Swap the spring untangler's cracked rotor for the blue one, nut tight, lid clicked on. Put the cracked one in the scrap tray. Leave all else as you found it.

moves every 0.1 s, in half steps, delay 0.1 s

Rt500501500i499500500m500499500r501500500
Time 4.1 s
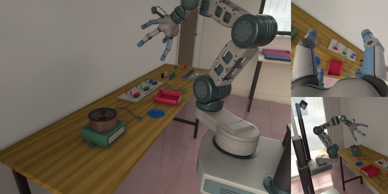C523 R510533492444568548565500576161t500407658i593500658m500593658r407500658e583512406

R493504493499500499500t500512500i488500500m500488500r512500500
R482510481495502494500
R469522463489504491500t500511500i489500500m500489500r511500500
R454530447485506487500t500510499i490500499m500490499r510500499
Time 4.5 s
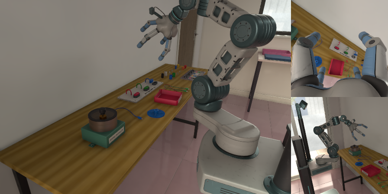C523 R507534489446570547566501575147t500418658i583500658m500583658r417500658e582512405

R445538437482508484500t500511500i489500500m500489500r510500500
R438542432481508482500t500511500i489500500m500489500r511500500
R438544429480508481500t500512500i489500500m500489500r511500500
R439544428480508481500t500511500i489500500m500489500r511500500
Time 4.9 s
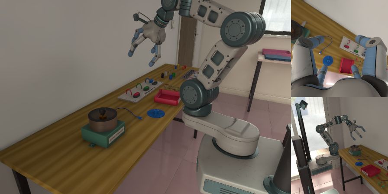C523 R496543475458582539570503571123t500430658i571500658m500571658r428500658e573510401

R438544426481508482500t500511500i489500500m500489500r511500500
R437546428481508482500t500512500i489500500m500489500r511500500
R438546429481506482500t500512500i489500500m500489500r511500500
R438548429481506482500t500512500i489500500m500488500r511500500
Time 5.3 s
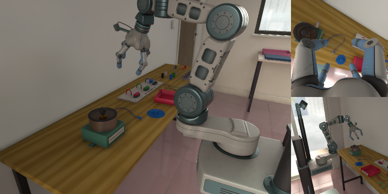C523 R483553459472592528575503567096t500444658i559500658m500559658r441500658e560505399

R439548431481508482500t500512500i488500500m500488500r512500500
R439550431482508484500t500512500i488500500m500488500r512500500
R438550432482506484500t500513500i487500500m500487500r513500500
R441550432481506485500t500506500i487500500m500487500r513500500
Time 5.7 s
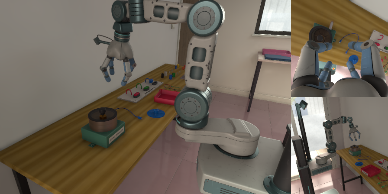C523 R470564444486598516579502562068t500459658i546500658m500546658r454500658e545503401

R445552437481506485500t500505500i494500500m500494500r506500500
R453552448482506486500i494500500m500494500r506500500
R466546463486504491500t500505498i495500498m500495498r505500498
R481538479489502494500t500509497i488500496m500488496r512500496
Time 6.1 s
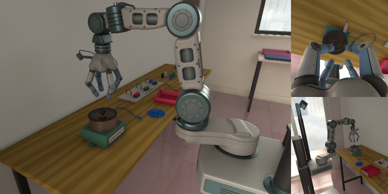C523 R460575431498600504582500558052t500466658i536500658m500536658r464500658e530505404

R492524491494502497500t500501500i498500500m500499500r502500500
Rt500497501m500501501
hold
hold
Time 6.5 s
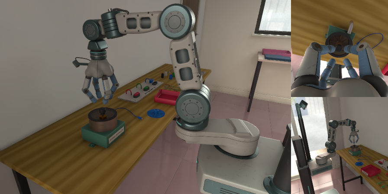C523 R458580429500600500582499557046t500468657i532500657m500532657r468500657e525506406

hold
hold
R500512500
R497526500
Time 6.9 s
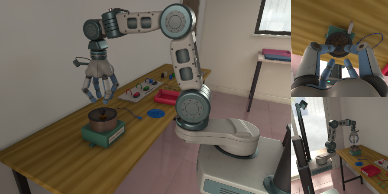C523 R458580429500600500582500557048t500466657i533500658m500533657r467500658e526506406

R497540500
R497546500
R499544501
R500534500t500505500i494500500m500494500r506500500
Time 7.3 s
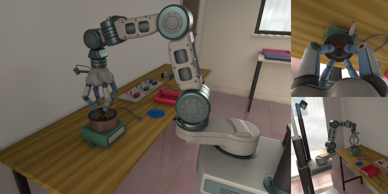C523 R457588429500600500582500557048t500466657i533500658m500533657r467500658e524506406

R500526500t500511500i488500500m500488500r512500500
R500518500t500511500i487500500m500488500r513500500
Rt500512500i487500500m500488500r513500500
R501502501t500504500i498500499m500497499r503500499
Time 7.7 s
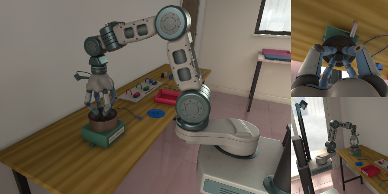C523 R457594429500600500582500557028t500476657i522500658m500523658r477500658e522507407

Rt500509495i485500492m500486492r516500491
Rt500519487i469500478m500470479r532500478
R501498501t500529480i458500466m500458467r544500465
R501488501t500523486i465500475m500466476r537500474
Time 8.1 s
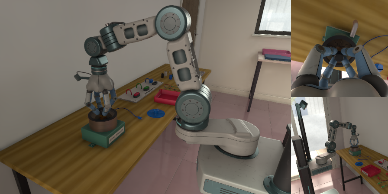C523 R457594429500600500582500557023t500478656i520500657m500520656r479500657e522507407

R501474501t500521487i467500477m500468478r535500476
R500466500t500520488i468500478m500469479r534500477
R499470499t500518490i471500481m500472482r531500480
R499476487
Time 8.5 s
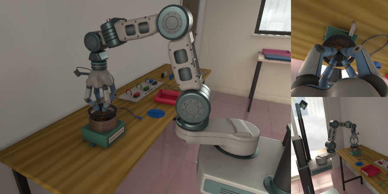C523 R457589429500600500582500557022t500479655i519500656m500519656r479500657e524507406

R501480472
R501492448
R502502425499502499500
R503508408
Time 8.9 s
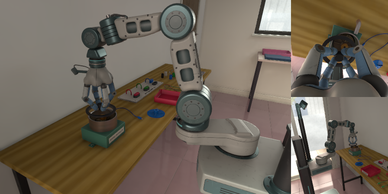C523 R457586421500600500582500557022t500479655i520500656m500520656r479500657e525506403

R502512401500502500500
R502522401
R503532402500502500500t500520489i469500479m500470480r534500478
R503548411t500518491i471500481m500472482r532500480
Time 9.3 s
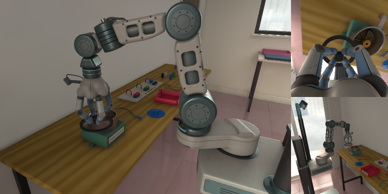C523 R458590400500600500583500556022t500479655i520500656m500520656r479500657e527505394

R501562421t500519489i469500479m500470480r534500478
R500576435499502501500t500522487i465500475m500466476r537500474
R502582449t500525485i462500471m500462472r541500469
R503576470t500526484i460500469m500461470r542500467
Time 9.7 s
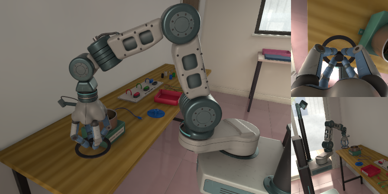C523 R458604384500600500584500554022t500479655i519500656m500519656r479500657e524507387

R501566489
R500546500
R501530501500500500500
R501520501
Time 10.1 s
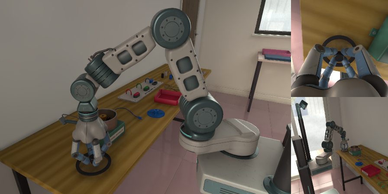C523 R458617381500600500584500554022t500479655i519500656m500519656r479500657e517509384

R500514500t500521488i466499476m499467477r537499474
R500508500t500518491i471499481m499472482r531499480
Ri471499481m499472482r532499480
Rt500519489i469499479m499470480r534499477
Rt500522487i465499475m499466476r537499473
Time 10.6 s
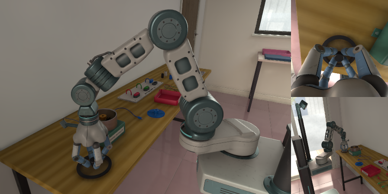C523 R458619381500600500584500554024t500478656i520500656m500520656r478500657e515510384

Rt500518490i471499481m499472482r531499480
R500500500t500506497i489500495m500490495r511500495
Rt500499500i501500500m500501500r499500500
R500498500t500497500i503500500m500503500r497500500
R500494500t500495500i505500500m500505500r495500500
R501480501t500489501i512500500m500512500r489500500
R501462504500502500500t500492501i510500500m500510500r491500500
R499442517500508500500t500496501i507500501m500507501r495500500
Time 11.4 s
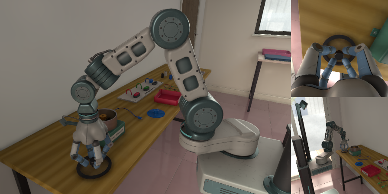C523 R459616381500600500584500554039t500470656i528500657m500528656r471500657e517510384

R498426534500514500500m500502501
R499422555500520500500
R498430575500524500500
R497442589499526499500
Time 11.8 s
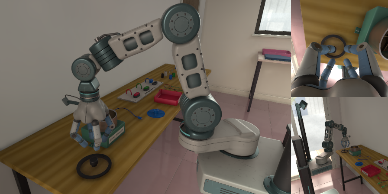C523 R458601390499600500590500544045t500468657i532500658m500532657r468500657e524506387

R497452598499530499500
R498468602501532499500
R497482603501530499500
R497492598500530500500
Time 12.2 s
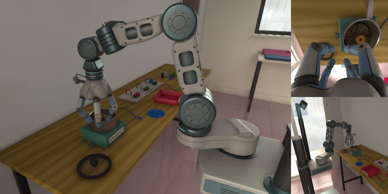C523 R458592411500600500597500523045t500468657i532500658m500532657r468500657e525506395

R499500588500528500500
R499514564500522500500
R500528538500514500500
R499538517501508501500
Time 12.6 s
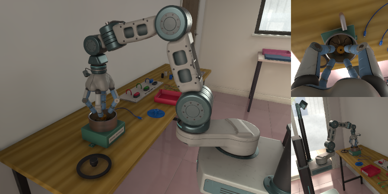C523 R457593428500600499600500505045t500468657i532500658m500532657r468500657e522507403

R501540504t500505500i494500500m500494500r505500500
R500532497t500511500i488500500m500488500r511500500
R500520500t500511500i488500500m500488500r511500500
R500510500t500511500i488500500m500489500r511500500
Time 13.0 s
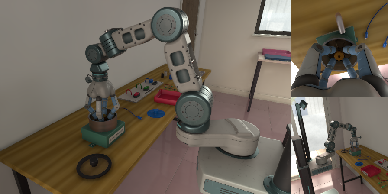C523 R457601429500600500600500502032t500475657i526500658m500525658r474500657e520508405

Rt500502499i495500498m500495498r504500498
Rt500512492i480500487m500479487r521500488
Rt500523484i465500474m500463473r536500475
R500502500501498499500t500528481i459500468m500458467r542500468
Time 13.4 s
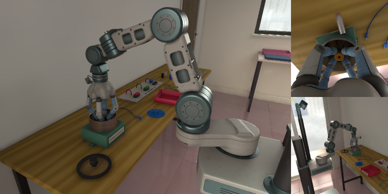C523 R457601429500600500600500502024t500478656i520500657m500521657r477500657e520508405

R500500500500486500500t500524485i464500474m500463473r538500473
R500498500500468500500t500526484i462500471m500460470r541500469
R500496500500438500500m500460469
R500496500500410500500
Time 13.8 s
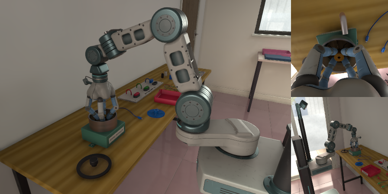C523 R457602429500600500598500519023t500479655i519500656m500520656r478500656e519508405

R500496500500396500500
R500496500500392500500
R500496500500392500500
R500496500500392500500
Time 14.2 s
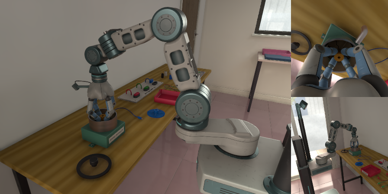C523 R457601429501600500558500582023t500479655i519500656m500520656r478500656e520508408

R500496500499392501500
R501496501499394501500
R501496501500394500500
R501496501500394500500
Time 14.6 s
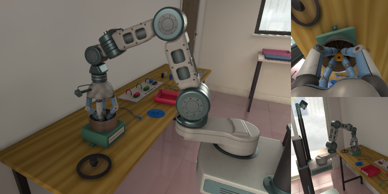C523 R457601429500600500482500598023t500479655i519500656m500520656r478500656e521508411

R501496501500394500500
R501496501499394501500
R501496501500394500500
R501496501500394500500
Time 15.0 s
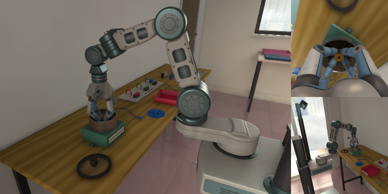C523 R457601428500600500417500556023t500479655i519500656m500520656r478500656e522508414

R501496501500394500500
R503496503500394500500
R503496503500394500500
R501496504500394500500i462499471m499460469r541499468
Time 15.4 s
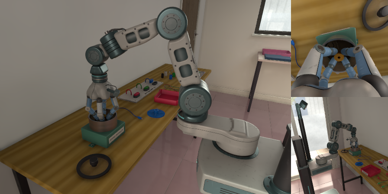C523 R457601428500600500402500481023t500479655i519500656m500520656r478500656e523508417

R501496504499394499500
R500496503500394500500
R500496503500394500500
R500496503500394500500i462499471m499460469r541499468
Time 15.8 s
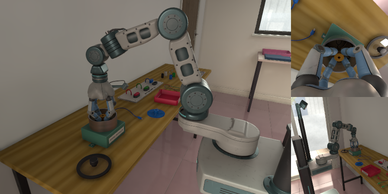C523 R457601428500600500445500417023t500479655i519500656m500520656r478500656e523508420

R500496503500394500500i462499471m499460469r542499468
R500496503500394500500i462499471m499460469r541499468
R500496503500394500500i462499471m499460469r542499468
R498496504500392500500i462499472m499460469r542499468
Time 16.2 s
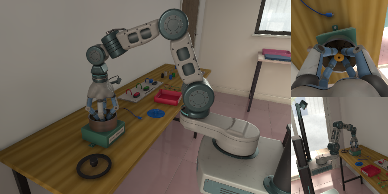C523 R458601429500600500520500402023t500479655i519500656m500520656r478500656e524509422

R500496503500392500500i462499472m498460469r542499468
R500496503500402500500i462499472m498460469r542499468
R499496501500438500500i462499472m498460469r542499468
Ri462499472m498460469r542499468
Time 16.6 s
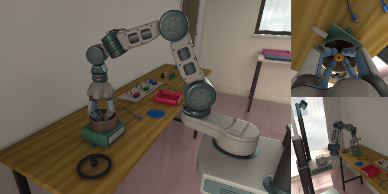C523 R457601429501600500581499441022t500479655i519500656m500520656r478500656e524510425

Ri462499472m498460469r542499468
R499496501501500501500i462499472m498460469r542499468
Ri462499472m498460469r542499468
Ri462499472m498460469r542499467
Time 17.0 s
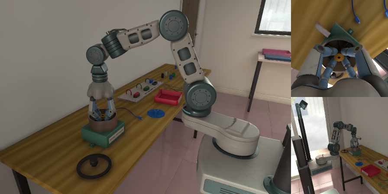C523 R457601429500600500583500445022t500479655i519500656m500520656r478500656e524510425

Rt500520489i470499480m498468478r534499477
R499498501500498500500t500507497i489500495m499488494r513500494
Rt500499500i501500500m500501500r499500500
R500500500500512500500t500497500i503500500m500503500r497500500
R500500500500534500500t500495500i505500500m500504500r495500500
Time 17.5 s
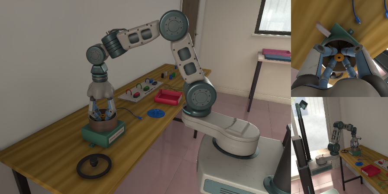C523 R457601429500600500583500445026t500478656i521500657m500523657r476500657e524510425

R500500500500568500500t500490501i511500500m500509500r492500500
R500500500500596500500t500492501m500511500
R501500499500608500500i507500501m500507501
R501500499500610500500t500498501i503500501
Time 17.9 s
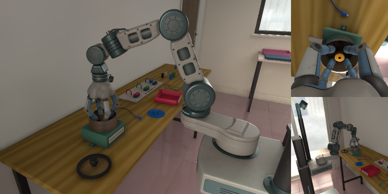C523 R457601429500600500542500409044t500469656i531500657m500532657r469500657e524509424

R499500499500610500500
R499500499500608500500m500499500
R500500500500608500500
R500500500500610500500
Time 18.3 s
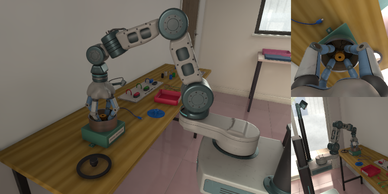C523 R457601429499600500463500407047t500467657i532500658m500533658r467500657e524508421

R500500500499610499500
R500500500499610499500
R500500500500610500500
R500498500500610500500
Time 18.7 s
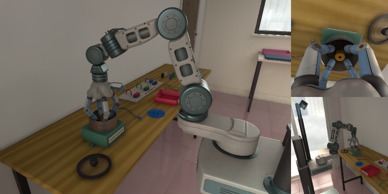C523 R457601429500600500407500464047t500467657i532500658m500533658r467500657e523508418

R500498500500610500500
R500500500500610500500
R500500500500610500500
R500500500500610500500
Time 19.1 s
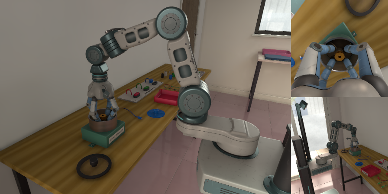C523 R457601429500600500410500544047t500467657i532500658m500533658r467500657e522508415

R500500500500610500500
R500500500500608500500
R500500500500608500500
R500500500500610500500
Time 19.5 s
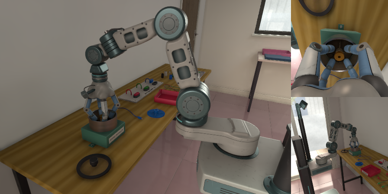C523 R457601429500600500470500595047t500467657i532500658m500533658r467500657e521508412

R500498500500610500500
R500498500500610500500
R500500500500610500500
R500500500500610500500
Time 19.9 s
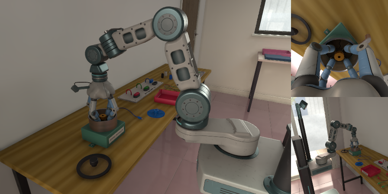C523 R457601429500600500549500587047t500467657i532500658m500533658r467500657e520508409

R500500500500610500500
R500500500500610500500t500506500i494500500m500494500r505500501
R500500500500610500500t500512500i488500500m500488500r511500501
R500498500501602499500t500512500i488500500m500488500
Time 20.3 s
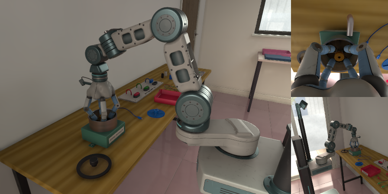C523 R457601429500600499597500523042t500470657i530500658m500530658r469500657e520508406

R500498500501564499500i489500500m500489500r512500500
Rt500507497i488500495m500488495r512500495
Rt500518489i473500483m500472482r528500483
R500502500500500500500t500527482i461500470m500459469r540500470
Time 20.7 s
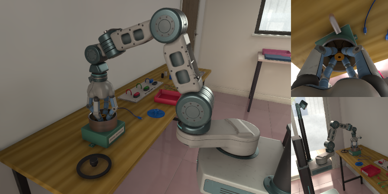C523 R457601429500600500599500485025t500478658i521500658m500522658r477500658e519509404

Rt500525484i463500473m500462472r538500472
Rt500526483i461500470m500458468r541500469
Rt500527483i460500469m500458467r542500468
hold
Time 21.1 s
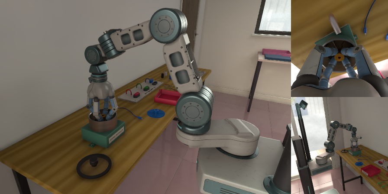C523 R457601429501600500599499484023t500480656i519500656m500521657r478500657e519509404

R501496499
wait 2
R501496499500454500500
R501496499500406500500
R500498500499388501500
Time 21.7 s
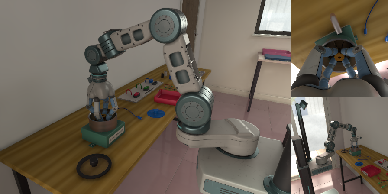C523 R457601429501600500600499497022t500480656i519500657m500521657r478500657e519509404

R500498500499386501500
R500498500500386500500
R500498500500388500500
R500498500499388501500e509496522
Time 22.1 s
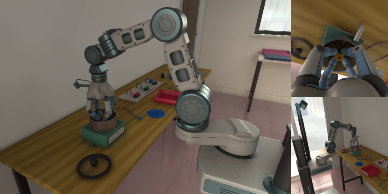C523 R457601429501600500569499572022t500480656i519500656m500521657r478500657e519508407

R500498500499388501500
R500498500499388501500
R500498500500388500500
R500498500500386500500
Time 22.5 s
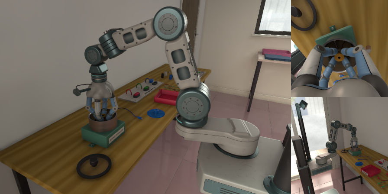C523 R457601428500600500493500600022t500480656i519500656m500521657r478500657e521508411

R500498500500388500500
R500498500500388500500
R501498501499388499500t500526484m500457467r542500467
R501498501499388499500
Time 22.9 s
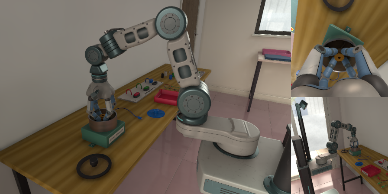C523 R457601428500600501421499562022t500480656i519500656m500521657r478500657e522507414

R501498501500388500500
R501498501500388500500
R501498501499388499500
R501498501499388499500
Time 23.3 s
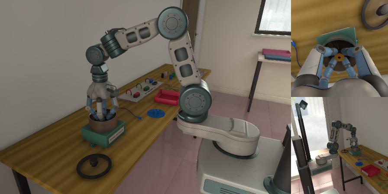C523 R457601428500600501401500483022t500480656i519500657m500521657r478500657e523508417

R501498501500388500500
R501498501500386500500
R501498501500386500500
R501498501500388500500
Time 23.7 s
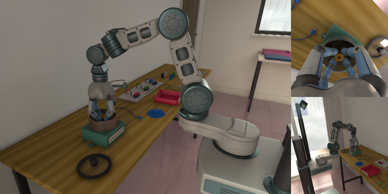C523 R458601429500600500447500415022t500480656i519500657m500521657r478500657e524508421

R501498501500388500500
R500498503500388500500
R500498503500388500500
R499498501501388501500
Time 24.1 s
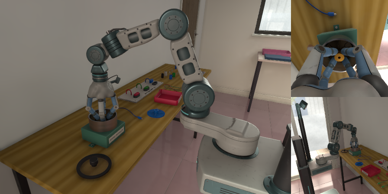C523 R457601429500600499527499404022t500480656i519500656m500521657r478500657e524509423

R500498500501396501500
R500498500500434500500
R500498500500476500500
hold
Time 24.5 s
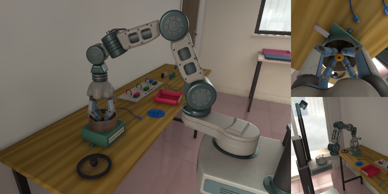C523 R457601429500600500582499443022t500480656i519500656m500521657r478500657e524510425

Ri460501469m499457466r542501467
R501498501500500500500t500520489i468501479m499466477r534501477
R501498501500496500500t500507497i488500494m500487494r513500494
Rt500499500i501500500m500501500r499500500
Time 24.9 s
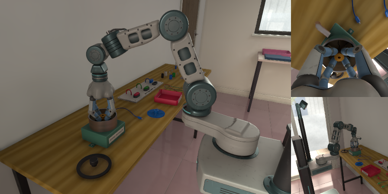C523 R457601429500600500583500445023t500480656i519500657m500521657r478500657e524510425

R500498500500512500500t500497500i503500500m500503500r497500500
R500498500500534500500t500495500i505500500m500505500r496500500
R500500500500568500500t500489500i512500500m500510499r491500499
R501500499501596501500t500491501m500509500r492500500
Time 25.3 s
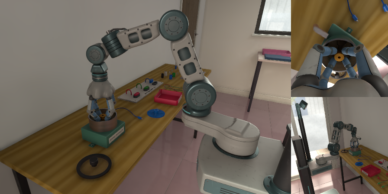C523 R457601429500600499573499432031t500476656i523500657m500525657r474500657e524509425

R500500497500608500500i507500500m500506500r494500500
R500498497500610500500
R500500500500610500500
R500500500500610500500
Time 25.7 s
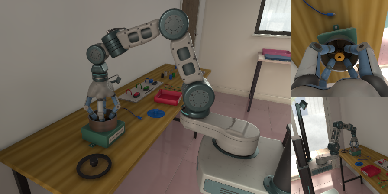C523 R457600429499600500502500400046t500468657i532500657m500533657r467500657e524509423

R500500500499610499500
R500500500499610499500
R500500500500608500500
R500498500500608500500
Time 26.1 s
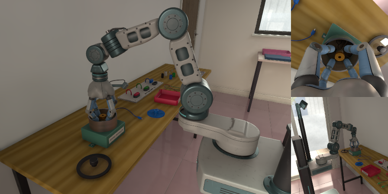C523 R457601429500600500429500430046t500468657i532500657m500533657r467500657e524508420

R500498500500610500500
R500500500500610500500
R500500500500610500500
R500500500500610500500
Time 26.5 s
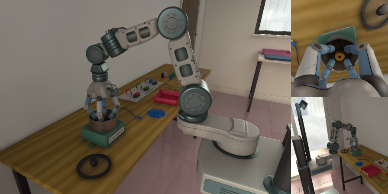C523 R457600429499600500400499504046t500468657i532500657m500533657r467500657e523507417

R500500500499610499500
R500500500500610500500
R500500500500610500500
R500500500500610500500
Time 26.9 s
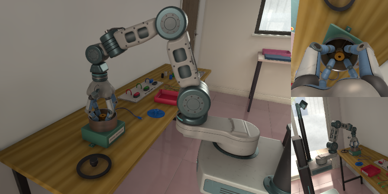C523 R457600429500600500435500576046t500468657i532500657m500533657r467500657e522507414

R499500501500610500500
R500500500500610500500
R501498499500608500500
R500498500500608500500
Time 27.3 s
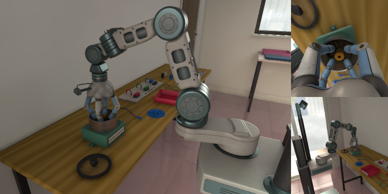C523 R457600429500600500511500599046t500468657i532500657m500533657r467500657e521507410

R500500500500610500500
R500500500500610500500
R500498500500610500500
R500498500500610500500t500505500i495500500m500495500r506500500
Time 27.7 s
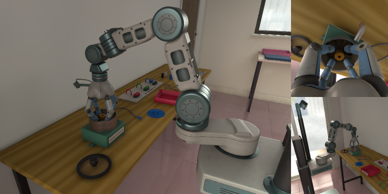C523 R457600429500600500580500560046t500468657i532500657m500533657r467500657e520508407

R500500500501610499500t500511500i489500500m500489500r512500500
R500500500501602499500t500511500m500489500r512500500
R500500500500564500500t500510500i489500500m500489500r511500500
Rt500506497i490500496m500490496r511500495
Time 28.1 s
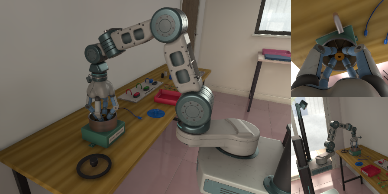C523 R457600429500600500599500489028t500477657i523500657m500524657r477500658e519508404

R501500501500504500500t500517490i475500485m500475485r526500484
Rt500526482i461500471m500461471r540500470
Rt500527482i460500470m500461470r540500469
Ri461500470m500461470r540500469
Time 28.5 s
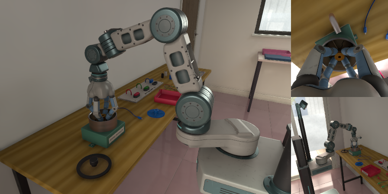C523 R457600429500600500599500484022t500480656i521500656m500521656r479500656e519508404

hold
R500498500500474500500i461500470
R500498500500430500500
R500498500501398501500
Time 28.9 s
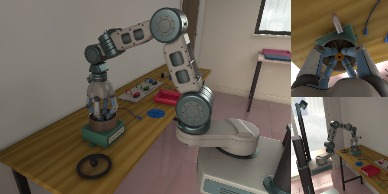C523 R457601429501600500600499498022t500480655i520500656m500521656r480500656e519508404

R500498500500388503500
R500498500500388500500
R500498500500388500500
R500498500500388500500
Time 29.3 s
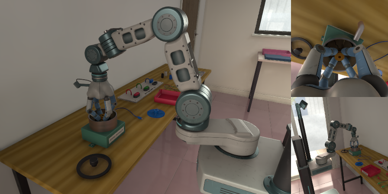C523 R457601429500600501570499572022t500480655i520500656m500520656r480500656e520508406

R500498500499386501500
R500498500499388499500
R500498500500388500500
R500498500500388500500
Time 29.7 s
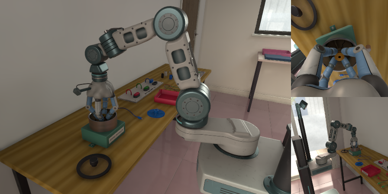C523 R457600429500600501493499600022t500480655i520500656m500520656r480500656e521507410

R500498500500388500500e506500524
R500498500499388499500
R500498500499386499500
R500498500499388499500
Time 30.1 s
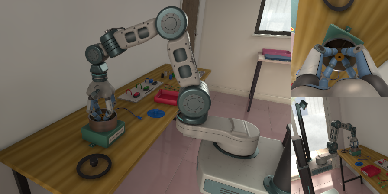C523 R457600429500600500421500562022t500480655i520500656m500520656r480500656e522507414

R500498500500388500500
R500498500500388500500
R500498500500388500500
R500498500499388499500
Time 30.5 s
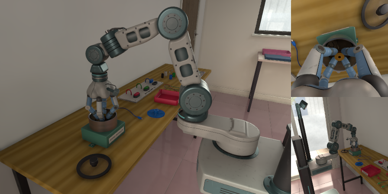C523 R457600429500600501401500483022t500480655i520500656m500520656r480500656e523508417

R500498500499388499500
R500498500500388500500
R500498500500386500500
R501496501500386500500t500525484i460499469m500461470r540499469
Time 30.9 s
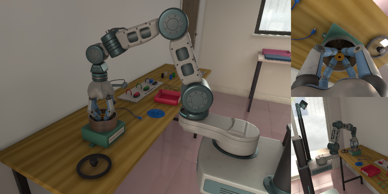C523 R457600429500600500446500416022t500480655i520500656m500520656r480500656e524508421

R501496501500388500500
R501496501500388500500
R501494501500388500500
R500494500501388501500
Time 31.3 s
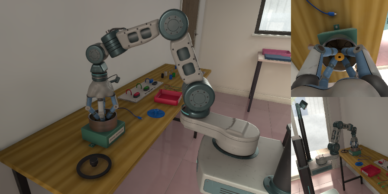C523 R457600429500600500527499404022t500480655i520500656m500520656r480500656e524509423

R500492500501388501500
R501492501500412500500
R501492501500458500500
hold
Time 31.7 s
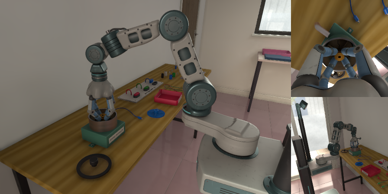C523 R457600429501600500583499444022t500480655i520500656m500520656r480500656e524510425

hold
R501494501500496500500t500520489i468499478m500469479r532499478
R501498501t500507497i488500494m500488494r512500494
R501498501501512501500t500499500i501500500m500501500r499500500
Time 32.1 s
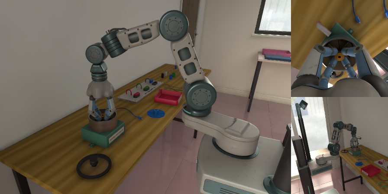C523 R457600429501600500584499446023t500480655i520500656m500521656r479500656e524510425

R500498500501536501500t500497500i503500500m500503500r497500500
R500498500500568500500t500495500i505500500m500505500r496500500
R500498500500596500500t500490500i510500500m500509500r490500500
R501500499500608500500t500492501m500509500
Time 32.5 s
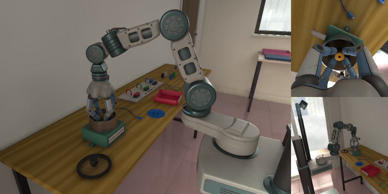C523 R457600429500600500560500420031t500475656i524500656m500525657r475500657e525509425

R501502499500610500500i506500501m500506501
R500500500500610500500t500498501i503500501
R500500500500610500500
R500500500500610500500
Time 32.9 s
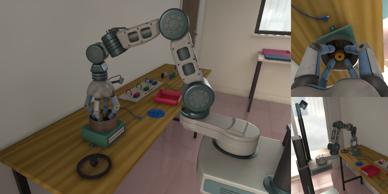C523 R457600429500600500482500402046t500468657i532500657m500532657r467500657e524508422

R500500500500608500500
R500500500500608500500
R500500500500610500500
R500500500500610500500
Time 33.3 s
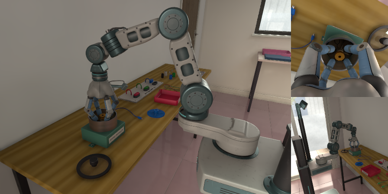C523 R457600429500600500416500446046t500468657i533500657m500532657r467500657e524508419

R500500500500610500500
R500500500500610500500
R500500500499610501500
R500500500499610501500
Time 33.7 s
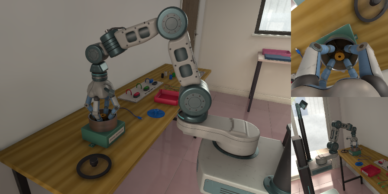C523 R457600429500600500403500524046t500468657i533500657m500532657r467500657e523507416

R500500500500610500500
R500500500500610500500
R500500500500610500500
R500498500500608500500
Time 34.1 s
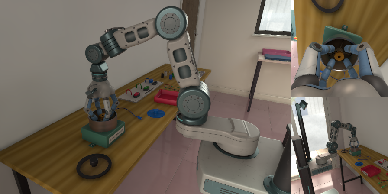C523 R457600429500600500452500588046t500468657i533500657m500532657r467500657e522507413

R500498500500608500500
R501500499500610500500
R500500500500610500500
R500500500500610500500
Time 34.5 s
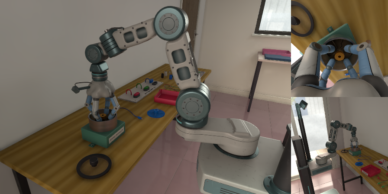C523 R457600429500600500531500595046t500468657i533500657m500532657r467500657e521507410

R500500500500610500500
R500500500500610500500
R500500500500610500500t500505500i494500500m500494500r505500500
R500500500500610500500t500511500i488500500m500488500r511500500
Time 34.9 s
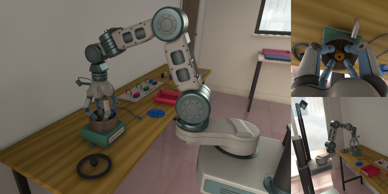C523 R457600429500600500590500543046t500468657i533500657m500532657r467500657e520508407

R500500500500602500500t500511500i488500500m500488500
R500500500500564500500t500510500i489500500m500489500r511500500
Rt500502500i495500500m500498500r504500500
Rt500505498i491500496m500491496r507500497
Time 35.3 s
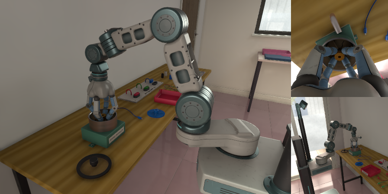C523 R457600429500600499599500485026t500478658i522500658m500523659r477500658e520508404

Rt500516491i474500485m500473485r524500487
Rt500526484i461500472m500460472r537500474
Rt500527483i460500470m500459470r538500472
Rt500528482i459500468m500457467r540500470
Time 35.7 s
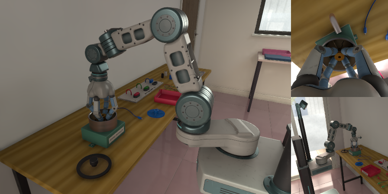C523 R457600429500600500599500485023t500480656i520500657m500521657r479500657e520508404

Rt500528482i458500467m500457466r541500469
Rt500526484i460500470m500459469r538500472
Rt500521488i467500478m500465477r532500480
Rt500520489i468500479m500467479r530500481
hold
R500500500500476500500
R500500500500432500500
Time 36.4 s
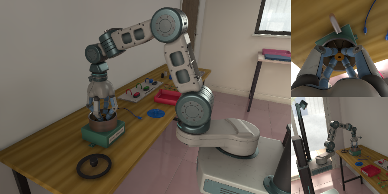C523 R457600429500600500599500487023t500480656i520500657m500521657r479500656e519508404

R500498500500400500500
R500498500500388500500t500523486i464500475m500463474r534500477
R500500500500388500500t500526484i460500471m500459470r538500473
R500500500499388501500t500528482i457500467m500456466r541500469
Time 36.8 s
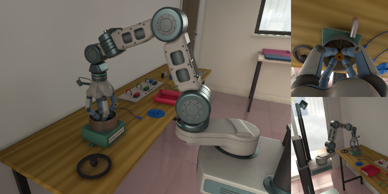C523 R457600429501600500583499556022t500480656i520500657m500521657r479500656e520508406

R500498500499388501500
R500498500500388500500i457500466
R500498500500388500500
R500498500500386500500
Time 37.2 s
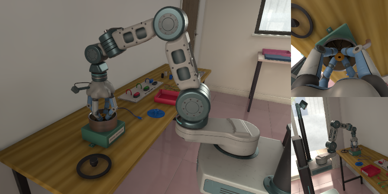C523 R457600429500600501514499599022t500480656i520500657m500521657r479500656e521508409

R500500500500386500500
R500500500499388499500
R500498500499388499500
R500498500499388499500
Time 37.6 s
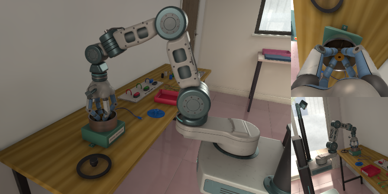C523 R457600428500600501436500577022t500480656i520500657m500521657r479500656e522507412

R500498500500388500500
R500498500500388500500
R500498500500388500500
R500498500499388499500
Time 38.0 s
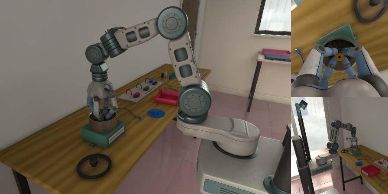C523 R457600428500600501400500504022t500480656i520500657m500521657r479500656e523507416

R501498501499388499500
R501500501500388500500
R500500500500388500500
R500498500500388500500
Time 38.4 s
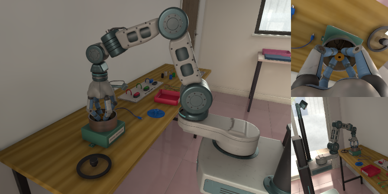C523 R457600429500600500430500429022t500480656i520500657m500521657r479500656e524508419

R500498500500386500500
R500498500500386500500
R500496500500388500500
R500496500501388501500
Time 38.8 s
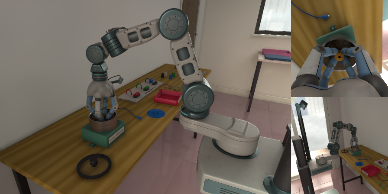C523 R457600429500600499507499400022t500480656i520500657m500521657r479500656e524508422

R500494500501388501500
R499494501500388500500
R500494500500412500500
R500494500501456501500
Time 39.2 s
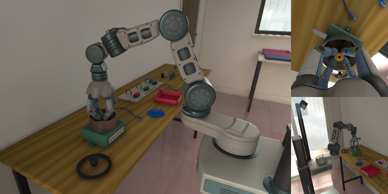C523 R457600429501600500577499436022t500480656i520500657m500521657r479500656e524509424

hold
hold
R500496500499498501500t500521488i466500477m500465476r533500478
R500498500t500507497i487500494m500487494r512500494
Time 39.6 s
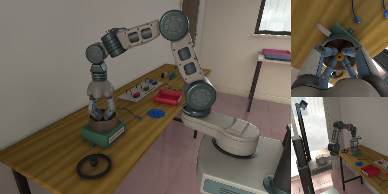C523 R457600429500600500584500445022t500480656i520500657m500521657r479500656e525509425

R500500500500512500500t500499500i501500500m500501500r499500500
R500500500500534500500t500497500i503500500m500503500r497500500
R500500500500568500500t500495500i505500500m500505500r495500500
R500500500500596500500t500489500i511500499m500511499r489500500
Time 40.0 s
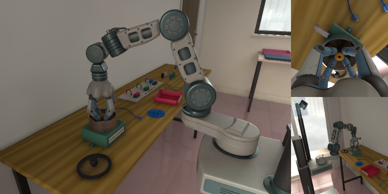C523 R457600429500600500573500432028t500477657i523500658m500524658r476500657e525509425

R501500499500608500500t500491501i510500500
R501500499500610500500i507500500m500507500r494500501
R500500500500610500500m500502500
R500500500499610499500
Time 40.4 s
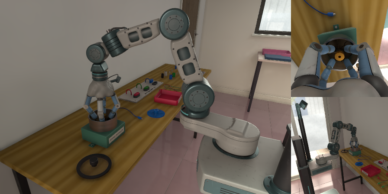C523 R457600429499600500503500400047t500468657i532500657m500533657r467500657e525508422

R500500500499610499500
R500500500501610499500
R500500500501610499500
R500500500500610500500
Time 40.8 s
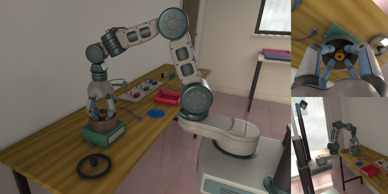C523 R457600429500600500429500430047t500468657i533500657m500533657r467500658e524508420

R501500501500610500500
R500500500500610500500
R499500499500608500500
R500500500500608500500
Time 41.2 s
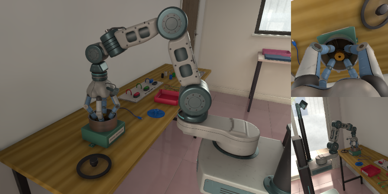C523 R457600429500600500400500504047t500468657i533500657m500533657r467500658e523508417

R501500501500610500500
R500500500500610500500
R500500500500610500500
R500500500500610500500
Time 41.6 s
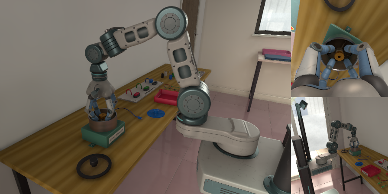C523 R457600429500600500435500576047t500468657i533500657m500533657r467500658e522507413

R500500500500610500500
R500500500500610500500
R500500500500610500500
R500498500500610500500
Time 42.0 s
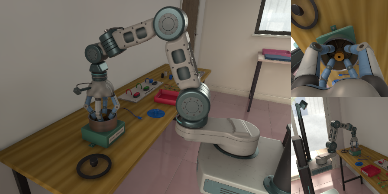C523 R457600429500600500511500599047t500468657i533500657m500533657r467500658e521508410

R500498500500608500500
R500500500500608500500
R500500500501610499500
R500500500501610499500t500506500i494500500m500494500r507500500
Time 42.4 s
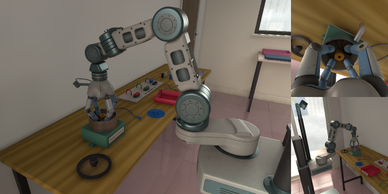C523 R457600429500600499580500560047t500468657i533500657m500533657r467500658e520508407

R500500500501610501500t500512500i488500500m500488500r513500500
R500500500501602501500t500512500i488500500r513500500
R500500500500564500500i489500500m500489500r506500500
R500500500500524500500t500500499i495500500m500495500r501500499
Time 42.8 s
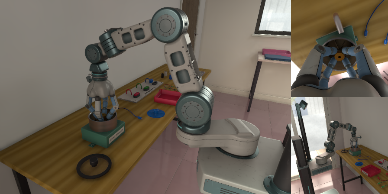C523 R457600428500600500599500489027t500478658i523500658m500524658r477500658e520508404

Rt500511494i483500491m500483492r518500491
Rt500522487i468500479m500469479r535500478
R500500500500492500500m500469480r534500479
R500498500500452500500t500521489i469500480m500469480
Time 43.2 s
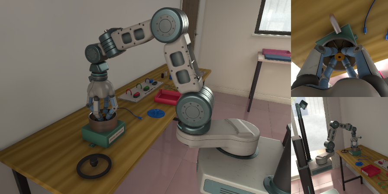C523 R457600429500600500599500485023t500479656i521500657m500521657r479500657e520508404

R500498500500410500500t500522488i468500478m500469479r534500478e505496517
R500496500500392500500t500523487i466500476m500466477r536500476
R500496500500388500500t500526485i462500472m500462473r540500472
R500496500500388500500t500529482i459500468m500459469r543500467
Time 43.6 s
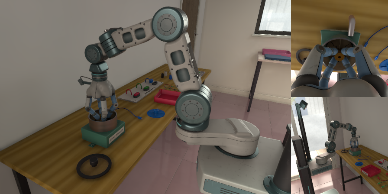C523 R457600429500600500588500547023t500480656i520500657m500521657r479500657e520508406

R500498500500388500500i458500468m500459468
R499500501500388500500
R500500500500388500500
R500500500500388500500
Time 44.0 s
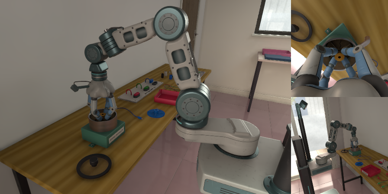C523 R457599429500600501524499597022t500480656i520500657m500521657r479500657e521507409

R500500500499388499500
R501500499499388499500
R501500499500388500500
R501500501500388500500
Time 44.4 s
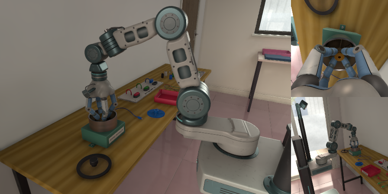C523 R457600428500600500444500583022t500480656i520500657m500521657r479500657e522507412

R501500501500388500500
R500500500500388500500
R500498500500388500500
R500498500499388499500
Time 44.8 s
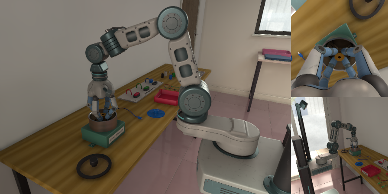C523 R457600428500600500401500514022t500480656i520500657m500521657r479500657e523507416

R501500501499388499500
R501500501500388500500i458499467m499458467r544499466
R500498500500386500500
R500498500500386500500
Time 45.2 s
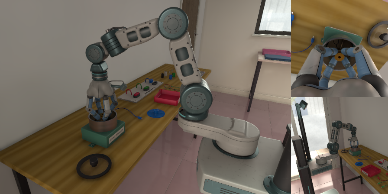C523 R457600429500600500423500436022t500480656i520500657m500521657r479500657e524508419

R500500500500388500500
R500498500500388500500
R500498500500388500500
R500498503500388500500
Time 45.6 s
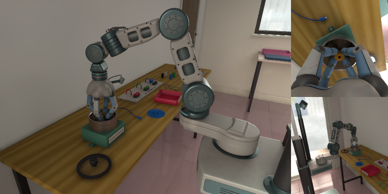C523 R457599429500600500496500400022t500480656i520500657m500521657r479500657e524508422

R499496501499388501500
R500496500499388501500
R500498500500396500500
R500498500500434500500
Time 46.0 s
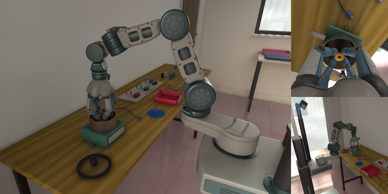C523 R457599429500600500571500430022t500480656i520500657m500521657r479500657e525509424

R500498500500476500500
hold
Rt500528483i458499467m499458467r543499466
R500498500i458499467m499458467r543499466
R501484501i458499467m499458467r543499466
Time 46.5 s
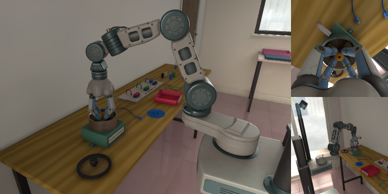C523 R457599429500600500583500445022t500480656i520500657m500521657r479500657e525509425

R506470503500502500500i458499467m499458467r543499467
R519468509500504500500i458499467m499458467r543499467
R539472519500506500500i458499467m499458467r543499467
R564484531500508500500i458499467m499458467r543499467
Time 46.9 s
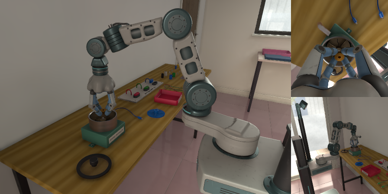C523 R459594430500600500583500444022t500480656i520500657m500521657r479500657e528508425

R580496540500512500500i458499467m499458467r543499467
R587508545500512500500i458499467m499458467r543499467
R589520544500512500500i458499467m499458467r543499467
R587534542499512499500i458498467m499458467r543498467
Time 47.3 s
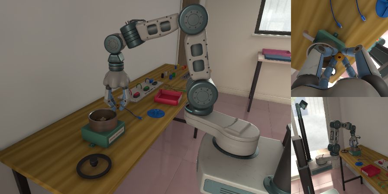C523 R475593438499600500578501438022t500480656i520500657m500521657r479500657e543504429

R582548539499510499500i458498467m499458467r543498467
R571564536500508497500i458498467m499458467r543498467
R560574530501508499500i458498466m499458466r543498466
R540580520500508500500i458498466m498458466r543498466
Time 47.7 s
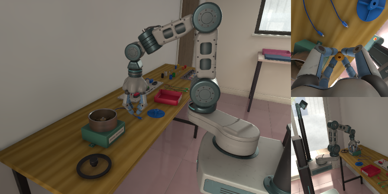C523 R492603446500600500573500432022t500480656i520500657m500521657r479500657e554503432

R524576511i458498467m498458467r543498467
R510560505i458498467m498458467r543498467
R501540501i458498467m498458467r543498467
R500524500i458498467m498458467r543498467
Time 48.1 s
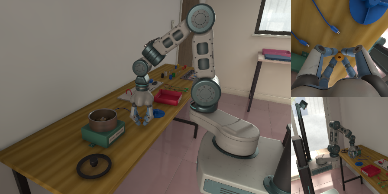C523 R498619449500600499571499429022t500480656i520500657m500521657r479500657e549504435

R499516499i458498467m498458467r543498467
R500508500i458498467m498458467r543498467
R500508500i458498467m498458467r543498467
Ri458498467m498458467r543498467
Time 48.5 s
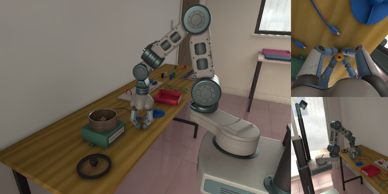C523 R498622449500600500571500429022t500480656i520500657m500521657r479500657e546505436

Ri458498467m498458467r543498467
Rt500521488i466498477m499466477r535498477
R500504500t500508497i487499494m499487494r513499494
R500500500t500499500i501500500m500501500r499500500
R500498500t500497500i503500500m500503500r497500500
R500494500t500495500i505500500m500505500r495500500
R500482500500502500500t500490500i511500500m500510500r490500500
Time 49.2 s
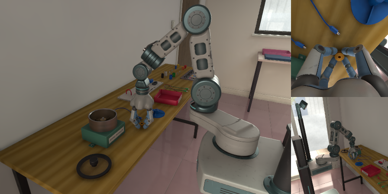C523 R498622449500600500571500429027t500477657i523500657m500523657r477500658e547505436

R499464499t500497501i504500500m500503500r496500500
R492440497500504500500i501500500r499500500
R483422491500508500500i497500500m500497500r503500500
R465416483500514500500
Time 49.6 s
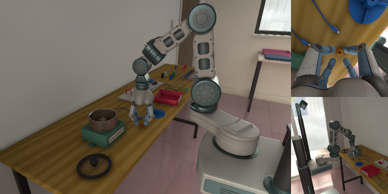C523 R497614449500600500569500428038t500472657i529500657m500529657r471500657e552504434

R446420474500518497500
R429432464500522497500
R420446460500524500500
R414462457500526500500
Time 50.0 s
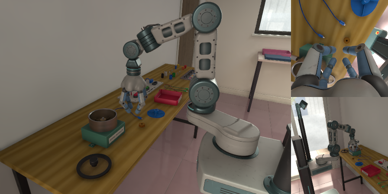C523 R487597444500600500560500420035t500473658i527500657m500527657r473500657e552503430

R410476455500528500500
R410488455500528500500
R416498458500528500500
R434510466500522500500
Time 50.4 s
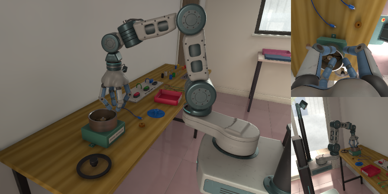C523 R468591434500600500542500409035t500473658i527500657m500527657r473500657e537505426

R453520475499516501500
R475532488500510503500
R492542497501506501500
R499544499
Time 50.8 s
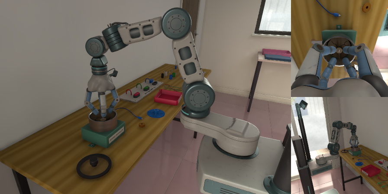C523 R457595429500600500530500405035t500473658i527500657m500527657r473500657e526508423

R500538500t500506500i495500500m500495500r506500500
R501528501t500503499i496500499m500496499r505500499
R501516501t500513494i481500491m500481491r520500491
R500506500t500505500i496500500m500496500r505500500
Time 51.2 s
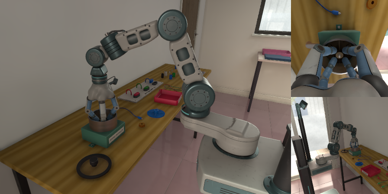C523 R457603429500600500529500404028t500477657i524500657m500524657r477500657e523509423

R500502500t500502501i503500501m500503501r497500501
Rt500505498i488500495m500488495r513500494
Rt500517489i470500481m500470481r530500480
R500500500t500525482i459500469m500458468r542500467
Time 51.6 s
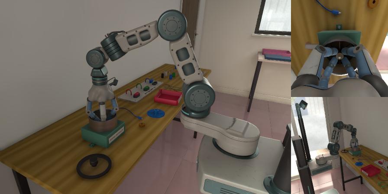C523 R457604429500600500529500404022t500481657i521500656m500521656r480500657e523509423

R500484500i461500470m500461469r540500469
R500468500i462500471
R500458500t500523485r539500470
R501454501
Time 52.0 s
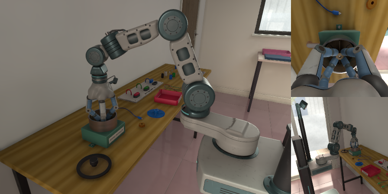C523 R457601429500600500529500404018t500482654i519500655m500519655r482500655e524509423

R503452503
R507456507500502500500
R519468523500504500500
R534484543500504500500
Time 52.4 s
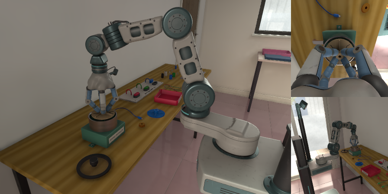C523 R458591429500600500529500404018t500482654i519500655m500519655r482500655e527507423

R550494563499506499500
R559498576499506499500
R566502584500506500500
R566504584500506500500
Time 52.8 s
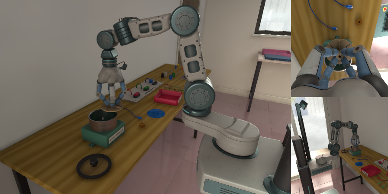C523 R467589442500600500525500403018t500482654i519500655m500519655r482500655e536506428

R566508584500506500500
R566510584500506500500
R567512582501506499500
R564514582501506499500
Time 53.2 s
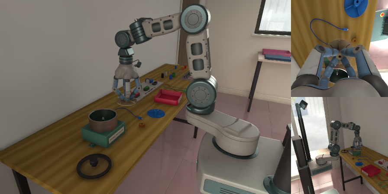C523 R481591460500600500520500402018t500482654i519500655m500519655r482500655e546504434

R564516582500506500500t500522486i463501472m499461469r539501469
R566516584500506500500
R566514584500506500500
R563514581501506499500
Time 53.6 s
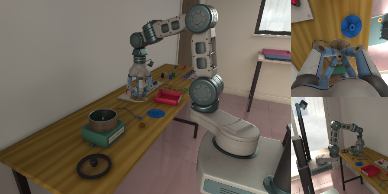C523 R496594478500600500516500401018t500482654i519500655m500519655r482500655e552504440

R564514582501506499500
R566516581500508500500i463501472m499461469r539501469
R566516584500508500500i463501472m499461469r539501469
R564516582501506499500i463501472m499461469r539501469
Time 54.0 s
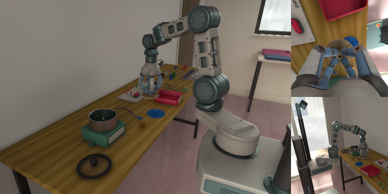C523 R509597496500600499511499401018t500482654i519500655m500519655r482500655e556505448

R564516582501506499500i463501472m499461469r539501469
R564514582501506501500i463501472m499461468r539501469
R566514584501506501500i463501472m499461468r539502469
R564514579501506499500i463502472m499461468r539502469
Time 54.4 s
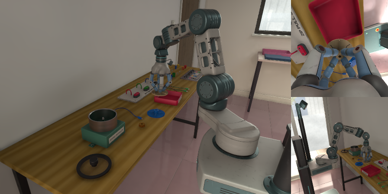C523 R523601514500600499507499400018t500482654i519500655m500519655r482500655e560508458

R552518566501506499500i463502472m499461469r539502469
R542520551501506501500i463502472m499461468r539502469
R526522531501504501500i463502472m499461468r539502469
R511522515i463502472m499461468r539502469
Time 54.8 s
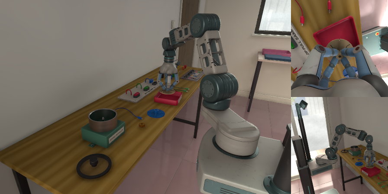C523 R535605528500600499502499400018t500482654i519500655m500519655r482500655e563512468

R501514504501502499500i463502472m499461468r539502469
Ri463502472m499461468r539502469
Ri463502472m499461468r539502468
Ri463502472m499461468r539502468
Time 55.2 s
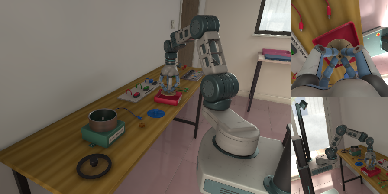C523 R537608530500600500501500400018t500482654i519500655m500519655r482500655e563513470

R499502499i463502472m499461468r539502469
R500512500i463502472m499461468r539502469
R501524501i463502472m499460468r539502469
R504536502i463502472m499460468r539502469
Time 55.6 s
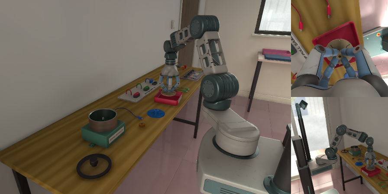C523 R536609530500600500501500400018t500482654i519500655m500519655r482500655e563513470

R503540500i463502473m499460468r539502469
R500532500i463502473m499460468r539502469
R500522500i463502473m499460468r539502469
R501516499i463502473m499460468r539502469
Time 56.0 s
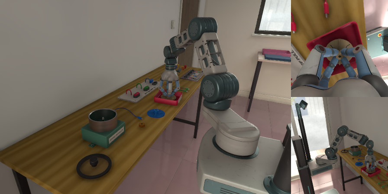C523 R537617530500600500501500400018t500482654i519500655m500518655r482500655e562516473

R500512500t500522487i463502473m499460468r539502469
Ri463502473m499460468r539502469
Ri463502473m499460468r539502469
R500502500i463502473m499460468r539502469
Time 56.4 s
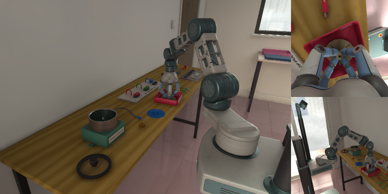C523 R537619530500600500501500400018t500482655i519500655m500518655r482500655e562516474

Ri463502473m499460468r539502469
Rt500517490i471502481m499468477r531502478
R500500500t500506497i489501495m500488494r512501494
Rt500499500i501500500m500501500r499500500
R500498500t500497500i503500500m500503500r497500500
R500494500t500495500i505500500m500505500r495500500
R500482500t500491501i509500501m500509501r490500501
R499466496500504500500t500491502i509500501m500509501r490500501
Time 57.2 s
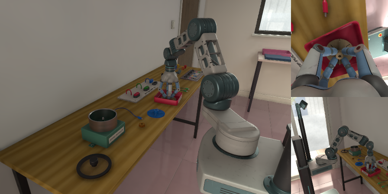C523 R537618530500600500501500400026t500478655i523500656m500523656r478500656e562516474

R494458484500512500500
R487460468500522500500i503500501m500503501r497500501
R477474451500530500500t500499501r499500501
R472486436500534500500
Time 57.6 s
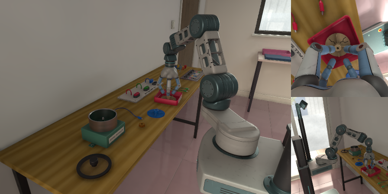C523 R535610526500600500489500401042t500470657i531500657m500530657r469500657e562513469

R469494431500536500500
R469494431500536500500
R470494432497536500500
R470494432497536500500
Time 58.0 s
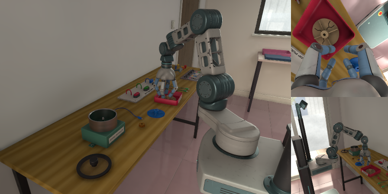C523 R529608511500600501463501407043t500469657i531500657m500531657r469500658e561508458

R469494431499536501500
R469494431500536500500
R469494431499536499500
R469496434499536499500
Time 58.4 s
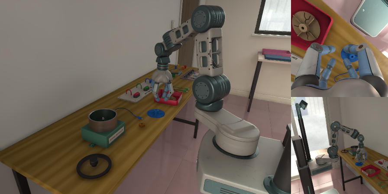C523 R522607496500600501439500420042t500469657i531500657m500531657r469500658e559505447

R473500438499534501500
R477504448499532501500
R485514465500524500500
R492520483499514499500
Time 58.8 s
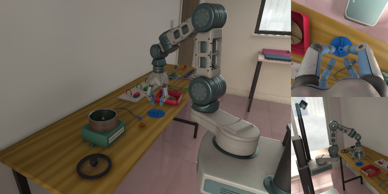C523 R516607484500600501422500438042t500469657i531500657m500531657r469500658e558504439

R499514496
R500506500499502501500
hold
hold
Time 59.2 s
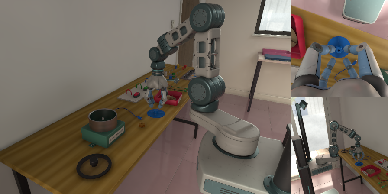C523 R516610482500600500419500441042t500469657i531500657m500531657r469500658e556504439

R500514503500502500500
R500528506
R498536504
R500536503500502500500t500506500i494500500m500495500r506500500
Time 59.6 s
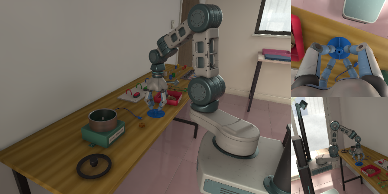C523 R516614483500600500418500442042t500469657i531500657m500531657r469500658e555504441

R500530500t500512500i488500500m500489500r512500500
R500520500t500512500i488500500m500488500r512500500
Rt500503500i495500500m500494500r505500500
R500502500t500508496i488500494m500488494r513500494
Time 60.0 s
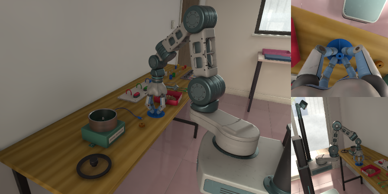C523 R516620483500600500418500443023t500480658i521500658m500521658r479500658e551505444

Rt500516491i475500486m500476486r524500486
Rt500523486i466500477m500467478r534500477
R500496500t500525485i463500474m500465475r536500474
R500480500500498500500t500519489i470500481m500471482r530500481
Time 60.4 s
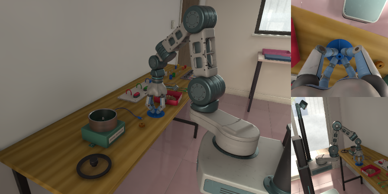C523 R516620483500600500418500443018t500482656i519500656m500519656r482500656e551505444

R499462499500496500500m500471481r529500481
R491442490500492500500
R477430481500486500500i470500480
R456436461500480500500t500520488i468500478m500469479r531500479
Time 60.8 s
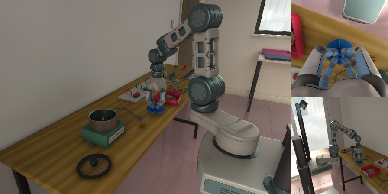C523 R514610482500600500421500439018t500482656i519500656m500519656r482500656e555504440

R439450445500474500500t500523486i464500474m500465475r535500475
R428460433500470500500t500526483i461500470m500462471r538500470
R422464430499468499500t500527482i460500468m500460469r540500468
R421464429499468499500r540500469
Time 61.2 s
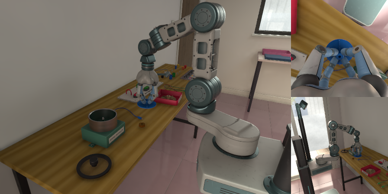C523 R501599470500600500434500425018t500482656i518500656m500519656r482500656e555503432

R421466429500468500500t500526483
R423468427500468500500
R423472427499470501500
R420478427499468501500
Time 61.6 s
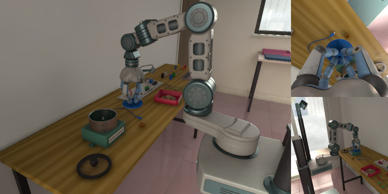C523 R484592454500600500454500411018t500482655i518500656m500519656r482500656e548503428

R420482427500468500500
R418490426500468500500
R421496429499468501500
R433500439499470501500
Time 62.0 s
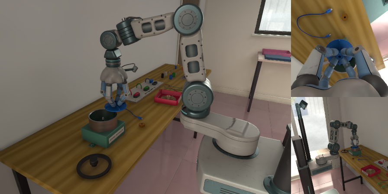C523 R467589438501600500476500403018t500482655i518500656m500519656r482500656e537505424

R448506452500476500500
R467516470501484501500
R485522487500490503500
R497514497499494501500t500522487i465499475m500466476r534499476
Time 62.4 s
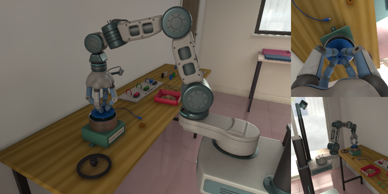C523 R457591429500600500492501400018t500482655i518500656m500519656r482500656e526507421

Rt500518490i470499480m500471481r529499481
Ri470499480r529499481
Ri470499480r529499481
hold
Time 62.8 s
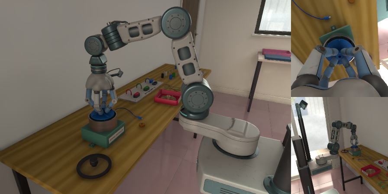C523 R457593429500600500494500400018t500482656i519500656m500519656r482500656e526507421

hold
R500502500
R500508500
R500512500
R500512500
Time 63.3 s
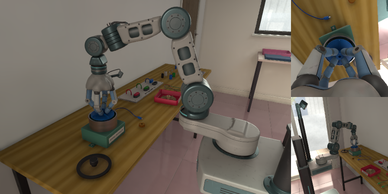C523 R457594429500600500494500400018t500482656i519500656m500519656r482500656e526507421

R500510500
R500510500
R500510500
R500510500
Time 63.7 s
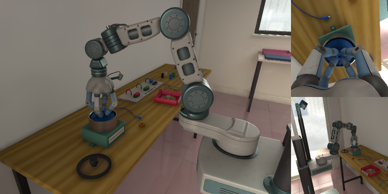C523 R457596429500600500494500400018t500482656i519500656m500519656r482500656e525508421

R500510500
R500512500
R500512500
R500512500
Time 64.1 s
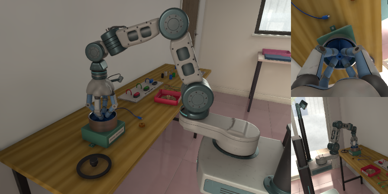C523 R457599429500600500494500400018t500482656i519500656m500519656r482500656e524508421

R500510500
R499510501
R499512501
R500512500
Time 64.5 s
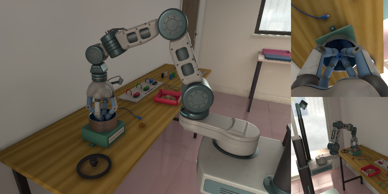C523 R457601429500600500494500400018t500482656i519500656m500519656r482500656e523508421

R500510500
R500510500
R500512500
R499512501
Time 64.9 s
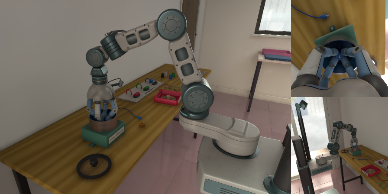C523 R457604429500600500494500400018t500482656i519500656m500519656r482500656e522509421

R499510501t500517491i470499480m501470480r529499481
R500510500i470499480r529499482
R500512500t500520489i466499476m501467477r533499478
R499500501t500525485i461499470m501462471r538499471
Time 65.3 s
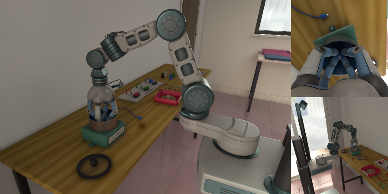C523 R457605429500600500494500400018t500482656i518500656m500519656r482500656e522509422

Ri461499470r538499471
Ri461499470m501462471r538499471
Ri461499470m501462471r538499471
Rt500524485i461499470m501462471r538499471
Ri461499469r538499471
Rt500514492i476499485m500477486r523499486
R500500500t500501499i498500499m500498499r502500499
R500498500t500498500i502500500m500502500r498500500
Rt500496500i504500500m500504500r496500500
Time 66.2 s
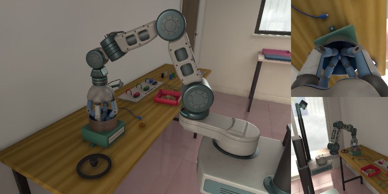C523 R457605429500600500494500400019t500481656i519500656m500519656r481500656e522509422

R500490500
R500474500
R506458503500496500500t500493500i507500500m500507500r492500500
R515444508500490500500t500492501i508500501m500507501r492500501
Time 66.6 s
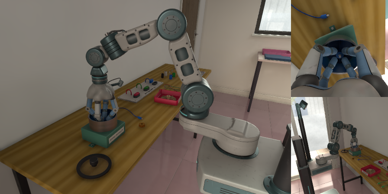C523 R457602429500600500494500400026t500478656i523500656m500523656r478500656e523509421

R530446516500482500500m500507501r492500501
R550464525500472500500t500496501i504500501
R566484534500466500500t500498501
R575498537500466500500m500502501
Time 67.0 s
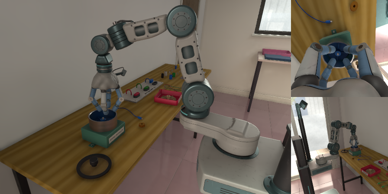C523 R463592432500600500507500400041t500470657i530500657m500530657r470500657e532506423

R578508537499464499500i501500500
R578518537500464497500
R576532539501464499500
R576548536500464500500
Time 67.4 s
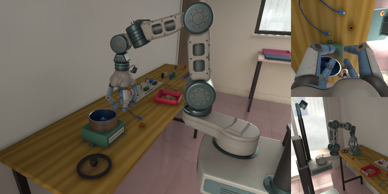C523 R480593440500600500533500406044t500469657i531500657m500531658r469500657e546503427

R571560533499468499500
R560564530500472500500
R544560522500476500500
R525546512500484500500
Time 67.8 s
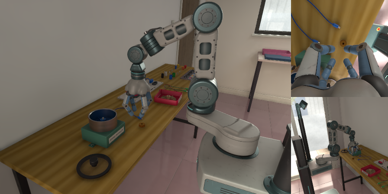C523 R494605447500600500555500417044t500469657i531500657m500532658r469500657e554503431

R510530505501492499500
hold
R500502500500500500500
hold
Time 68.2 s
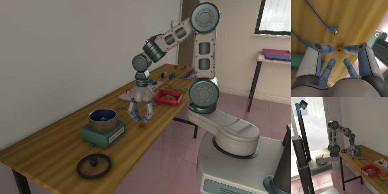C523 R498612449500600500562500421044t500469657i531500657m500532658r469500657e553503432

hold
R500514500
R500528500
R499536501
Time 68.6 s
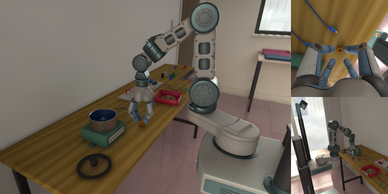C523 R498613449500600500562500421044t500469657i531500657m500532658r469500657e552504433

R499534501t500506500i494500500m500493500r505500500
R500528500t500512500i488500500m500487500r511500500
R501518499r511500500
R501508499t500504498i493500498m500493497r506500498
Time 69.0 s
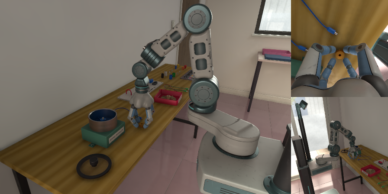C523 R498621449500600500562500421034t500474658i527500658m500527658r473500657e547505434

R500502500t500512493i481500490m500480489r519500490
Rt500521488i469500480m500468479r530500481
Rt500526484i462500473m500462473r537500474
R500496500t500527483i460500470m500459469r540500471
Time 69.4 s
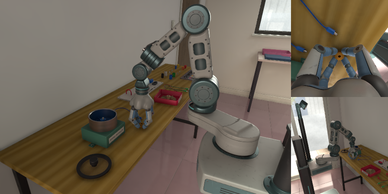C523 R498622449500600500562500421023t500479656i521500656m500521657r479500656e546505435

R500482500t500527483i460500470
R499462499500498500500
R493436495500494500500m500459469
R481418491500490500500i459500469m500458468r540500470
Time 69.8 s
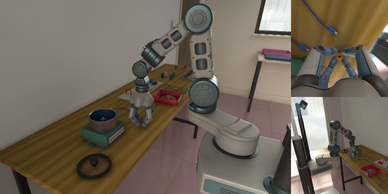C523 R498618449500600500562500422022t500480655i520500656m500521656r480500656e549504434

R461414481500486500500
R442420472500482500500
R427432464499476499500
R418444458499472499500
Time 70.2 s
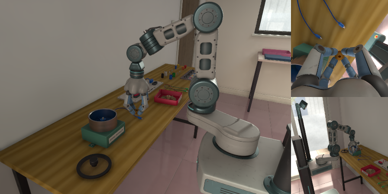C523 R490600446499600500569501428022t500480655i520500656m500521656r480500656e554503430

R410462455500470500500
R406478453500468500500
R407490455500470500500
R416498458500474500500
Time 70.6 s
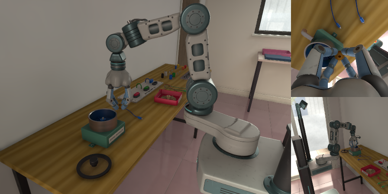C523 R472591436500600500584500445022t500480655i520500656m500521656r480500656e540505428

R439512469501478501500
R464526481501484501500
R485532492500492503500
R494530497499496501500
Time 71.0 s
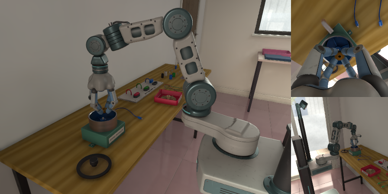C523 R458594429501600500592499460022t500480655i520500656m500521656r480500656e527508425

R500518500
hold
hold
hold
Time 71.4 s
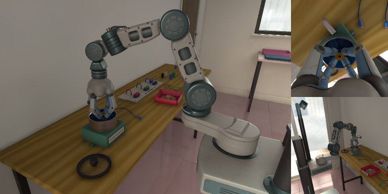C523 R457598429501600500592499461022t500480655i520500656m500521656r480500656e525509425

R500502500
R500506500
R500508500
R500510500
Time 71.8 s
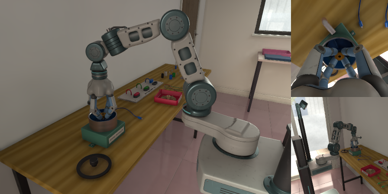C523 R457599429500600500592500461022t500480655i520500656m500521656r480500656e525509425

R500510500
R500500500
hold
hold
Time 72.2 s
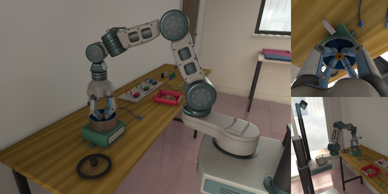C523 R457599429501600500592499461022t500480655i520500656m500520656r480500656e524509425

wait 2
Rt500526484i459500468
hold
R500500503501508501500
R500500503501522501500
R501500501500552500500
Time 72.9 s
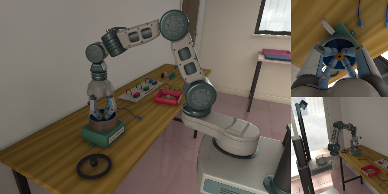C523 R457599429500600500590500457022t500480655i520500656m500520656r480500656e525509425

R501500501500584500500
R500500500500604500500
R500500500500610500500
R500500500500610500500
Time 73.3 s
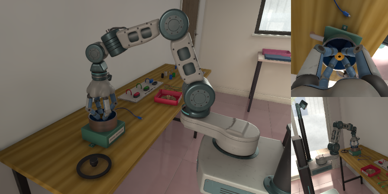C523 R457599429500600500548500412022t500480655i520500656m500520656r480500656e524509423

R500500500501610501500
R500500500501610501500
R500500500500610500500
R500500500500610500500
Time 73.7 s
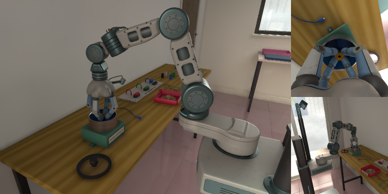C523 R457599429500600500469500405022t500480655i520500656m500520656r480500656e524508421

R500500500500610500500
R499500501500610500500
R499500501501610499500
R499500501501610499500
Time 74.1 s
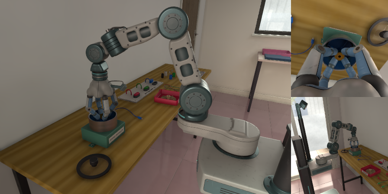C523 R457599429500600500409500458022t500480655i520500656m500520656r480500656e524507418

R499500501500610500500
R499500501500610500500
R499500501500610500500
R499500501500610500500
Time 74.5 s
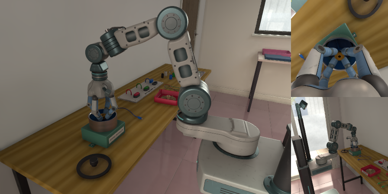C523 R457599429500600500407500538022t500480655i520500656m500520656r480500656e523507415

R499500501500610500500
R499502501500610500500
R499502501500610500500
R499500501500610500500
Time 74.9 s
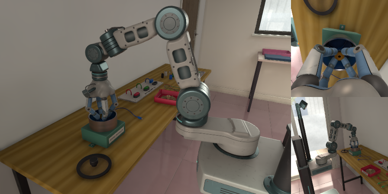C523 R457600429500600500464500593022t500480655i520500656m500520656r480500656e522507411

R499500501500610500500t500526485m501458468
R500500503500610500500
R500498503500610500500
R499498501500610500500
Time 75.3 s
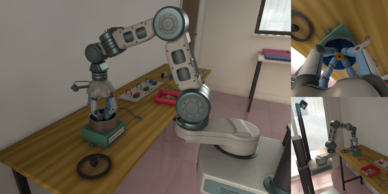C523 R457600429500600500543500590022t500480656i520500656m500520656r480500656e521507408

R499496501500610500500
R500496500500610500500
R500494500500610500500
R499494501500582500500
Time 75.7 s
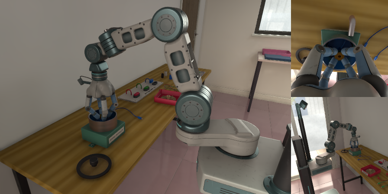C523 R457600429500600500595500530022t500480656i520500656m500520656r480500656e520508405

R500494503501538501500
R501494501501508501500
hold
Rt500525486i460500470m501460470r539500471
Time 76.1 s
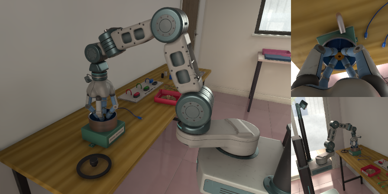C523 R457599429500600500600500503022t500480656i520500656m500520656r480500656e520508404

R499496501500502500500t500512494i479500488m500479488r521500489
R499498501500506500500t500499500i501500500m500501500r499500500
R500498503499494501500t500498500i502500500m500502500r498500500
R501500501499476501500t500496500i504500500m500504500r496500500
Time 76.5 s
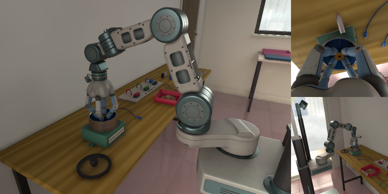C523 R457599429500600500600500502025t500478656i522500656m500522657r478500656e519508404

R500500500500446500500t500491500i509500500m500509500r492500500
R500500500500414500500t500490501i509500501m500510500r491500500
R501502499500394500500t500493501m500508500
R500502500500390500500i504500501m500503501r496500501
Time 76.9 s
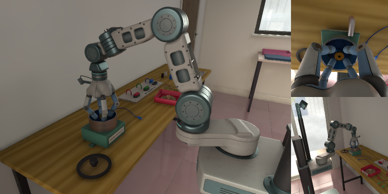C523 R457599429500600500588500548043t500469657i530500657m500531657r470500657e520508405

R500500500500390500500
R500500500500390500500
R501500499500390500500
R501500499500390500500
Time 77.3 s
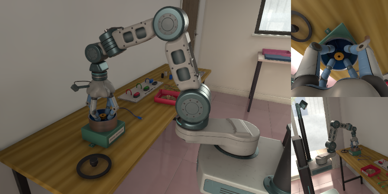C523 R457600429500600500525500597046t500468657i532500658m500532658r467500658e521508408

R500500500500390500500
R501500501500390500500
R501500501500390500500
R500500500499390499500
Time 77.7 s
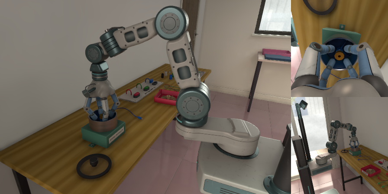C523 R457600429500600500446499584046t500468657i532500658m500532658r467500658e522507411

R500500500499390499500
R500502500500390500500
R500500500500390500500
R500500500500392500500
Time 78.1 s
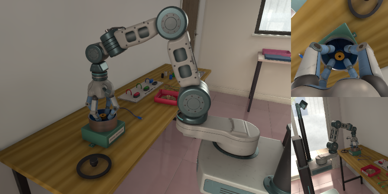C523 R457600429500600500402500518046t500468657i532500658m500532658r467500658e523507414

R500500500500392500500
R500500500500390500500
R500500500500390500500
R500500500500390500500
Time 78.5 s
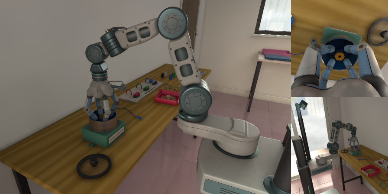C523 R457600429500600500419500441046t500468657i532500658m500532658r467500658e523508418

R500500500500390500500
R500500500500390500500
R500500500500390500500
R500500500500390500500
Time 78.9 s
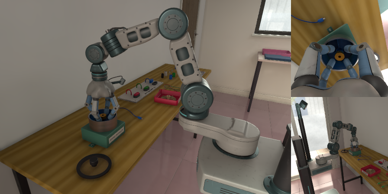C523 R457600429500600500488500401046t500468657i532500658m500532658r467500658e524508421

R500500500500390500500
R500500500500392500500i499500500m500498500r501500500
R500500500499392501500t500511501i488500500m500487500r512500500
R500500500499390501500
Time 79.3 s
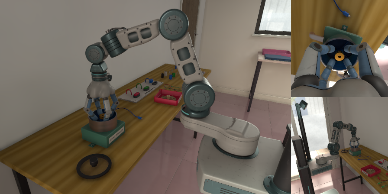C523 R457600429500600500564500423045t500468657i532500658m500531658r468500658e524509423

R501500501500418500500t500512500i488500500m500488500r513500500
R500500500500462500500i494500500r506500500
Rt500507496i490500495m500488494r510500495
Rt500518490i473500484m500472483r526500485
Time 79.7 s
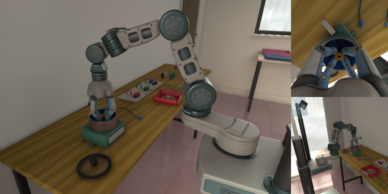C523 R457600429500600500592500462025t500478658i522500659m500522659r478500659e524509425

Rt500525485i464500475m500462474r536500476
R499498501500530500500t500523487i466500477m500464476r533500478
R499498501500574500500t500525485i463500474m500461472r537500474
R500498500501604501500t500526484i462500472m500460470r538500472
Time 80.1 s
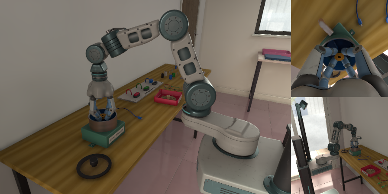C523 R457600429501600499585499447022t500480657i520500657m500521658r479500657e524509425

R500496500501612501500i461500471m500459469r539500472
R500496500500612500500t500527483i460500470m500458468r539500470
R499496501500612500500r540500470
R499496501500612500500
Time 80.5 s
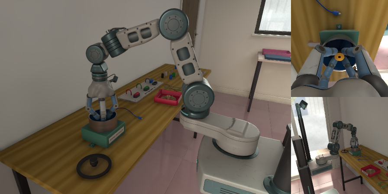C523 R457600429500600499519500402022t500480657i520500657m500520658r479500657e524509422

R500496500500614500500i459500469m500457467
R500496500500614500500
R500496500501612499500
R499496501501612499500
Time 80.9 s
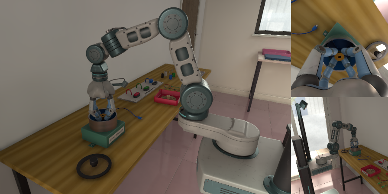C523 R457600429500600499440499420022t500480657i520500657m500520658r480500657e524508420

R499496501500612500500
R501496501500612500500
R501496501500612500500
R500496500500614500500
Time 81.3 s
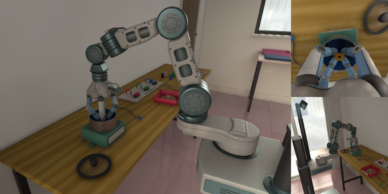C523 R457600429500600500400500491022t500480657i520500657m500520658r480500657e523507417

R500496500501614499500
R500496500501612499500
R500496500500612500500
R501496501500612500500
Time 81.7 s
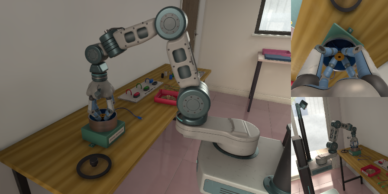C523 R457600429500600500427500568022t500480657i520500657m500520658r479500657e522507413

R500496503500612500500
R499496501500612500500
R500496500500612500500
R500496500500612500500i459500468m500457466r541500469
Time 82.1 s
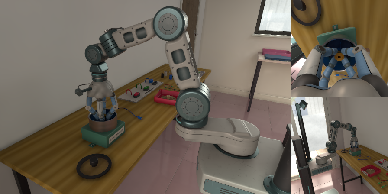C523 R457600429500600500501500600022t500480657i520500657m500520658r479500657e521508410

R500496500500612500500
R499496501500612500500
R500496500500612500500
R500496500501612501500
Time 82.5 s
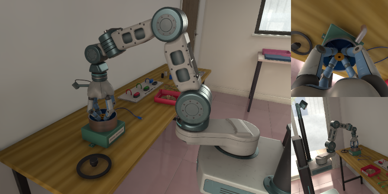C523 R457600429501600500575500567022t500480657i520500657m500520658r479500657e520508407

R500496500501612501500
R499496501500584500500
R499496501500540500500
hold
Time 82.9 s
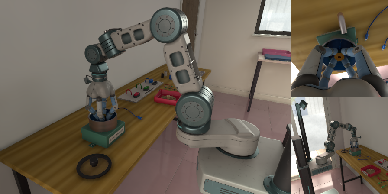C523 R457600429501600500600499505022t500480657i520500657m500520658r479500657e519508404

hold
R499498501500502500500t500520489i469500479m500467478r531500480
Rt500506497i490500495m500489495r510500495
R500498500500486500500t500499500i501500500m500501500r499500500
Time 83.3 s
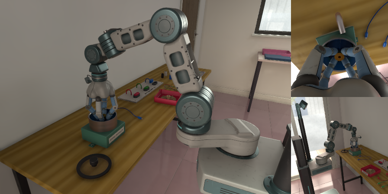C523 R457600429501600500600499501022t500480657i520500657m500521658r479500657e519509404

R500500500500464503500t500497500i503500500m500503500r497500500
R500500500499432501500t500495500i506500500m500506500r495500500
R500500500500404500500t500488500i511500500m500512499r489500500
R500500500500392500500t500490500i510500500
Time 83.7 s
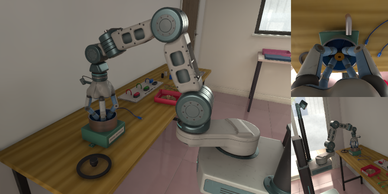C523 R457600429500600500593500537031t500475657i525500657m500525658r475500657e519508405

R503500500500390500500t500494500i506500500m500506499r494500500
R501500501500390500500m500501500
R500500500500390500500
R500500500500390500500t500500501
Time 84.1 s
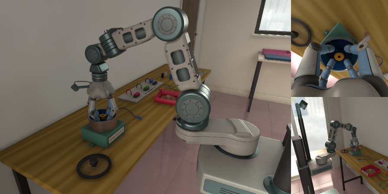C523 R457600429500600500537500593047t500467657i532500657m500533657r467500658e520508407

R500500500500390500500
R500500500500390500500
R500500500500390500500
R501500501500390500500
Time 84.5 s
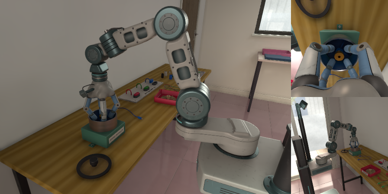C523 R457600429500600500457500590047t500467658i532500657m500533658r467500657e521507410

R501500501500390500500
R500500500500390500500
R500500500500390500500
R500500500500390500500
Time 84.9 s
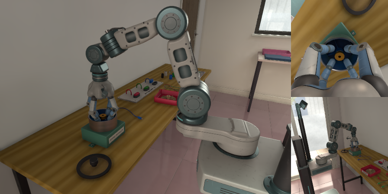C523 R457600429499600500405499530047t500467658i532500657m500533658r467500657e522507414

R500498500501390499500
R500498500501392499500
R500500500499392499500
R500500500499390499500
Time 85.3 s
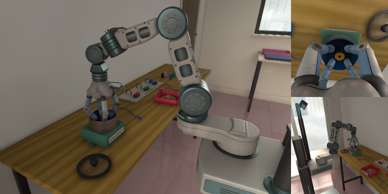C523 R457600429500600500413500451047t500467658i532500657m500533658r467500657e523507417

R500500500500390500500
R500500500500390500500
R500500500500390500500
R500500500500390500500
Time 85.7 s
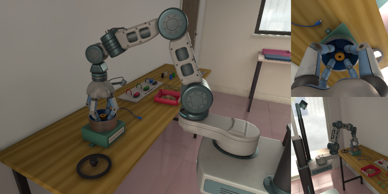C523 R457600429500600500476500403047t500467658i532500657m500533658r467500657e523508420

R500500500500390500500
R500500500500390500500
R500500500499390501500t500507500i494500500m500494500r506500500
R500498500499392501500t500513500i488500500m500488500r512500500
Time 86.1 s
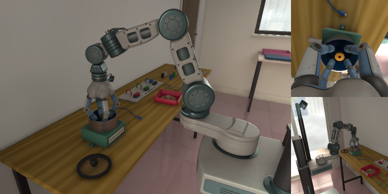C523 R457600429500600500555500416047t500467658i532500657m500533658r467500657e524509423

R501498501500398500500t500513500i488500500m500488500r512500500
R500500500500436500500t500503500i494500500m500494500r506500500
R500500500500476500500t500509495i488500494m500488494r512500494
Rt500519489i474500484m500472483r528500483
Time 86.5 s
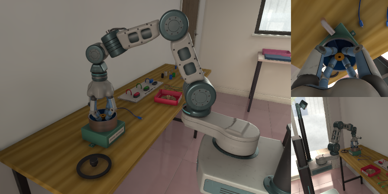C523 R457600429500600500592500461027t500477658i522500658m500523658r477500658e524509425

Rt500522487i470500481m500469480r531500480
R500498500500510500500i470500481m500469480
R500498500500548500500r530500481
R500498500500588500500t500520489
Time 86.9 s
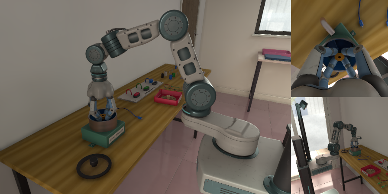C523 R457600429501600500589499455023t500480656i520500656m500521657r479500656e524509425

R500498500501608501500t500521488i469500480m500467479r532500479
R500498500501612501500t500524486i465500476m500463475r536500475
R501498501500612500500t500527483i461500471m500460470r539500471
R501498501500612500500t500528482i460500469m500458468r541500469
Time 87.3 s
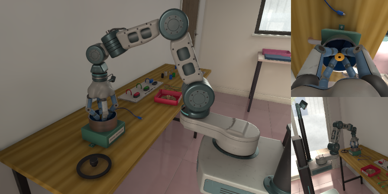C523 R457601429500600500532500405022t500480656i520500656m500521657r479500656e524509423

R500498500500614500500
R500498500500614500500
R500498500500612500500
R500496500500612500500
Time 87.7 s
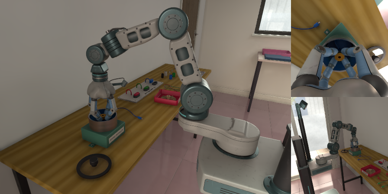C523 R457601429500600500450500413022t500480656i520500656m500521657r479500656e524508420

R500496500500612500500
R500498500500612500500
R500498500500612500500
R499498501500612500500
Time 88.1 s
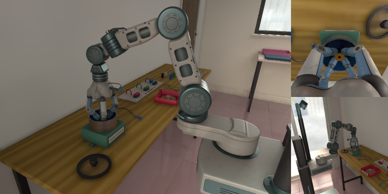C523 R457601429499600500402499478022t500480656i520500656m500521657r479500656e523507417

R499498501499612499500
R499498501499614499500
R499498501500614500500
R499498501500612500500
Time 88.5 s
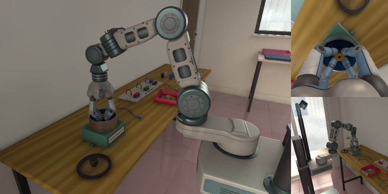C523 R457601428500600500419500558022t500480656i520500656m500521657r479500656e522507414

R499498501500612500500
R499498501500612500500
R499498501500612500500
R499498501500612500500
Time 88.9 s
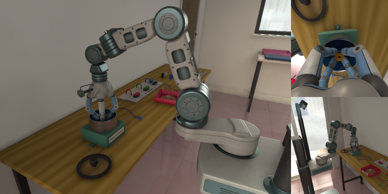C523 R457601428500600500488500599022t500480656i520500656m500521657r479500656e521507410

R500498503500612500500
R500496503500612500500
R500498503500614500500
R500498503500614500500
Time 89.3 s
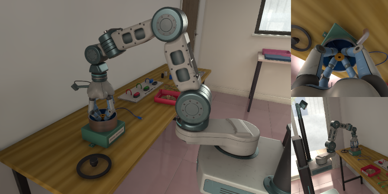C523 R457601429500600500566500575022t500480656i520500656m500521657r479500656e520508407

R500498503500612500500
R500498503500604500500t500527483r541500468
R501496501501566501500
R501496501501524501500
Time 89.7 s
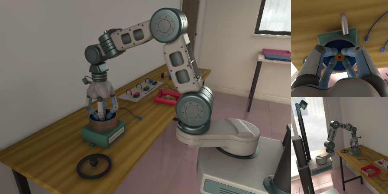C523 R457601429500600499600500508022t500480656i520500656m500521657r479500656e519509404

hold
hold
R499498501500502500500t500521488i468500479m500466477r533500478
Rt500507496i488500494m500488494r512500494
R501498501500488500500t500499500i501500500m500501500r499500500
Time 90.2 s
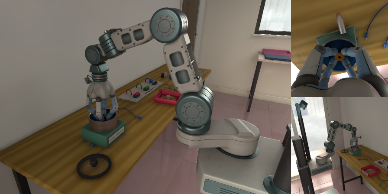C523 R457601429500600500600500502022t500480656i520500656m500521657r479500656e519509404

R501500501500466500500t500497500i503500500m500503500r497500500
R500500500500432500500t500495500i505500500m500505500r496500500
R500500500500404500500t500490500i510500500m500510500r491500500
R500500500500390500500t500490501i510500501r490500500
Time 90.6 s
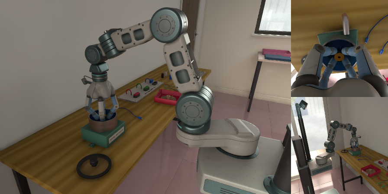C523 R457601429500600500596500527029t500477656i523500656m500524657r475500657e519508405

R501500499500390500500t500494501i507500501r493500500
R501500499500390500500r498500501
R500500500500390500500
R500500500500390500500
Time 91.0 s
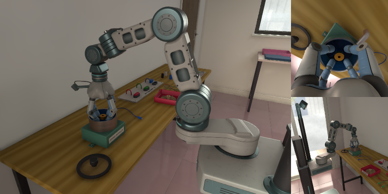C523 R457601429500600500546500589046t500468657i532500657m500533657r467500657e520508407

R500500500500390500500
R500498500500390500500
R500500500499390499500
R500500500499390499500
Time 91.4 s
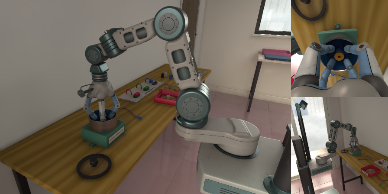C523 R457601429500600501467499594047t500468657i532500657m500533657r468500658e521507410

R500500500500390500500
R501500501500390500500
R501500501500390500500
R500500500500390500500
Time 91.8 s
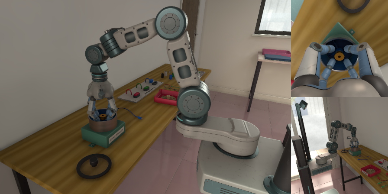C523 R457601429500600500408500540047t500468657i532500657m500533657r468500658e522507414

R500500500500392500500
R500500500500392500500
R500500500500390500500
R500498500500390500500
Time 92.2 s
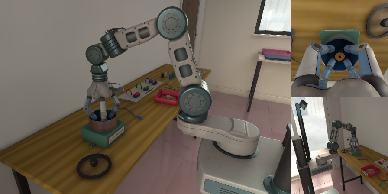C523 R457601429500600500408500461047t500468657i532500657m500533657r468500658e523508417

R500498500500390500500
R500500500500390500500
R500500500500390500500
R500500500500390500500
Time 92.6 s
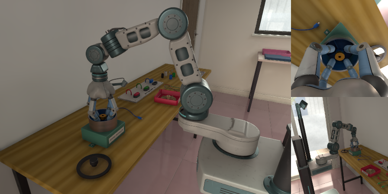C523 R457601429500600500466500406047t500468657i532500657m500533657r468500658e524508420

R500500500500390500500
R500500500500390500500
R500500500500392500500t500505500i495500500m500495500r507500499
R500500500500392500500t500511500i489500500m500489500r513500499
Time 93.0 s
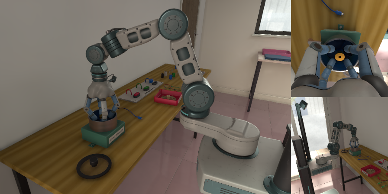C523 R457601429500600500546500411047t500468657i532500657m500533657r468500658e524509423

R500498500500398500500t500511500i489500500
R500498500500434500500t500510500i489500500m500489500r510500500
R501500501t500505500i495500500m500496500r499500500
Rt500505498i492500497m500493497r509500496
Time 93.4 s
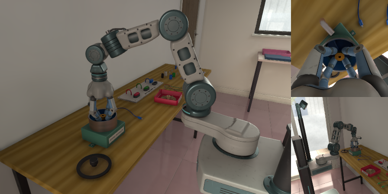C523 R457600429500600500592500460027t500478658i522500658m500524658r477500658e524509425

Rt500516490i475500485m500475485r527500484
R500502500500508500500t500526483i462500473m500462474r540500472
R500500500500546500500t500529480i458500467m500458468r544500466
R500498500500588500500t500524486i465500475m500465476r538500474
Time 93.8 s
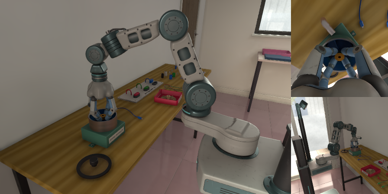C523 R457601429500600500591500459023t500480656i520500657m500522657r479500657e524509425

R500496500500608500500t500521488i467500478m500467479r535500478
R500496500501612501500t500524486i464500474m500463475r538500474
R500496500501614501500t500526483i460500469m500460470r542500469
R501496501500614500500t500528482i458500467m500458468r543500467
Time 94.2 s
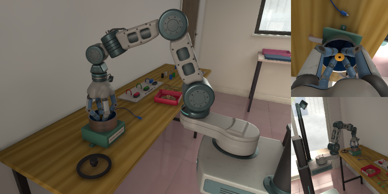C523 R457601429500600500541500409022t500481656i520500657m500522657r479500657e524509423

R500496500500612500500
R500496500500612500500
R500496500500612500500
R500496500500612500500
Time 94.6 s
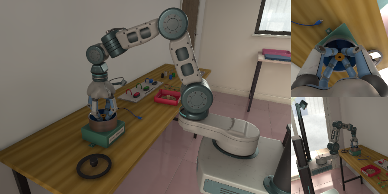C523 R457601429500600500460500408022t500481656i520500657m500521657r479500657e524508420

R500496500500612500500
R500496500501612499500
R500496500501612499500
R500496500500614500500
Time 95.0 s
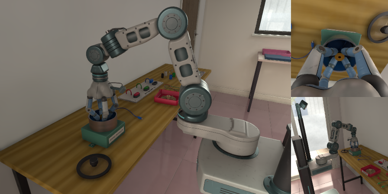C523 R457601429500600500405500468022t500481656i520500657m500521657r479500657e523507417

R499496501500614500500
R499496501500612500500
R499496501500612500500
R499496501500612500500
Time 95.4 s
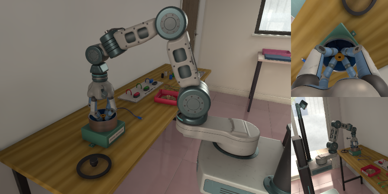C523 R457601428500600500413500549022t500481656i520500657m500521657r479500657e522507413

R499496501500612500500
R499496501500612500500
R499496501500614500500
R499496501500614500500
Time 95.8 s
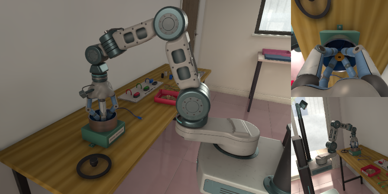C523 R457601428500600500478500597022t500481656i520500657m500521657r479500657e521508410

R500496503500612500500
R500496503500612500500
R500496503500612500500
R500496503500612500500
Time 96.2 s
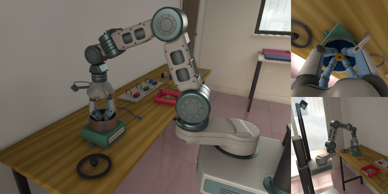C523 R457601428500600500558500582022t500481656i520500657m500521657r479500657e520508407

R500496503500612500500
R500496503500606500500t500527483m499458468
R501496501501566501500m499458468
R501496501501524501500m499458468
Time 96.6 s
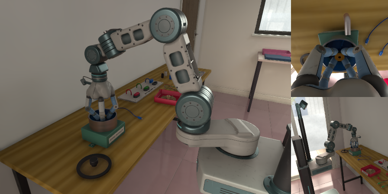C523 R457601429500600499599500514022t500481656i520500657m500521657r479500657e519509404

Rm499458468
Rm499458468
Rt500521488i467500477m499466478r535500477
R501498501500502500500t500507497i488500494m499488494r513500494
Rt500499500i501500500m500501500r499500500
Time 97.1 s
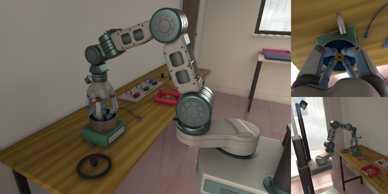C523 R457601429500600500600500503022t500481656i520500657m500521657r479500657e519509404

R499500501500488500500t500497500i503500500m500503500r497500500
R500500500500464500500t500495500i505500500m500505500r495500500
R500500500500430500500t500489500i512500500m500510500r490500500
R503500500500404500500i510500500m500510500r491500500
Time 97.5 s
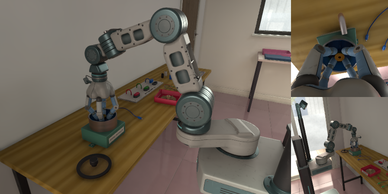C523 R457601429500600500599500513029t500477656i523500657m500525657r475500657e519509404

R501500499500392500500t500494501m500506500r494500500
R501500499500390500500t500498501r498500500
R500500500500390500500m500499500
R500500500500390500500
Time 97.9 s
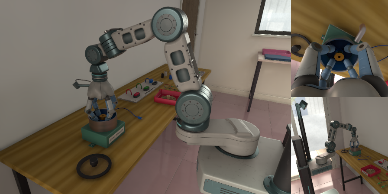C523 R457601429500600500563500578047t500468657i532500657m500533657r467500657e520508406

R500500500500390500500
R500500500500390500500
R501500501500390500500
R501500501500390500500
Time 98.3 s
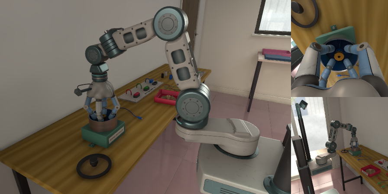C523 R457601429500600500486500599046t500468658i533500657m500532657r467500657e521508409

R500500500501390499500
R500500500501390499500
R500500500499392499500
R500500500499392499500
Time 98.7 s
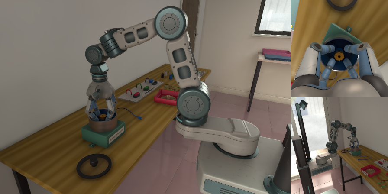C523 R457601429500600501418499557046t500468658i533500657m500532657r467500657e522507413

R500500500500390500500
R501500499500390500500
R500500500500390500500
R500500500500390500500
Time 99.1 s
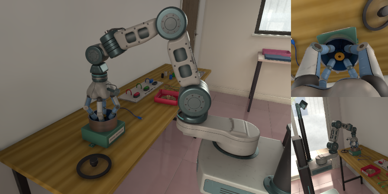C523 R457601429500600500402500480046t500468658i533500657m500532657r467500657e522508416

R500500500500390500500
R500498500500390500500
R500498500500390500500
R500500500500390500500
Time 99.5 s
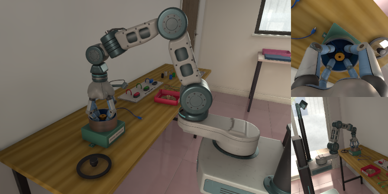C523 R457601429500600500448500415046t500468658i533500657m500532657r467500657e523508419

R500500500500390500500
R500500500500392500500
R500500500500392500500
R501500501500390500500t500506500i495500500m500495500r506500500
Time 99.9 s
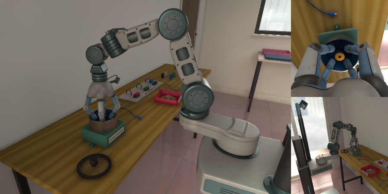C523 R457601429500600500527500404046t500468658i533500657m500532657r467500657e524509422

R501500501500390500500t500512500i489500500m500489500r512500500
R500500500500398500500t500513500i489500500m500489500r512500500
R500500500500436500500t500506500i488500500m500489500r511500500
R500500500500476500500i495500500m500495500r505500500
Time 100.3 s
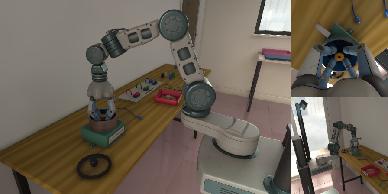C523 R457601429500600500588500452029t500477658i525500657m500524657r476500658e524509424

Rt500502499i499500500m500499500r502500499
Rt500514493i484500491m500483491r519500490
R500500500500508500500t500524487i469500480m500468480r533500479
R500500500500546500500t500532479i457500467m500456466r545500465
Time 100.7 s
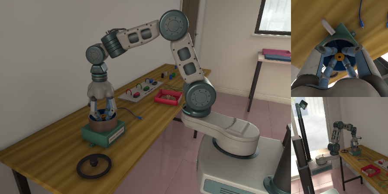C523 R457601429500600500592500461025t500479658i521500658m500522658r478500658e524509424

R500498500500588500500t500529482i461500471m500459470r542500469
R500498500500610500500t500524486i467500478m500465477r535500476
R500496500500614500500t500522488i469500480m500467479r533500479
R500496500500614500500t500525486i465500476m500463475r537500475
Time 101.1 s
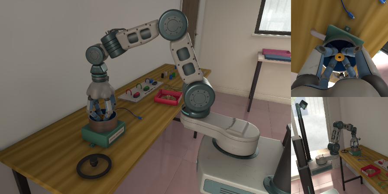C523 R457601429500600500559500420022t500481657i520500657m500521657r479500657e524509423

R500500500500490500500t500528483i462500472m500459470r541500470
Rt500526484i461500472m500457469
hold
Ri463500473m500458469
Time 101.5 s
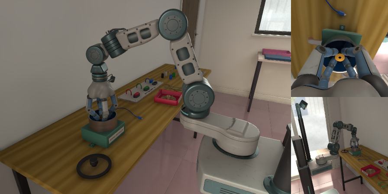C523 R457601429500600499545499411023t500482656i519500656m500523658r479500657e524509423

hold
R500500497500500500500t500528481i459500468m500454464r545500465
R500500497500506500500
R500500497500516500500t500528482i459501468
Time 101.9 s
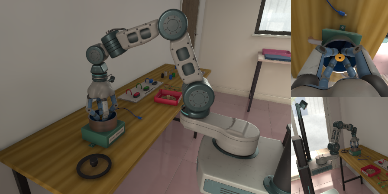C523 R457601429500600499544499410023t500482656i519500656m500523658r479500657e524509423

R500500497500520500500r544501466
R500500497501522499500
R500500497501524499500
R500500497500524500500
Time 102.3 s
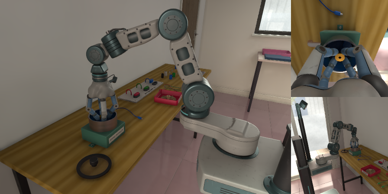C523 R457601429500600499532499405022t500482656i520500656m500523658r479500657e523509423

R500500497500524500500i459501468m499454464r544501466
R500500497500526500500i459501468r544501466
R500500500500498500500t500528483i459501468r544501466
Ri459501468r544501466
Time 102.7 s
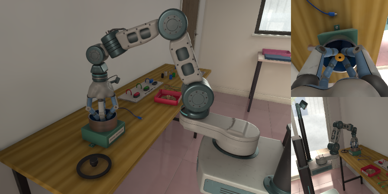C523 R457601429500600499516499401022t500482656i520500656m500522657r479500657e523509422

Ri459501468r544501466
Ri459502468r544502466
Ri459502468m499454464r544502466
Rt500523487i465502476m499461473r537502474
R500500500500506500500t500509496i485501493m500484492r516501492
R500498500500510500500t500499500i501500500m500501500r499500500
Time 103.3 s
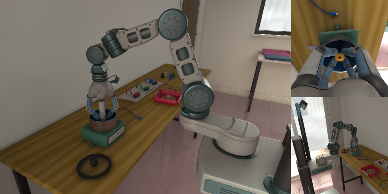C523 R457601429500600499522499402022t500482656i520500656m500522657r479500657e524509422

R500498500500510500500t500497500i503500500m500503500r497500500
R500494500t500495500i505500500m500505500r495500500
R499480499500502500500t500488500i511500500m500510500r489500500
R500464497500498500500t500493500i506500500m500505499r495500499
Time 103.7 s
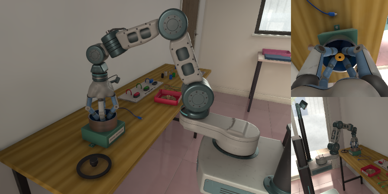C523 R457601429500600499517499402029t500478657i523500657m500526658r476500658e524509422

R502458482500496500500t500491501i508500501m500506500r493500500
R500460462500494500500i504500500
R500474432m500502500
R500492408t500499500
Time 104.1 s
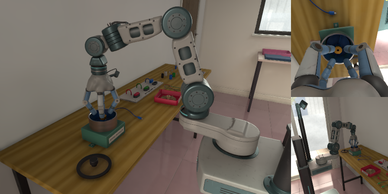C523 R457592425500600499520499402046t500468658i532500658m500533657r468500657e527507420

R502506395
R502516390
R502528393
R502540395500500500500
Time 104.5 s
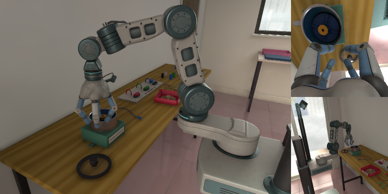C523 R458593404500600499520499402048t500467658i533500657m500533657r467500658e526506411

R503548408
R502550425500498500500
R501546453
R501538477
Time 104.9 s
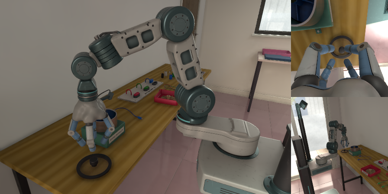C523 R458602384500600500521500402048t500467658i533500657m500533657r467500658e521508402

R500522494
hold
hold
hold
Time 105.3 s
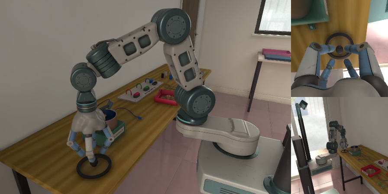C523 R458608381500600500521500402048t500467658i533500657m500533657r467500658e519509400

hold
R501516501
R500532503
R500540503
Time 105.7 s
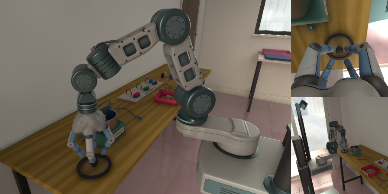C523 R458610381500600500521500402048t500467658i533500657m500533657r467500658e519509400

R499540501t500506500i495500500m500494500r506500500
R500532500t500512500i489500500m500488500r512500500
R500522500t500512500i489500500r512500500
Rt500513500i488500500m500488500r513500500
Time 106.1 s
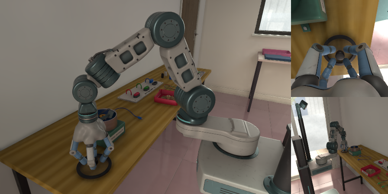C523 R458618381500600500521500402034t500474658i527500657m500527658r473500658e515511399

Rt500506500i489500500r506500500
R500500500t500502499i499500499m500498499r502500499
Rt500513492i482500490m500481489r519500489
R500500500t500523485i468500477m500466477r534500477
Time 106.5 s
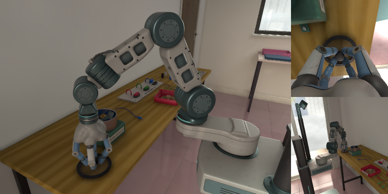C523 R458618381500600500521500402025t500479659i522500659m500523659r478500659e514511399

R500484500t500530480i458500468m500457467r542500467
R500462500i458500468m500457467r542500467
R500438506t500529481r542500467
R501420516m500457467
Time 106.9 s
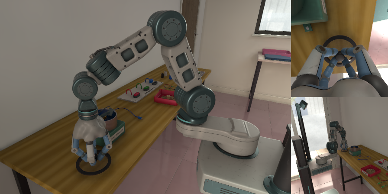C523 R458613381500600500521500402021t500481657i520500657m500521657r480500657e516510400

R501412537i458500468
R499416555
R497428573
R498442586
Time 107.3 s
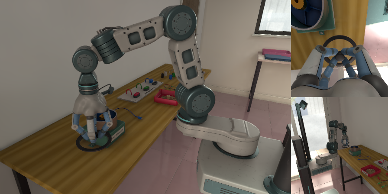C523 R458595390500600500521500402021t500481657i520500657m500521657r480500657e524507405

R499462596
R498478602
R497490603
R498496599
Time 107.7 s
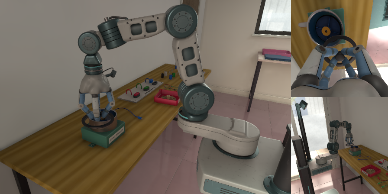C523 R457587411500600499521499402021t500481657i520500657m500521657r480500657e528506413

R499502585
R500508565
R500516538
R499520517
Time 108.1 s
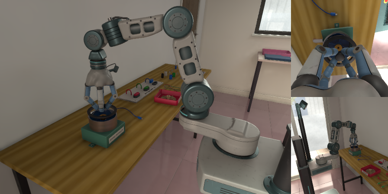C523 R457588428500600499521499402021t500481657i520500657m500521657r480500657e527507421

R500514503
R500506500
hold
hold
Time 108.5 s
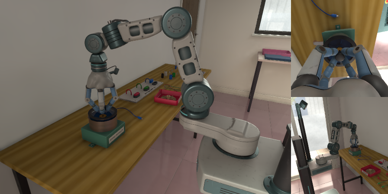C523 R457591429500600500521500402021t500481657i520500657m500521657r480500657e526507422

hold
R500504500
R500508500
R500512500
R500512500i458501467m500457466
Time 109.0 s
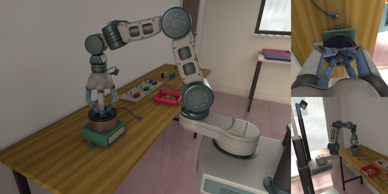C523 R457592429500600500521500402021t500481657i520500657m500521657r480500657e526507422

R500512500
R500512500
R500516500
R500522500
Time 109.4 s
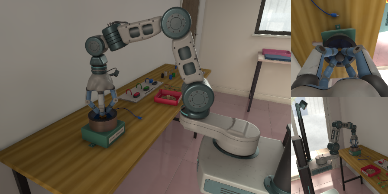C523 R457593429500600500521500402021t500481657i520500657m500521657r480500657e526508422

R500526500
R500530500501500499500
R500534500
R501538501
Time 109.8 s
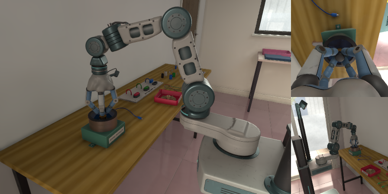C523 R457594429499600500521500402021t500481656i520500656m500521657r480500657e526508422

R496502501500500500500
R499502501500500497500
hold
hold
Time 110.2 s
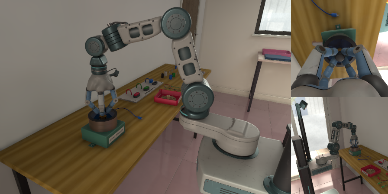C523 R457594429500600500521500402021t500481656i520500656m500521656r480500657e526508422

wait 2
R501500501
R501498501
hold
R500496500
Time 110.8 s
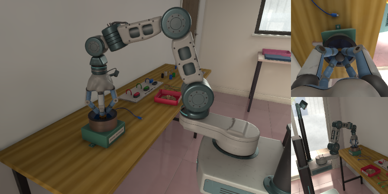C523 R457594429500600500521500402021t500481656i520500656m500521656r480500657e526508422

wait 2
R501498501t500516492i477500487m500476487r524500487
R501500501t500499500i499500500m500499500r499500500
Rt500498500i502500500m500502500r498500500
R500496500t500496500i504500500m500504500r496500500
R500482500t500489500i511500500m500510500r490500500
R500464500t500487500i514500500m500513500r487500500
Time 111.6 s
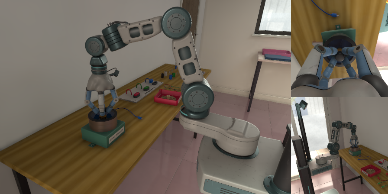C523 R457593429500600500521500402027t500478657i523500657m500524657r477500657e526507422

R504444499501502507500i509500500m500509500r490500500
R507434499501502516500t500495500i504500500m500504500
R516440499503500524500
R518454499504498531500
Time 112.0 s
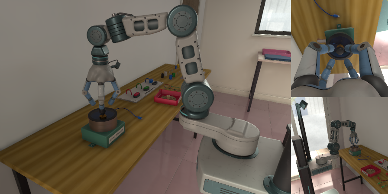C523 R458582429494600501520502402050t500465657i534500657m500535657r466500657e532505421

R517466498504498534500
R517470498503500536500
R517474498503500536500
R519474497504500534500
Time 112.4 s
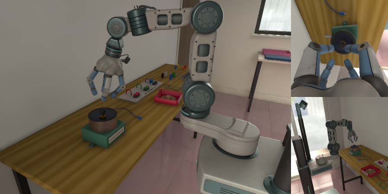C523 R461574429470595503519510402051t500465657i534500657m500534657r466500657e552503421

R518474499504500534500
R518474499503500536500
R518474499503500536500
R519474497504500534500
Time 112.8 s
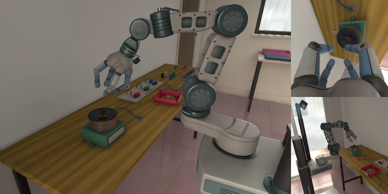C523 R464568428446584506516517403051t500465657i534500657m500534657r465500657e571506421

R516476496503500533500
R513480496503500530500
R508490500502500517500
hold
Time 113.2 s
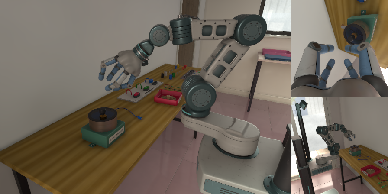C523 R467562428427568508511523403051t500465657i534500657m500534657r465500657e586513422

hold
hold
hold
hold
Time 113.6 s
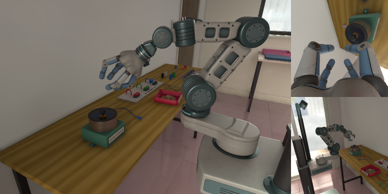C523 R467562428425566508510523403051t500465657i534500657m500534657r465500657e588514422

hold
hold
hold
hold
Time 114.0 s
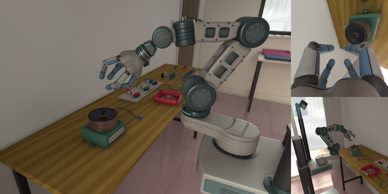C523 R467562428425566508510523403051t500465657i534500657m500534657r465500657e588514422

hold
hold
hold
hold
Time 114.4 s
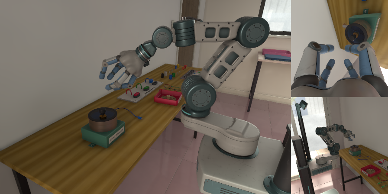C523 R467562428425566508510523403051t500465657i534500657m500534657r465500657e588514422

done
